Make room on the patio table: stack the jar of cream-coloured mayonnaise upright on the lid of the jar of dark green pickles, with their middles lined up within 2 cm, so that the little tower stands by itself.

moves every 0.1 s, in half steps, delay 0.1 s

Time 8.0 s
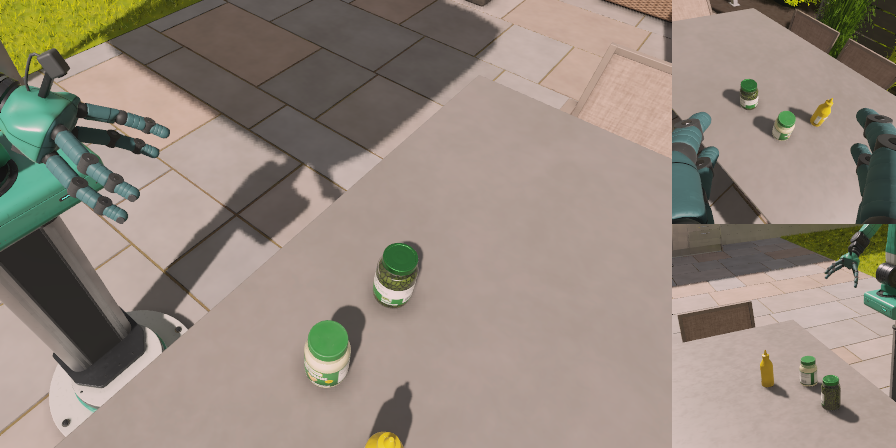C551 R441605356584554492504478402126t518426647i518574647m482574647r482426647e340526397

hold
R508508498
R521522492502500501500
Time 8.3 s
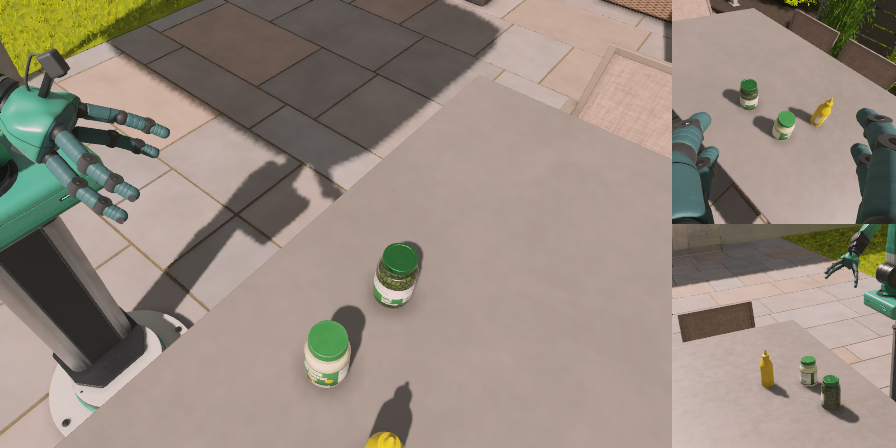C551 R441605356584554492504478403126t518426647i518574647m482574647r482426647e340526397

R540542485503502502500
R558560479506504501500
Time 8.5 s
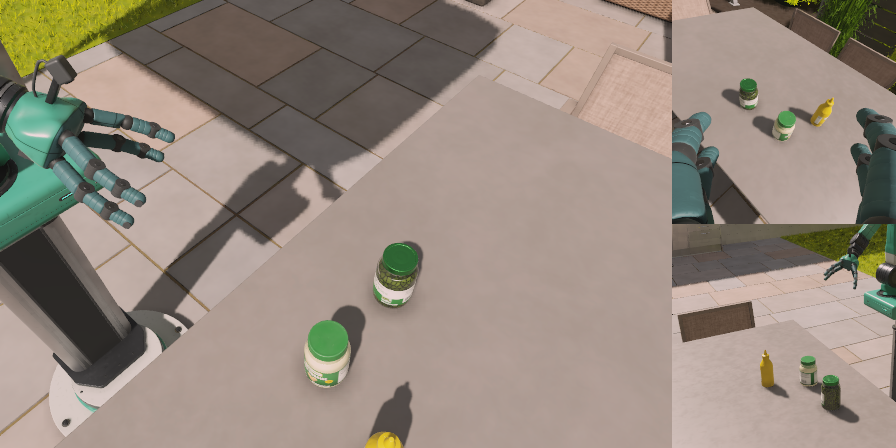C551 R445608355584554492504479402126t518426647i518574647m482574647r482426647e345525393

R568576474508504503500
R575588471508504503500
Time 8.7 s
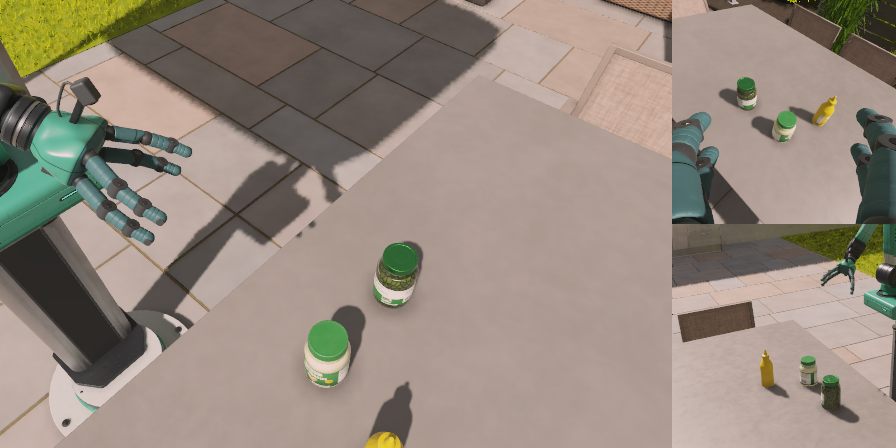C551 R451615352583555492503482402126t518426647i518574647m482574647r482426647e356526386

R576592470508504503500
R575594471510506504500
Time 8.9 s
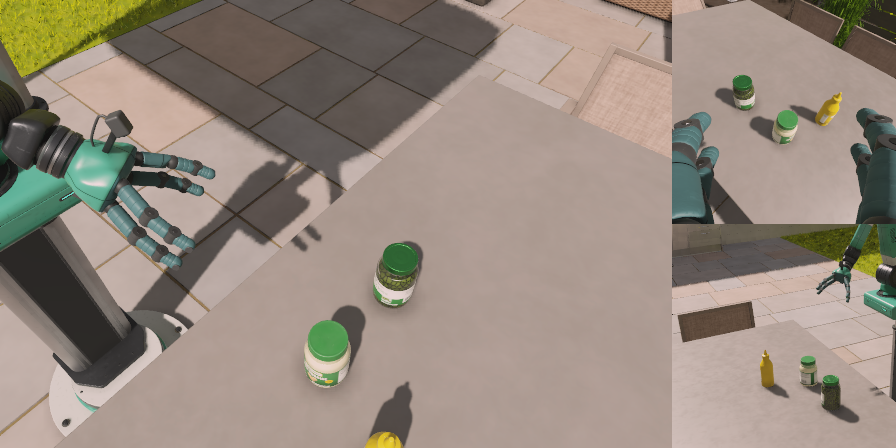C551 R457622350583556492502484401126t518426647i518574647m482574647r482426647e362527382

R572594472510506504500
R571598474510506504500t500501500i500499500m500499500r500501500
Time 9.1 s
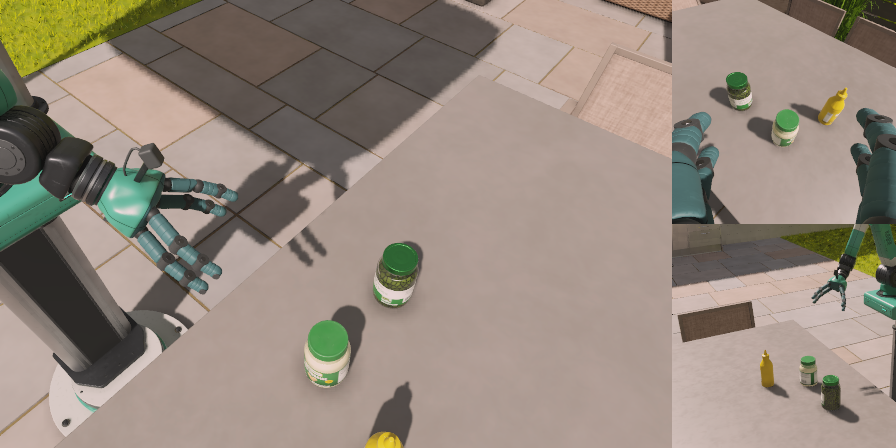C551 R465633347581558493500488401126t518426647i518574647m482574647r482426647e381533372

R567600476510506504500t500503501i500495502m500495502r500505502
R564602477510506504500t500511503i500484504m500484504r500516504
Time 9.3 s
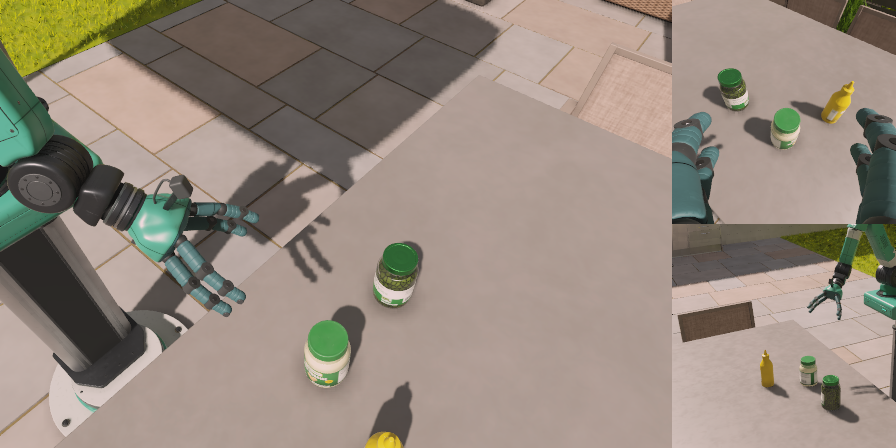C551 R470640345581559493499490400126t518427647i518573647m482573647r482427647e386536368

R559602478511506502500t500505501i500492502m500492502r500508502
R556606478511506502500t500517503i500475504m500475504r500525504
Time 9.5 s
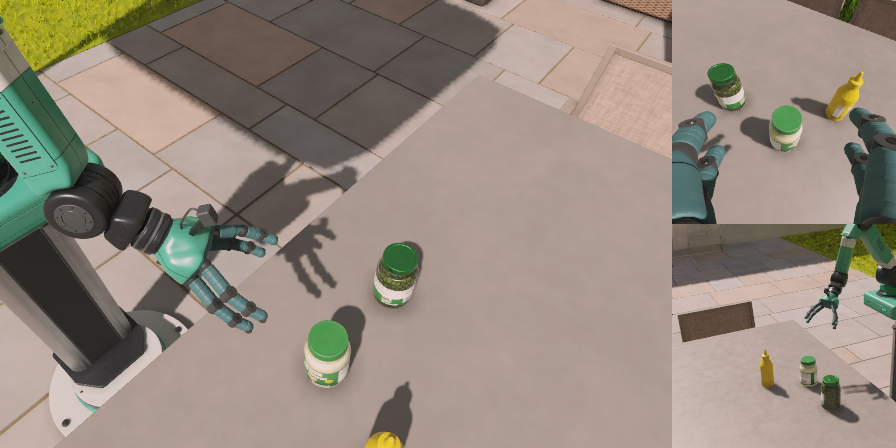C551 R477650342580560493497493400116t518433649i518564649m482564649r482436649e396542363

R548604483508506503500t500498499i500505498m500505498r500495498
R542600486506504501500t500508501i500488501m500488501r500512501
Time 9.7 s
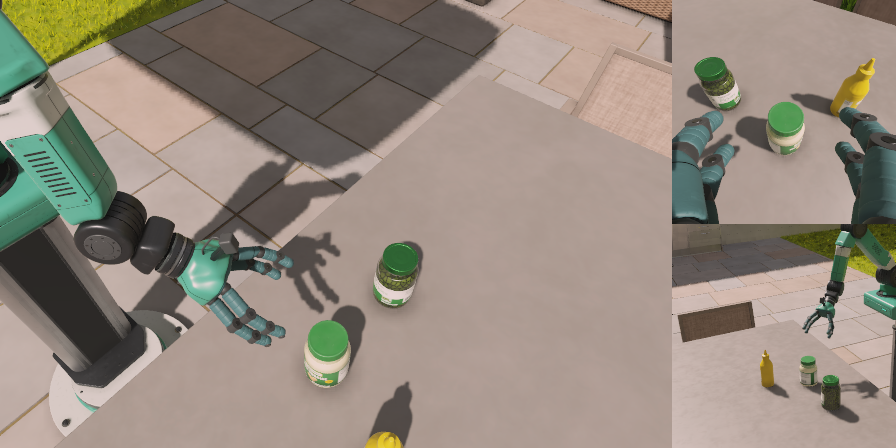C551 R482661340579561494495497400099t518440650i518555651m482555651r482445651e406550359

R531586491505502503500t500492497i500513496m500513496r500487496
R520564494503502502500t500507500i500491500m500491500r500509500
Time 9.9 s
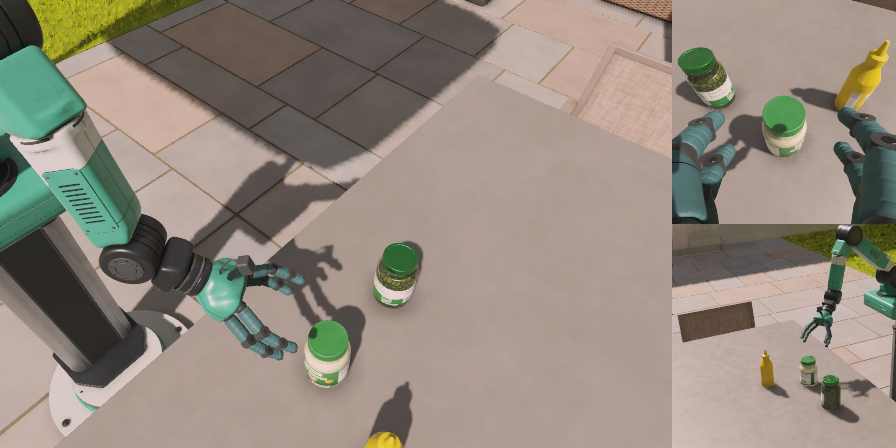C551 R486672339579562495494500400100t518440649i518556650m482556650r482444650e416562354

R511538497t500493497i500512496m500512496r500488496
R504516500t500495498
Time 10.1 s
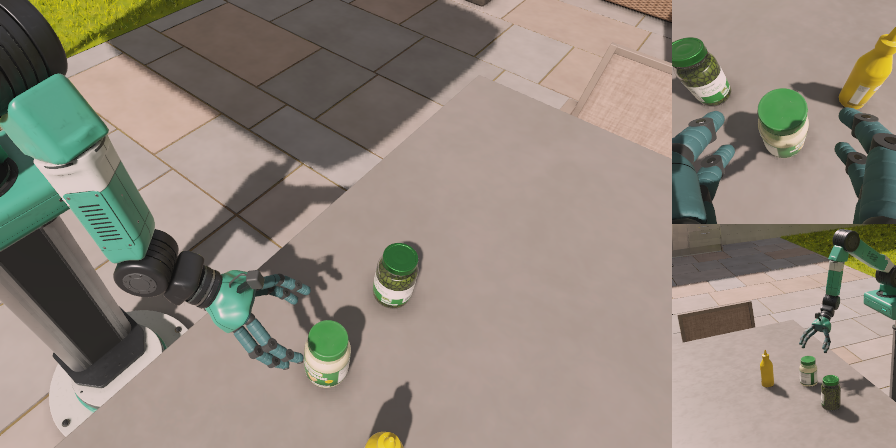C551 R488677339578562495493500400101t518440648i518557649m482557649r482444649e418566353

hold
hold
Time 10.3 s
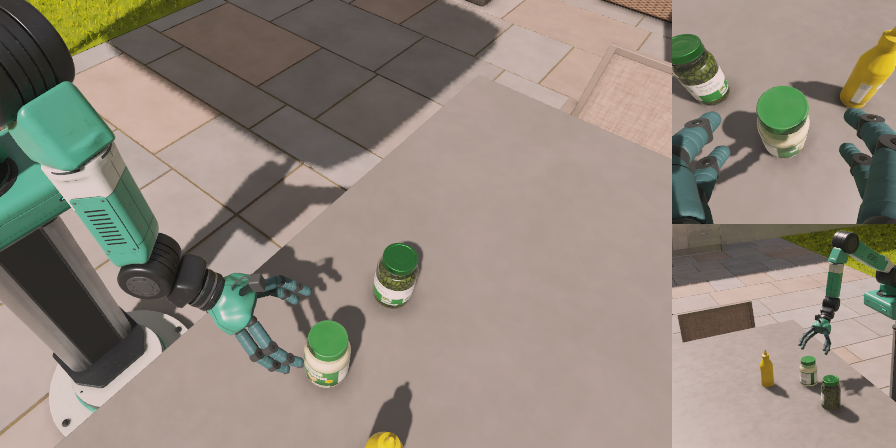C551 R488677339578562494493500400116t518433647i518566647m482566647r482434647e419566353

hold
hold
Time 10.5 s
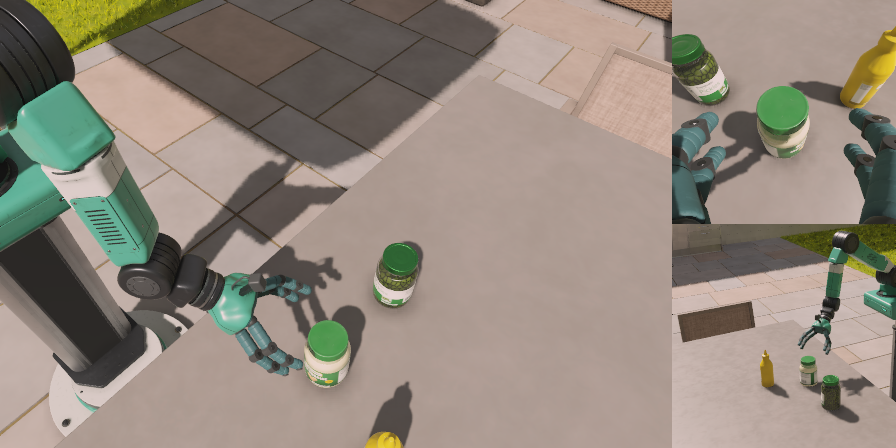C551 R488677339578562494493500400118t518433646i518567647m482567647r482433647e419566353

R507516500t500505500i500495500m500495500r500505500
R514534500t500507501i500494502m500494502r500506502
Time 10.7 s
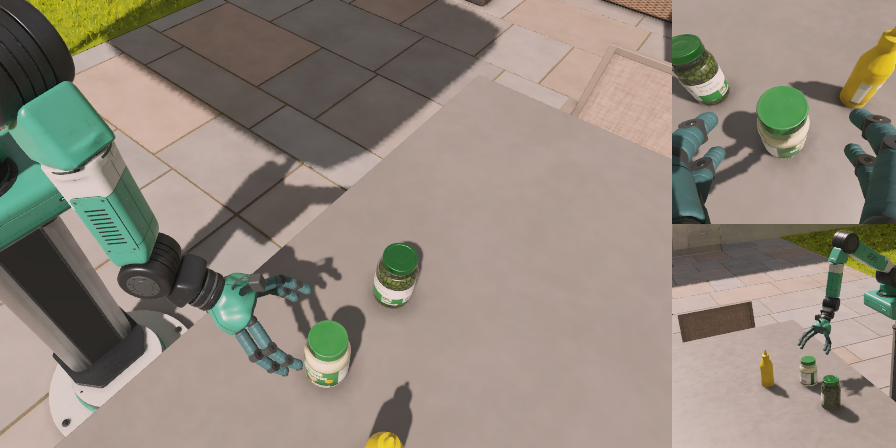C551 R488678339578562494493500400116t518434646i518566647m482566647r482434647e419567353

R523556500t500515502i500481503m500481503r500519503
R531566500t500502500i500496500m500496500r500504500
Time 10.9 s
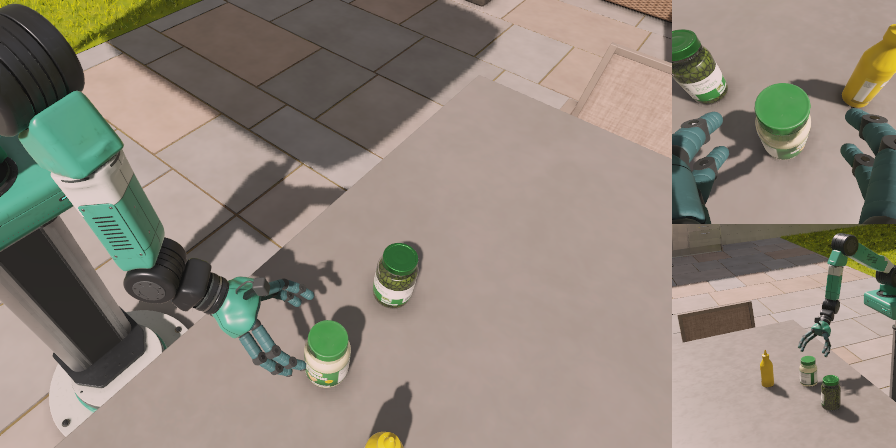C551 R490683339578562494493500400103t518441647i518560648m482560648r482440648e422571352

R536572499t500499499
R539570498t500497499i500502498m500502498r500498498
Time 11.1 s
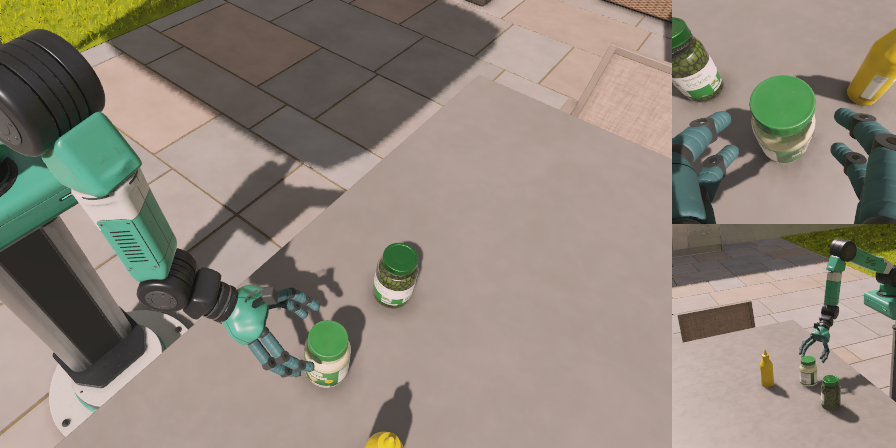C551 R494690338578562494493500400100t518441647i518557648m482557648r482443648e426578351

R534558498t500501500i500499499m500499499r500501499
R529546499t500505499i500497499m500497499r500503499
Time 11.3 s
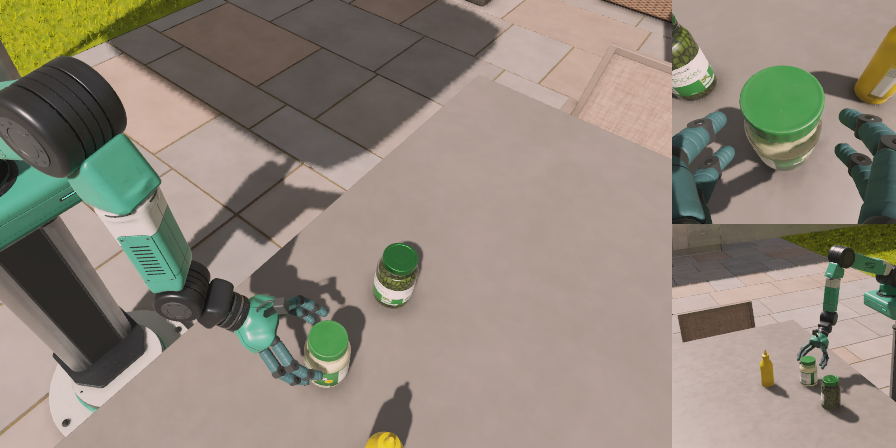C551 R497696338578562495493500400100t518441647i518557647m482557647r482443647e429584351

R524534499t500504500i500498500m500498500r500502500
R520526498t500511501i500487501m500487501r500513501
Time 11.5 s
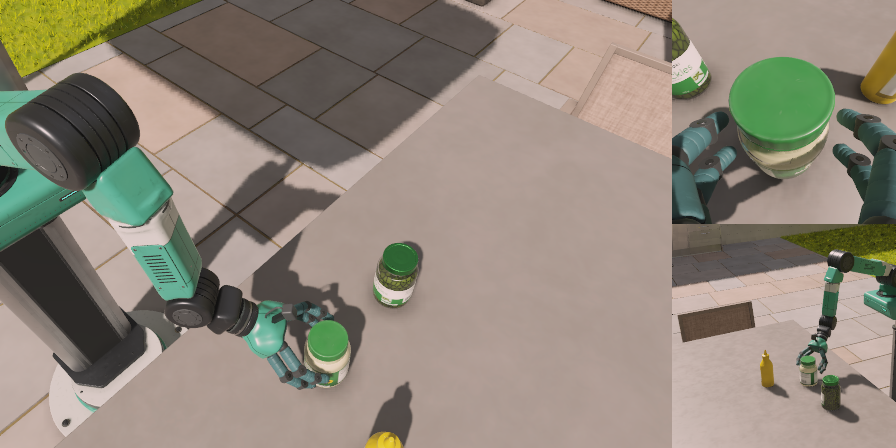C551 R499699338578562495493500400095t518444647i518555647m482555647r482445647e430587351

R513514499t500502500i500498500m500498500r500502500
Rt500507500i500487500m500487500r500513500
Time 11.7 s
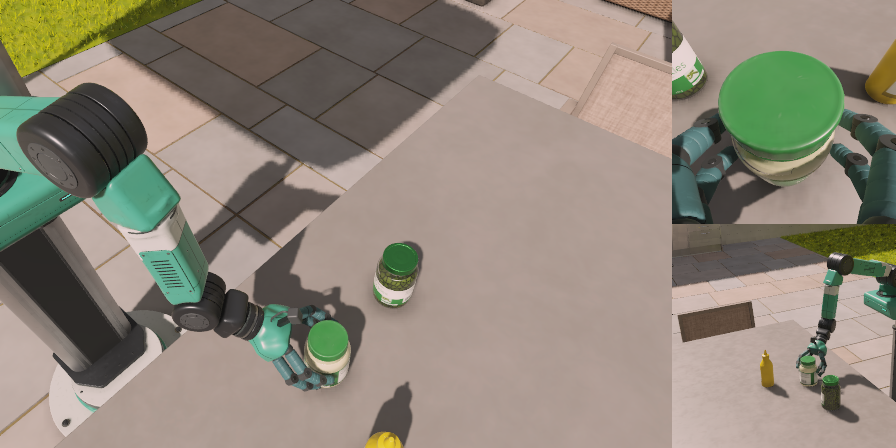C551 R501701338578562494493500400085t518449647i518550647m482550647r482450647e432590351

Rt500497499i500504499m500504499r500496499
Rt500501500i500497500m500497500r500503500
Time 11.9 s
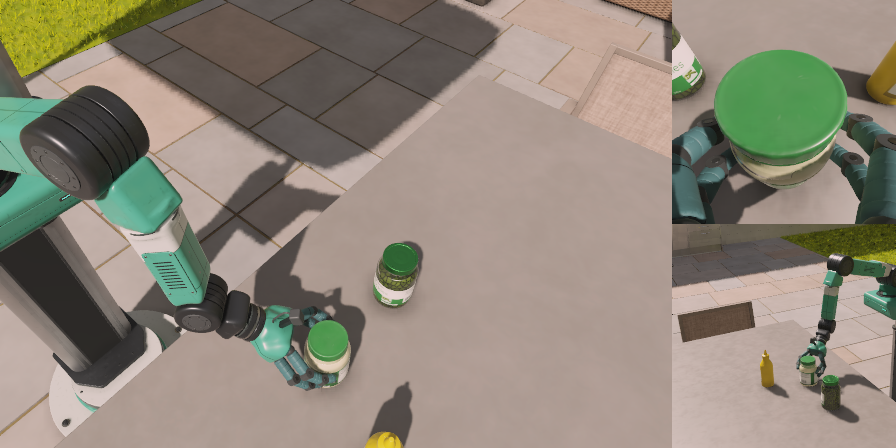C551 R502701338578562494493500400080t518451647i518546647m482546647r482453647e432591351

Rt500502500i500501500m500501500r500499500
R500500500t500506500i500501500m500501500r500499500
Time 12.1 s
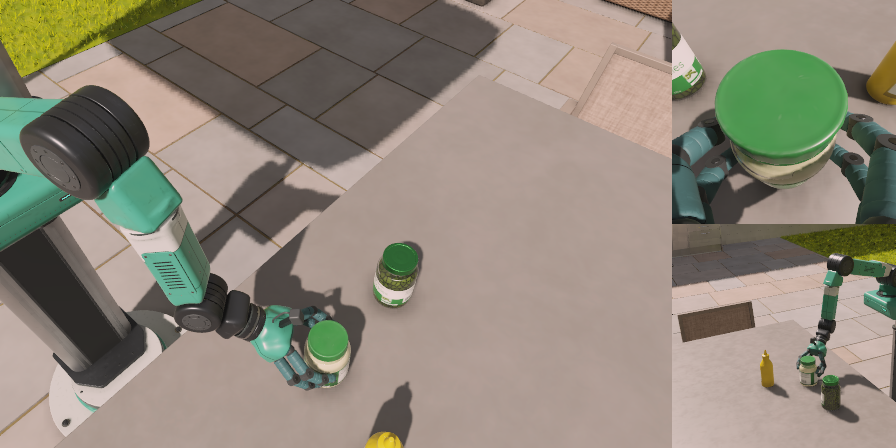C551 R502701338578562494493500400081t518450647i518547647m482547647r482453647e432591351

Rt500505500i500501500m500501500r500499500
Rt500501500i500500499m500500499r500500499
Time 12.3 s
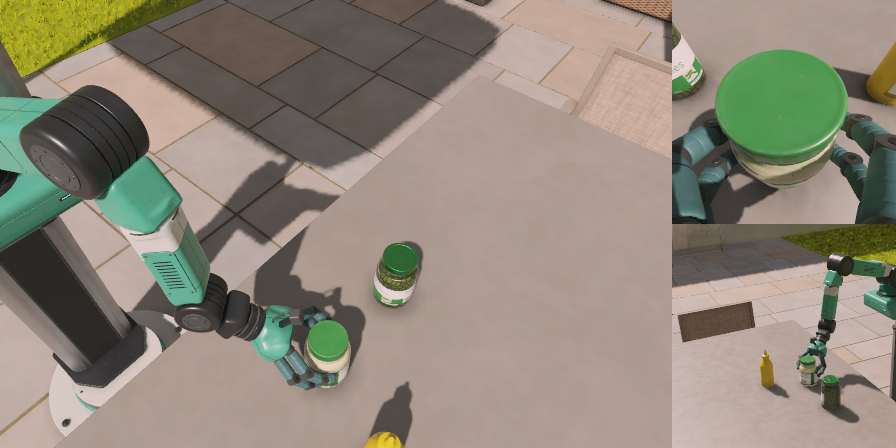C551 R502701338578562494493500400079t518453647i518548647m482548647r482452647e432591351

Rt500507499i500489499m500489499r500511499
Rt500517498i500474497m500474497r500526497
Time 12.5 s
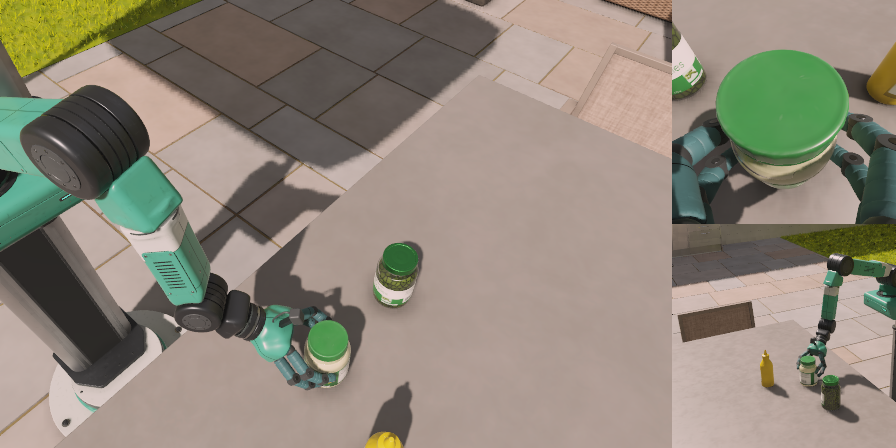C551 R502701338578562494493500400077t518453647i518546646m482546646r482454646e432591351

Rt500527495i500462492m500462492r500538492
Rt500528495i500461491m500461491r500539491
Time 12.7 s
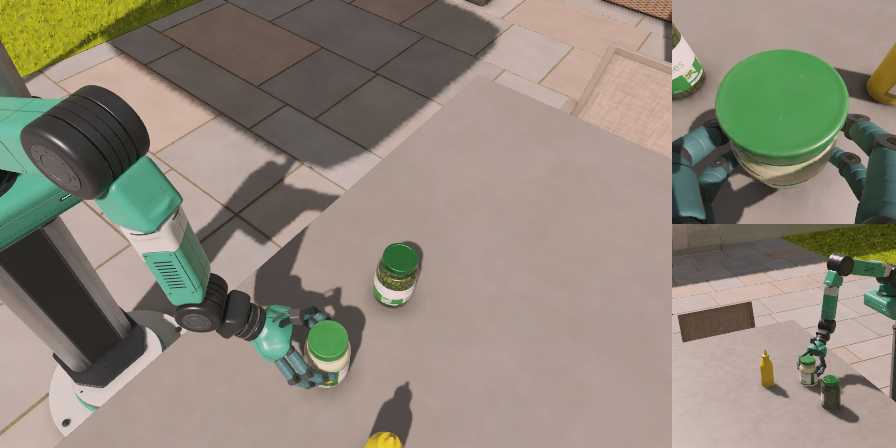C551 R502701338578562494493500400074t518455646i518544646m482544646r482456646e432591351

hold
Ri500461491
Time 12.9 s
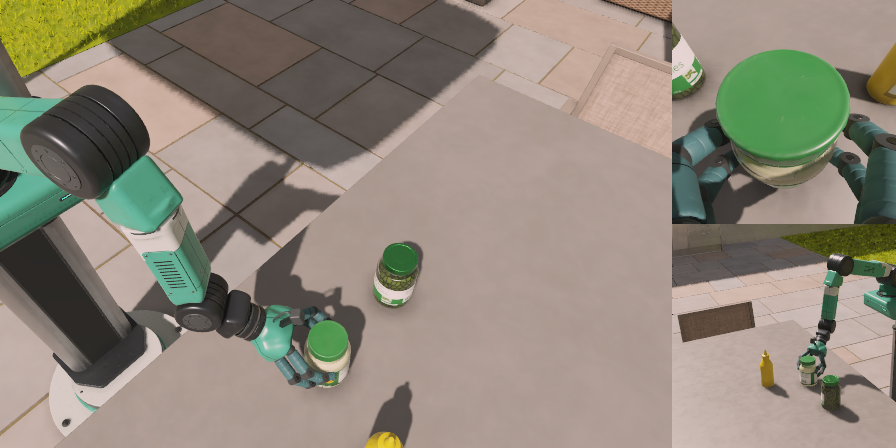C551 R502701338578562494493500400073t519456646i518544646m482544646r482457646e432590351

hold
hold
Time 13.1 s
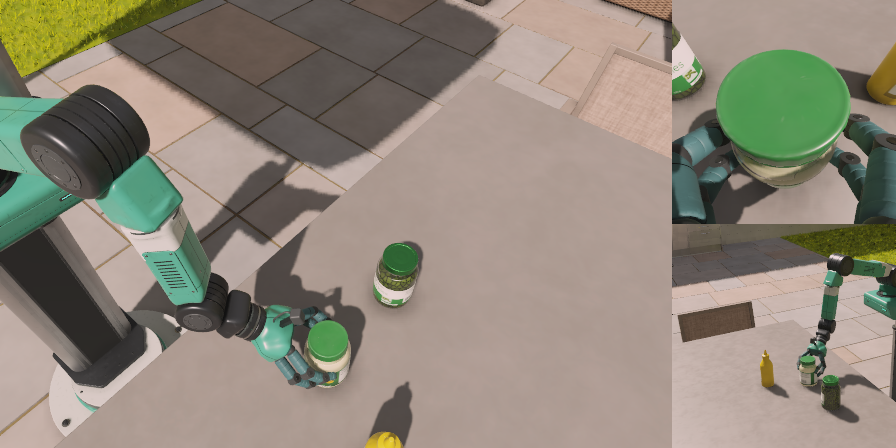C551 R502701338578562494493500400072t519456646i518544646m482544646r482457646e432590351

R498486499
R500470500
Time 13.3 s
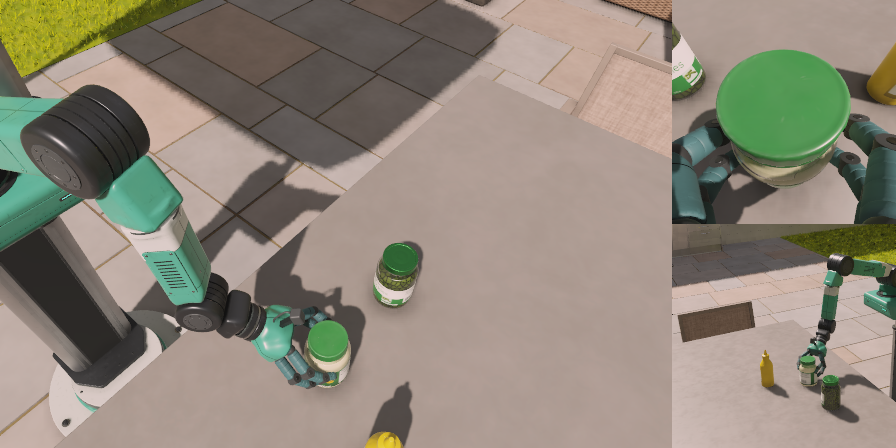C551 R502701338578562494493500400072t519456646i518544646m482544646r482457646e432590351

R502444501
R505422503
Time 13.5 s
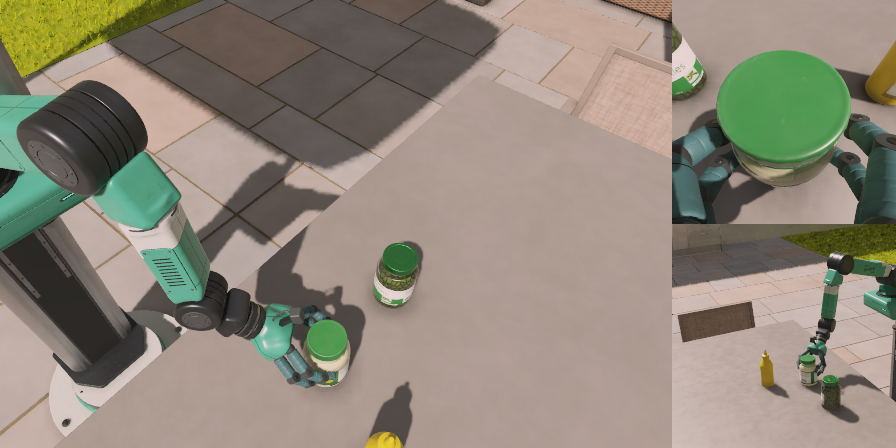C551 R502698338578563494493500400072t518456646i518544646m482544646r482457646e431587352

R505400508
R509388513500498500500
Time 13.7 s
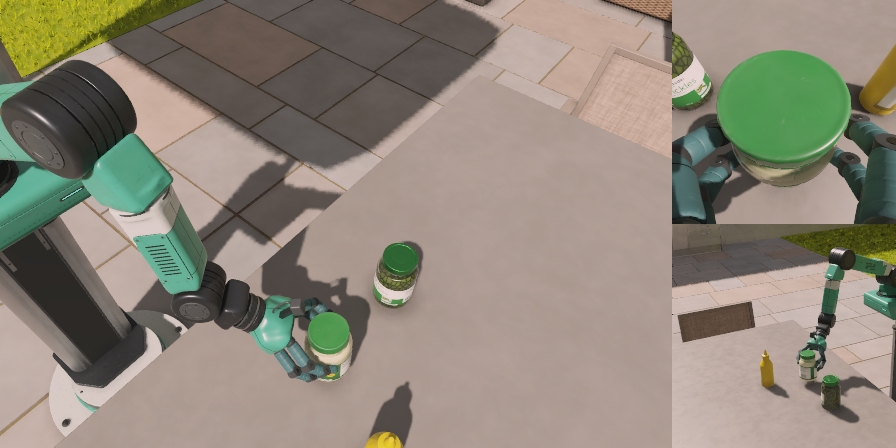C551 R502689339578562494493500400072t518456646i518544646m482544646r482457646e428580354

R516380520
R519386526500496500500
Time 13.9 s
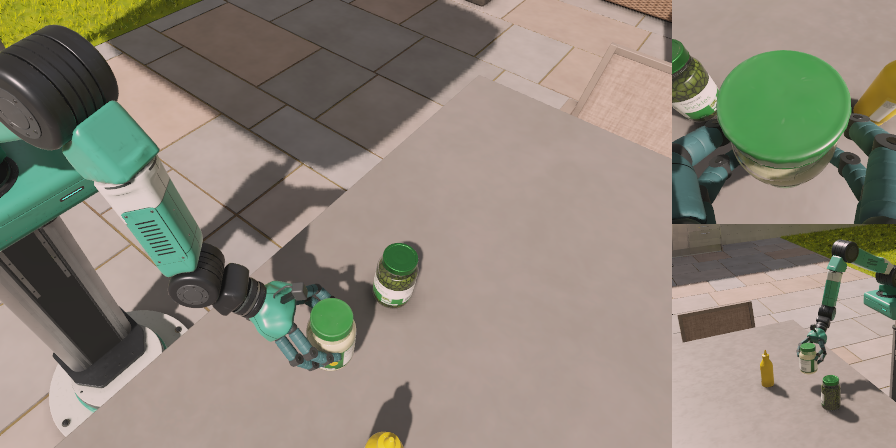C551 R504678340578563495494500400072t518456646i518544646m482544646r482457646e424571357

R529392537498494499500
R537402547498494499500
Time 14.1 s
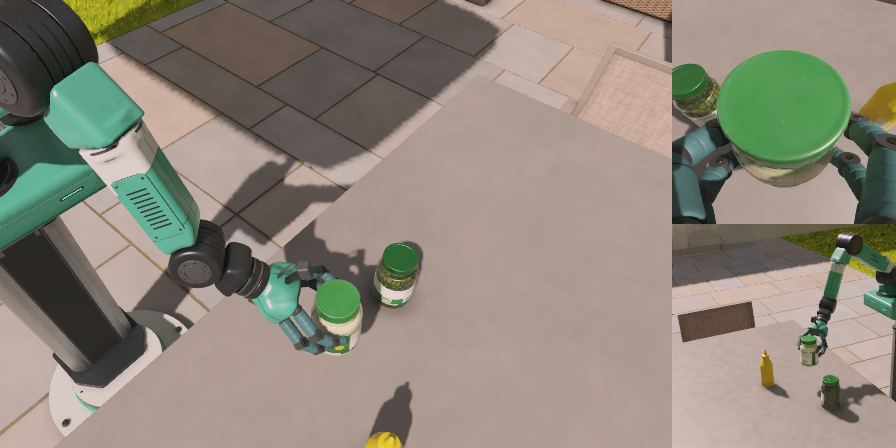C551 R506668343578563496495500400072t518456646i518544646m482544646r482457646e421564361

R548416559501494498500
R557434571501494498500
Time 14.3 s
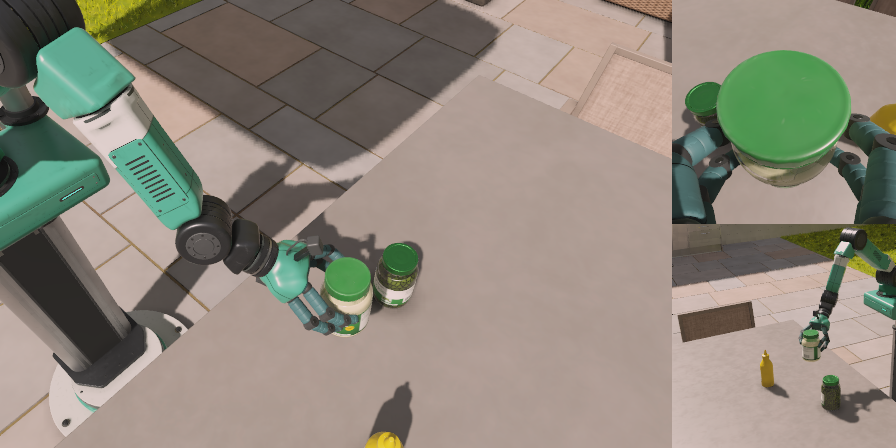C551 R509662347578563497497499400072t518456646i518544646m482544646r482457646e420562363

R565456581501494498500
R569474586500494500500
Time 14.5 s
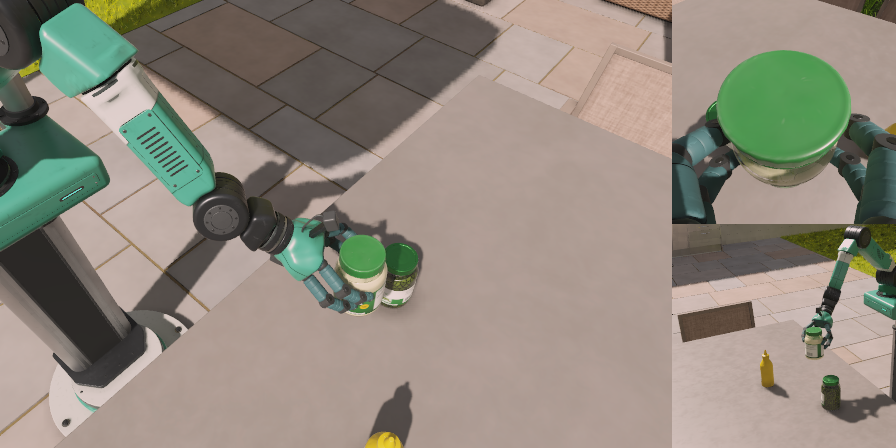C551 R515656354578562499499500400072t518456646i518544646m482544646r482457646e419559368

R571488587500494500500
R569494586
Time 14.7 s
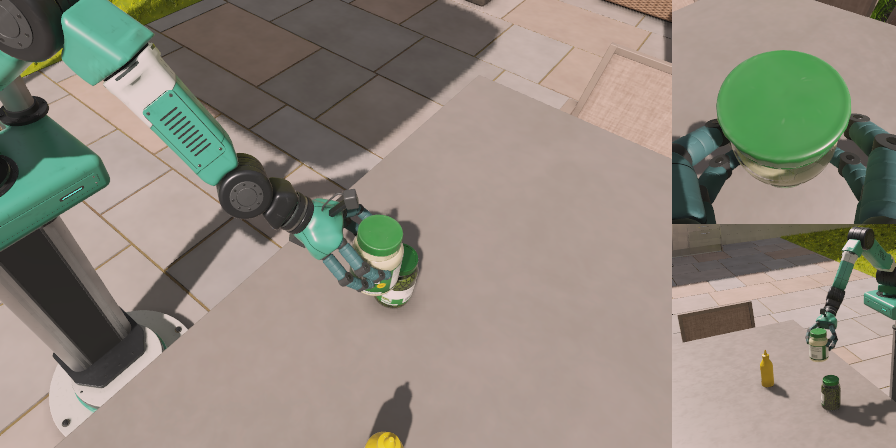C551 R522655363578563500501500400072t518456646i518544646m482544646r482457646e421560373

R563500580499496497500
R554504569
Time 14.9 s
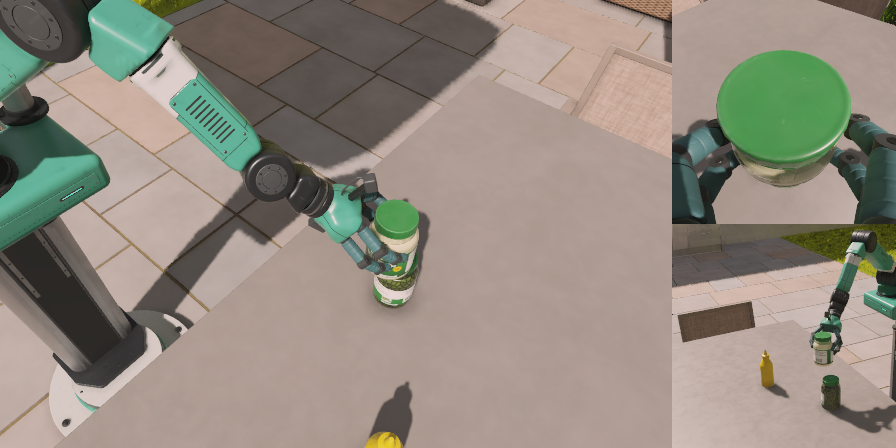C551 R531655373578563502502500400072t518456646i518544646m482544646r482457646e426565380

R539508550
R526508533
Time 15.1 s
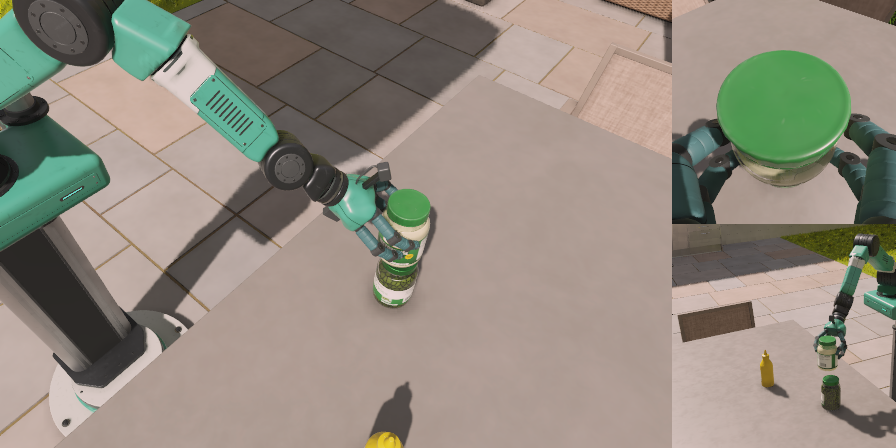C551 R535656378578562502503499400072t518456646i518544646m482544646r482457646e429568383

R511506516
hold
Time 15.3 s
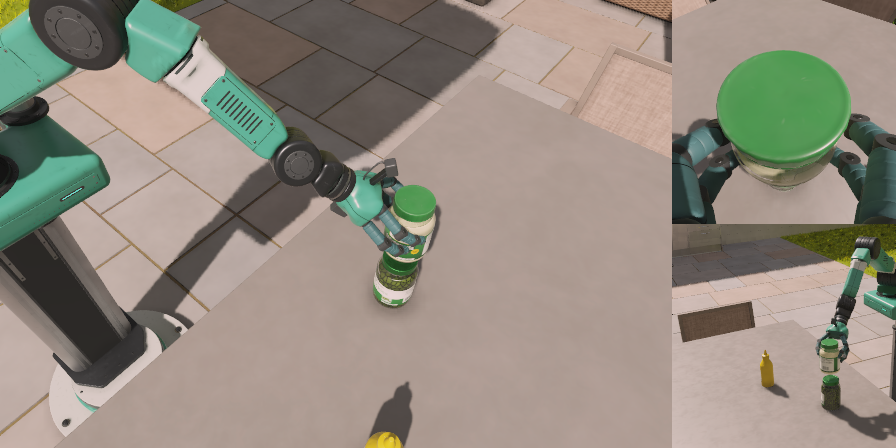C551 R537657380578562502503500400072t518456646i518544646m482544646r482457646e430569384

hold
hold
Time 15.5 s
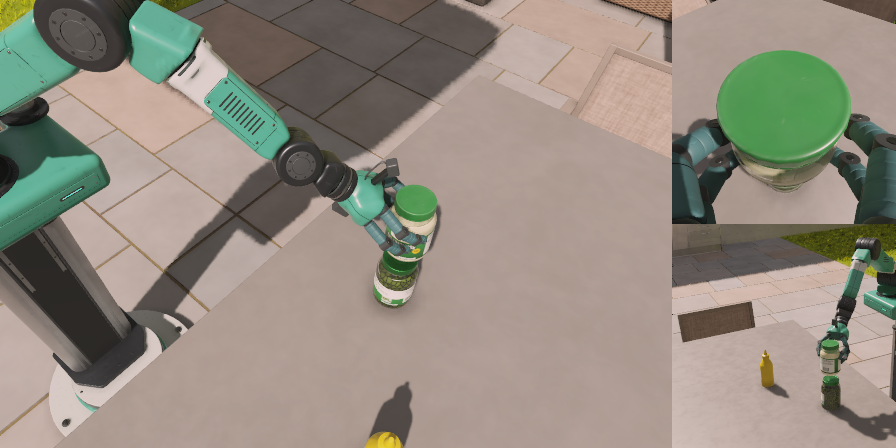C551 R537658380578562502503500400072t518456646i518544646m482544646r482457646e430570384

hold
hold
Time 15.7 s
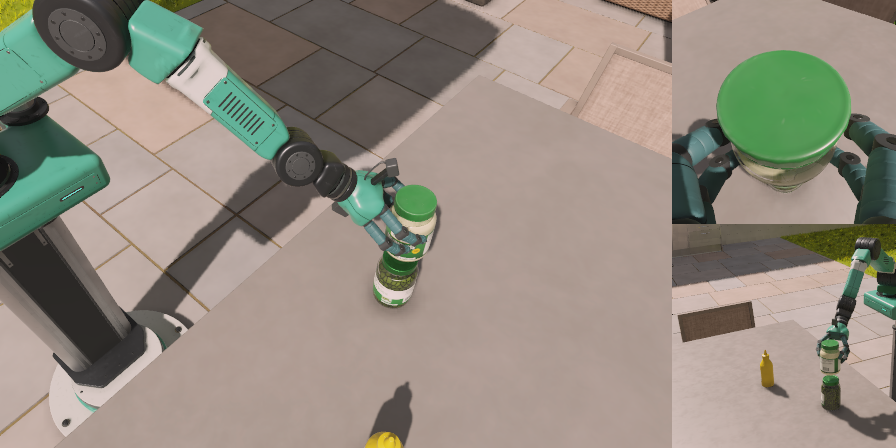C551 R537658380578562502503500400072t518456646i518544646m482544646r482457646e430570384

R496492500
hold
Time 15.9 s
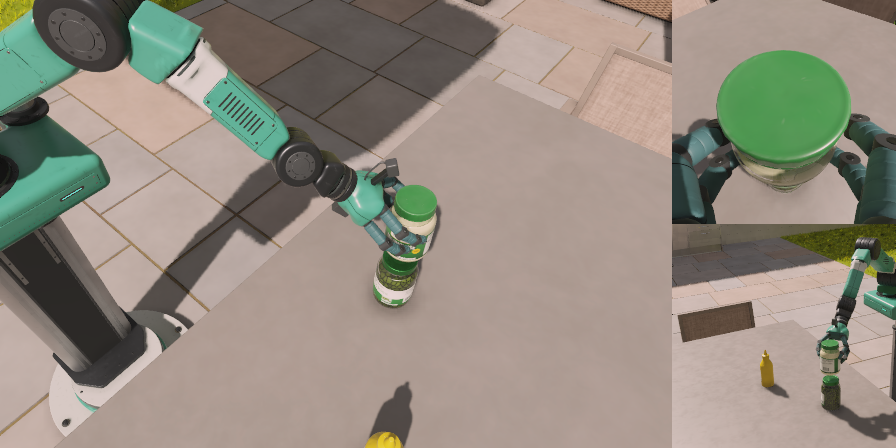C551 R537658380578562502503500400072t518456646i518544646m482544646r482457646e430570384

hold
hold
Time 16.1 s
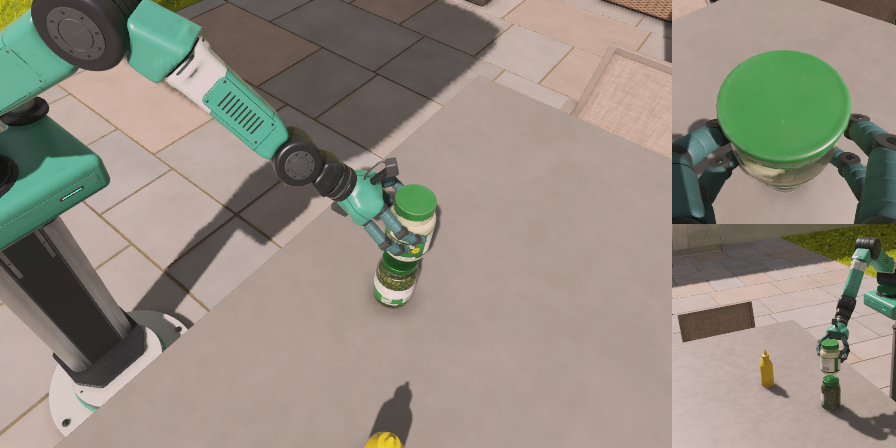C551 R537657380578562502503500400072t518456646i518544646m482544646r482457646e430570384

R498514499
R497530501
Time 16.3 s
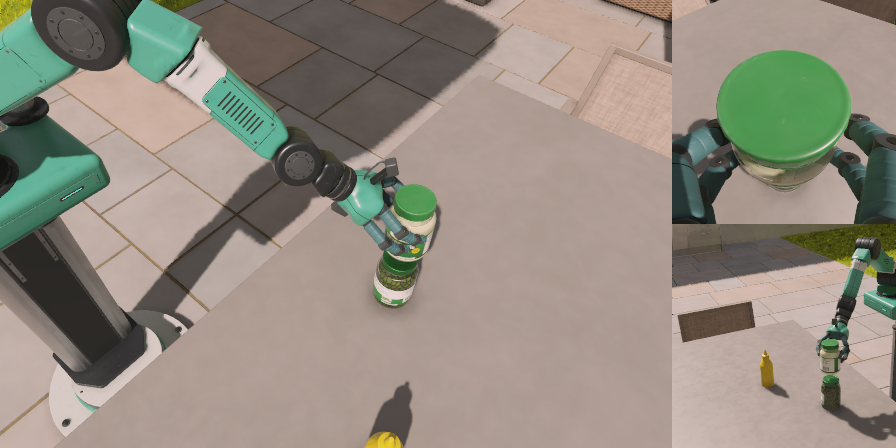C551 R537658380578562502503500400072t518456646i518544646m482544646r482457646e430570384

R497542501
R497534501
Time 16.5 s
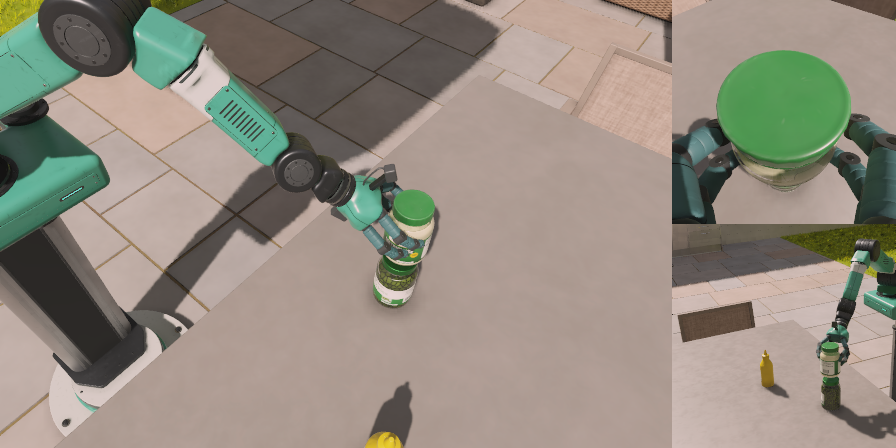C551 R537663380578562502503500400072t518456646i518544646m482544646r482457646e432573384

R497526501
R498516499
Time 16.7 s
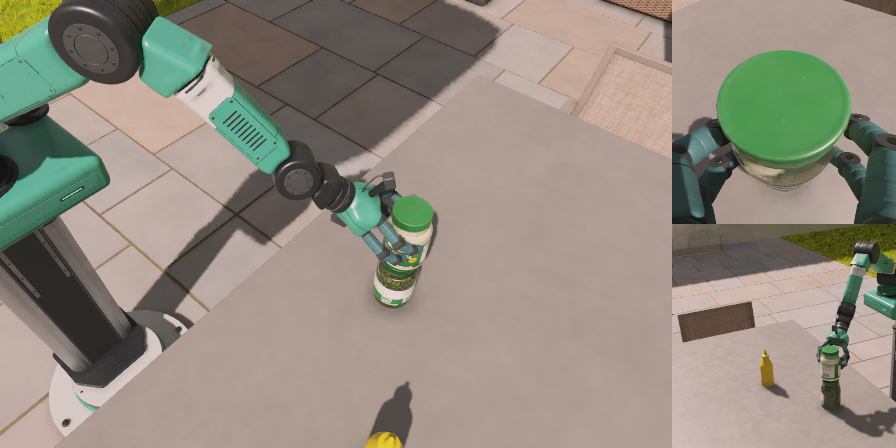C551 R537665380578562502503500400072t518456646i518544646m482544646r482457646e433574384

R498508499
hold
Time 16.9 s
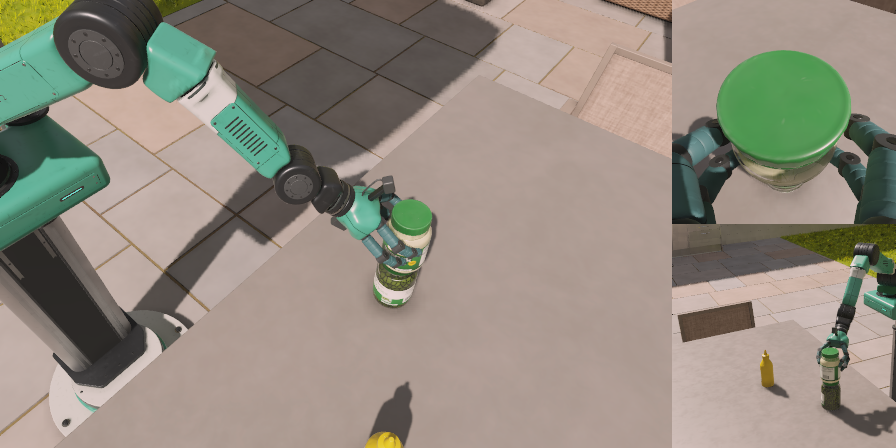C551 R537667380579562502503500400072t519456646i518544646m482544646r482457646e434576384

hold
hold
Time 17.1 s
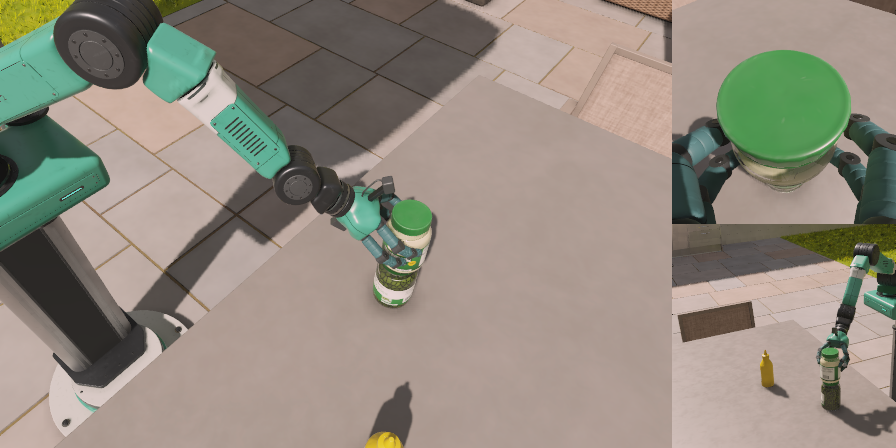C551 R537667380579562502503500400072t519456646i518544646m482544646r482457646e434576384

R498502499t500520498i500470495m500470495r500529495
Rt500507500i500489500m500490500r500510500
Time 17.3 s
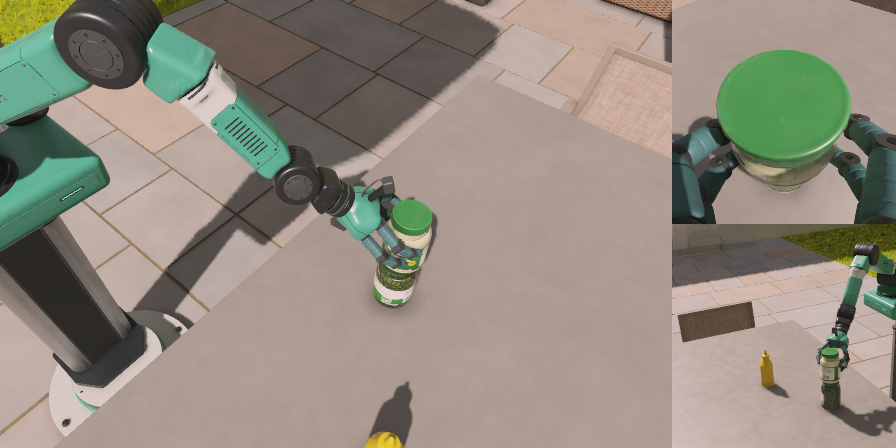C551 R537667380578562502503500400072t519456646i518544646m482544646r482457646e434576384

Rt500499500i500501500m500501500r500499500
R497502501t500497500i500503500m500503500r500497500
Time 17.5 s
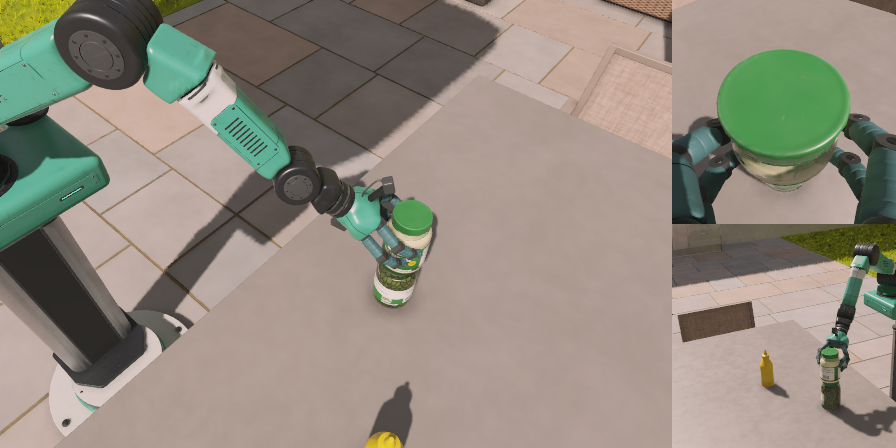C551 R537667380578562502503499400075t519454646i518546647m482545647r482456647e434576384

Rt500496500i500504500m500504500r500495500
Rt500490500i500511500m500511500r500489500
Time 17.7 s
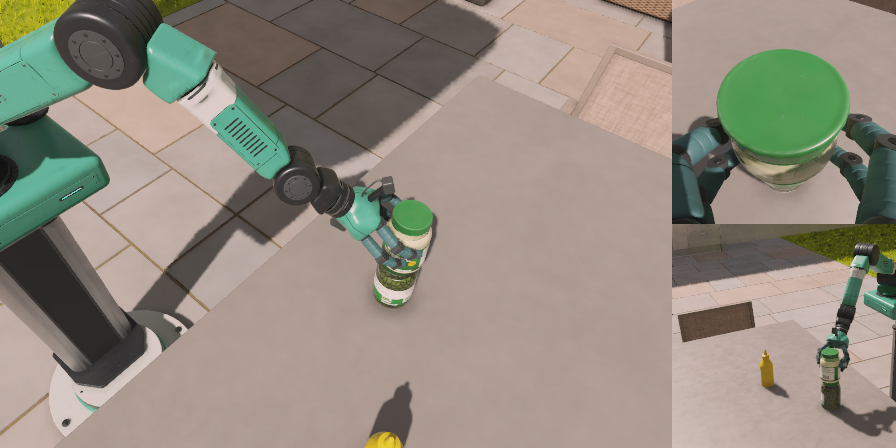C551 R537667380579562502503499400080t519452646i518548647m482547647r482453646e434576384

Ri500509500m500509500
Rt500495500i500505500m500506500r500494500
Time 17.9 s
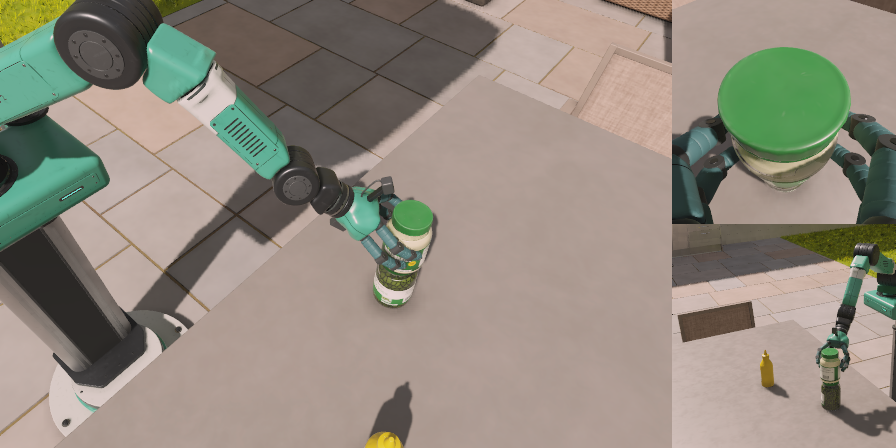C551 R537668380579562502503499400094t519445646i518555647m482554647r482446647e434576384

Rm500501500
hold
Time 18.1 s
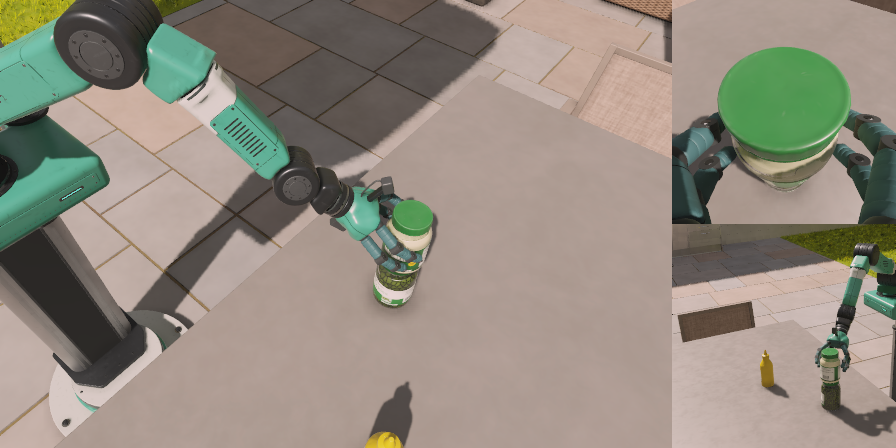C551 R537668380579562502503500400095t519444646i518556647m482555647r482445647e434576384

R498498499t500496500i500504500m500504500r500496500
R491488499t500484500i500515500m500516500r500484500
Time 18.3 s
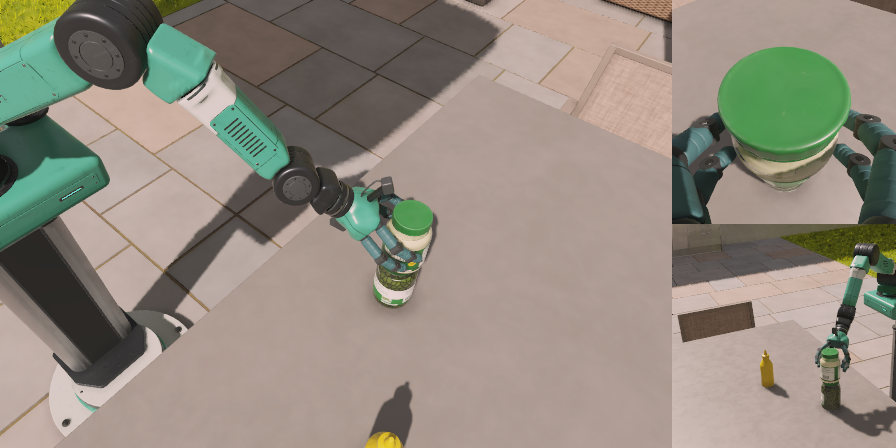C551 R537668380579562502503500400095t519444646i518556647m482556647r482444647e434576384

R479472499t500484501i500518500m500518500r500482500
R468448499
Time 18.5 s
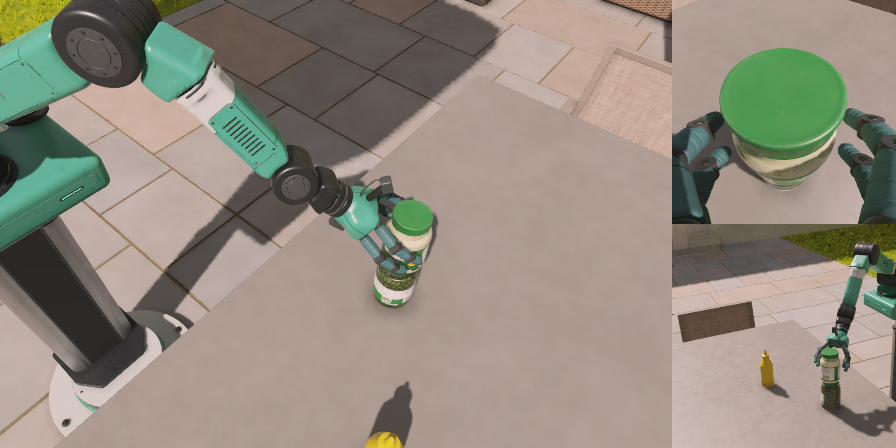C551 R536666380579562502503500400115t519434647i518565647m482566647r482434647e433575384

R459430498t500495500
R456416498
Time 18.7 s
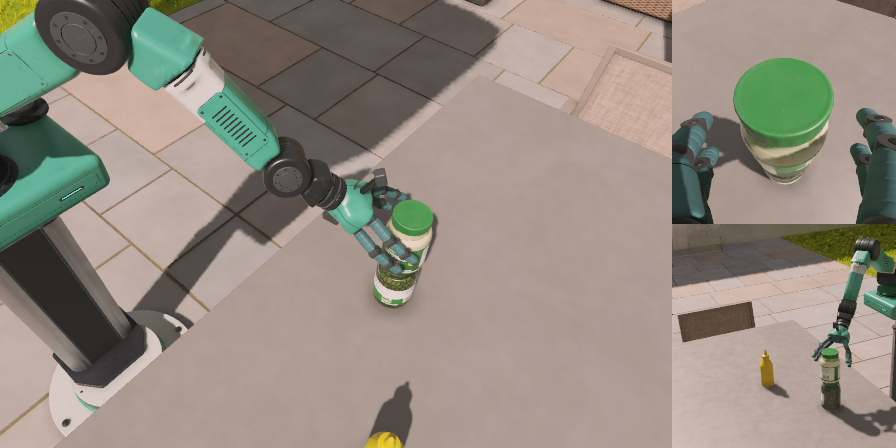C551 R531659380579562502503500400126t519427647i518574647m482574647r482426646e429567384

R456412498
R463410498
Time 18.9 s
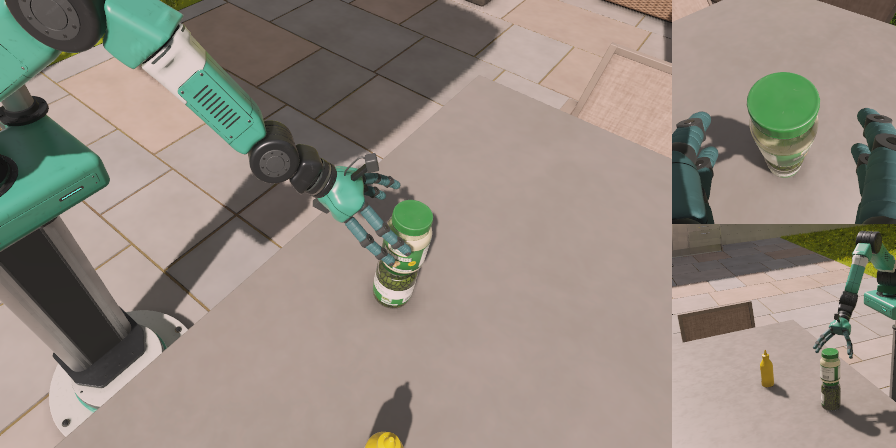C551 R527650380579562502503500400126t519426647i518575647m482574647r482426647e423560384

R469418500
R478434501
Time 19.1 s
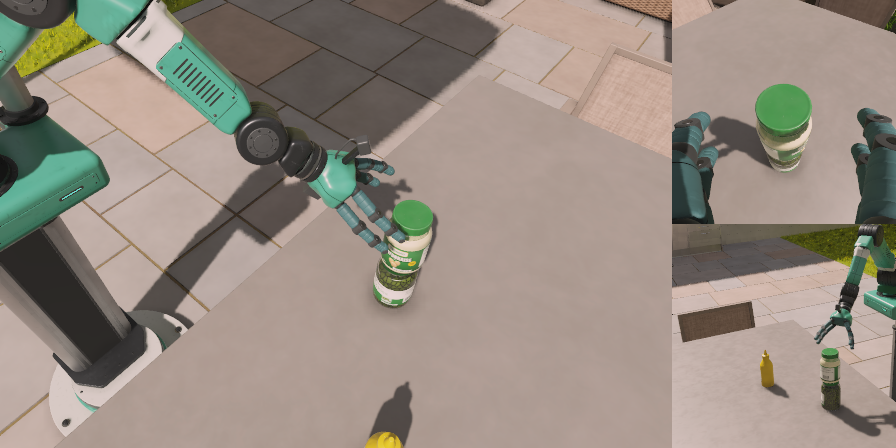C551 R524642380579562502503500400126t519426647i518575647m482574647r482426647e418554384

R486454500
R494476499
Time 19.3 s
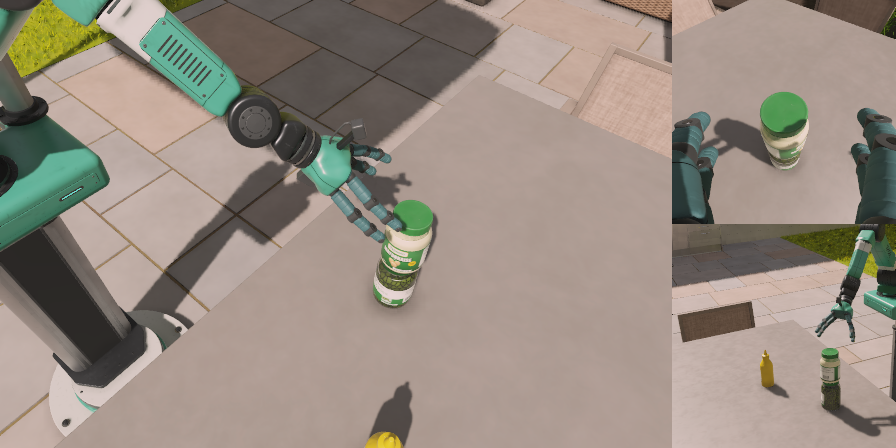C551 R522637380579562502503500400126t519426647i518575647m482574647r482426647e415551384

hold
R500500500
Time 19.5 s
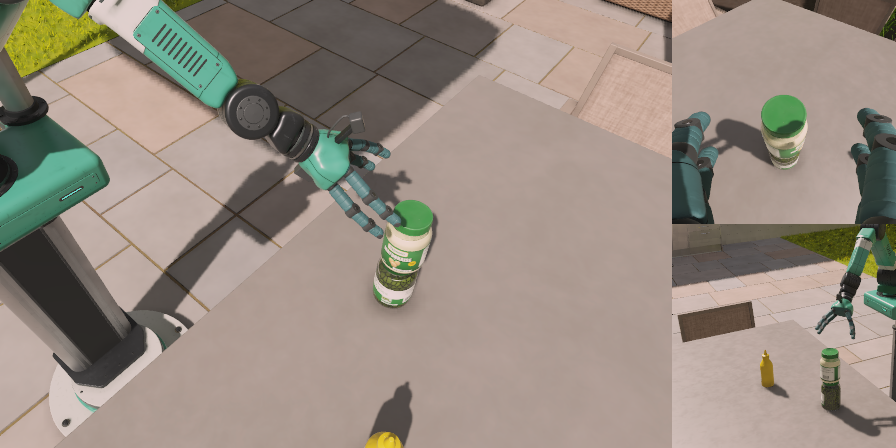C551 R522636379579562502503500400126t519426647i518575647m482574647r482426647e414550384

hold
hold
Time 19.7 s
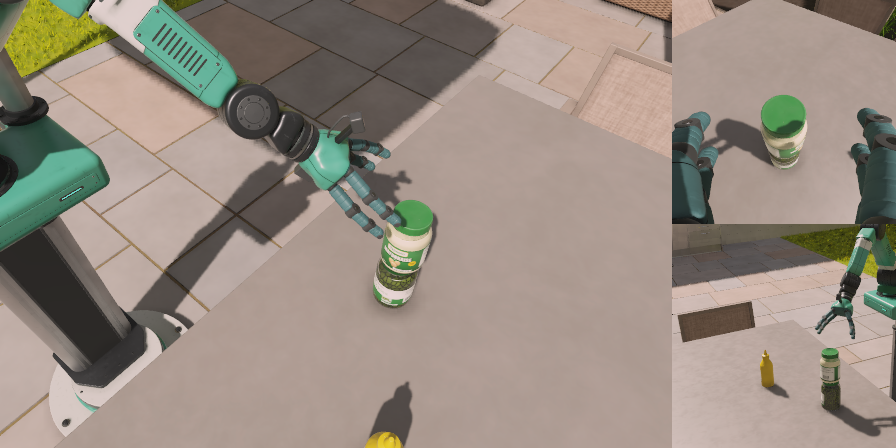C551 R522636379579562502503500400126t519426647i518575647m482574647r482426647e414550384

hold
hold
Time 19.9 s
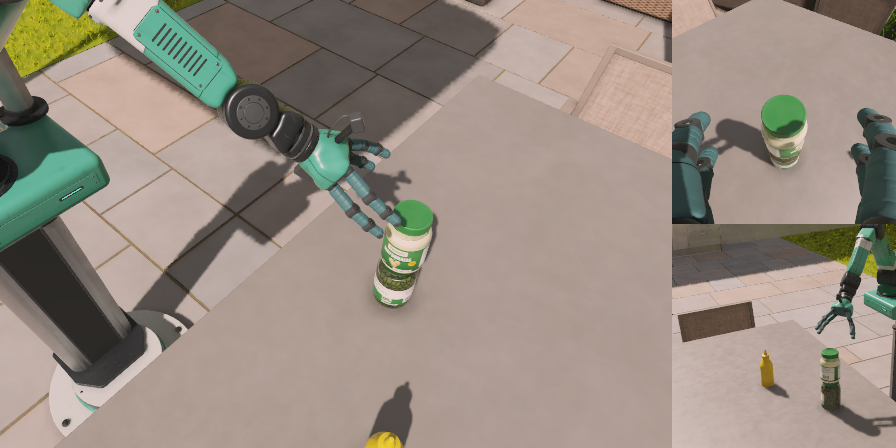C551 R522636380579562502503500400126t519426647i518575647m482574647r482426647e414550384

R502502501
hold
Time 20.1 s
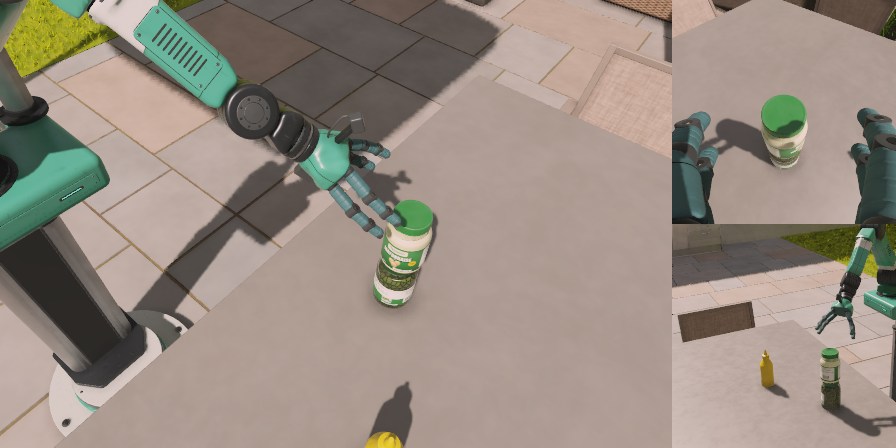C551 R522636380579562502503500400126t519426647i518575647m482574647r482426647e414550384

hold
hold
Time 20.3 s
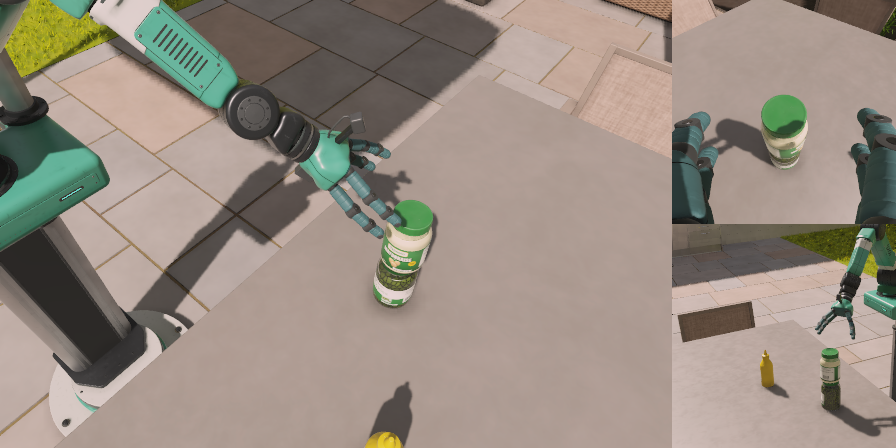C551 R522636380579562502503500400126t519426647i518575647m482574647r482426647e414551384

hold
hold
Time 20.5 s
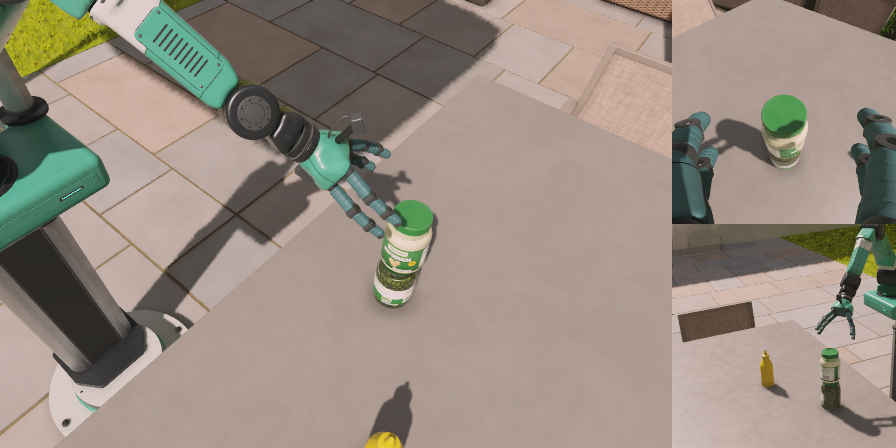C551 R522636380579562502503500400126t519426647i518575647m482574647r482426647e414551384

hold
hold
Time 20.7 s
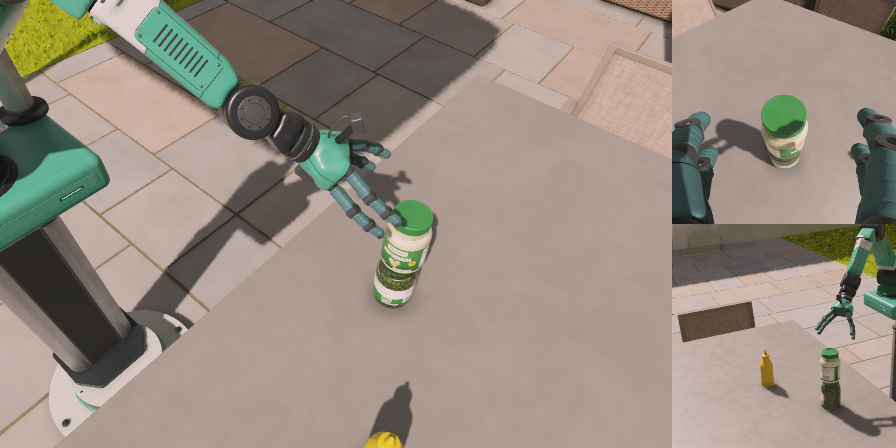C551 R522636380579562502503500400126t519426647i518575647m482574647r482426647e414551384

hold
hold
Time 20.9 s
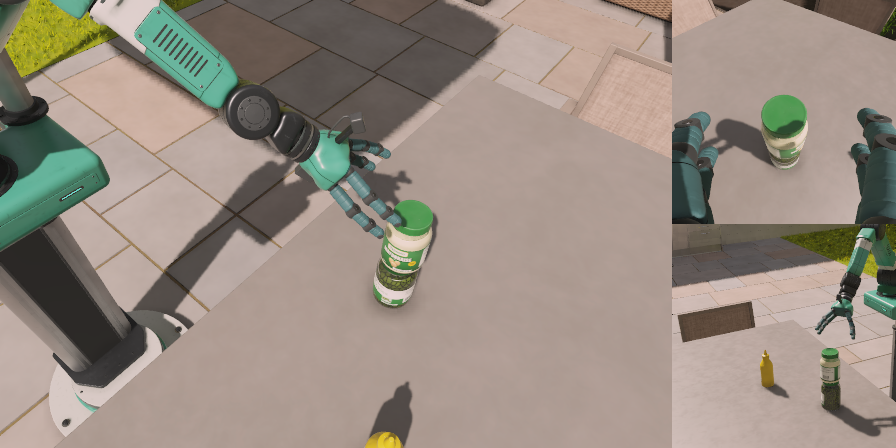C551 R522636380579562502503500400126t519426647i518575647m482574647r482426647e414551384

hold
hold
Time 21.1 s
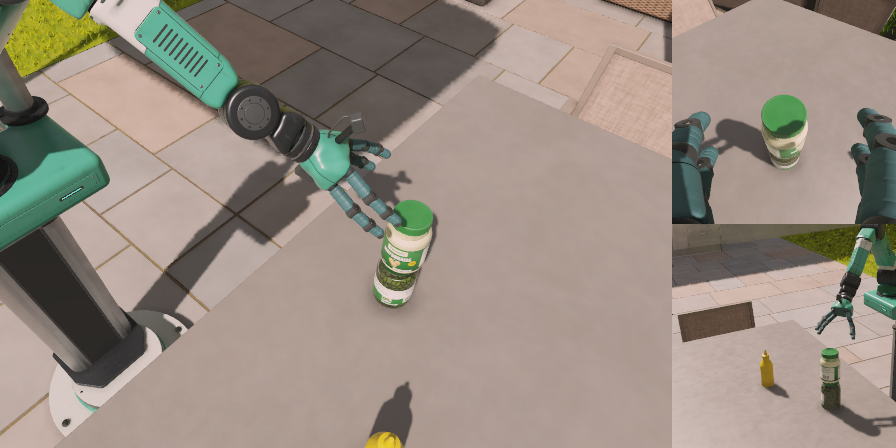C551 R522636380579562502503500400126t519426647i518575647m482574647r482426647e414551384

hold
hold
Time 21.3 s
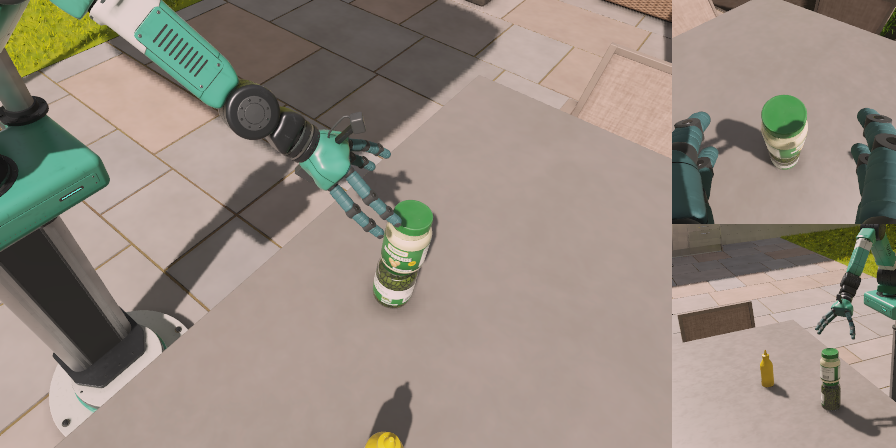C551 R522636380579562502503500400126t519426647i518575647m482574647r482426647e414551384

hold
hold
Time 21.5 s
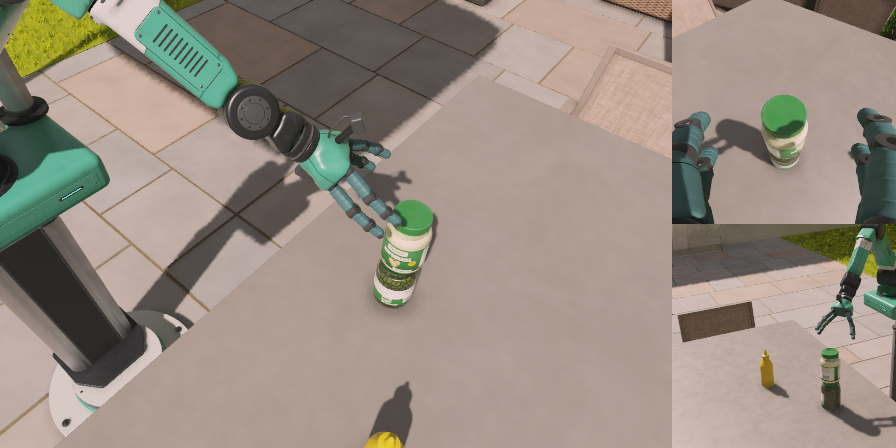C551 R522636380579562502503500400126t519426647i518575647m482574647r482426647e414551384

done
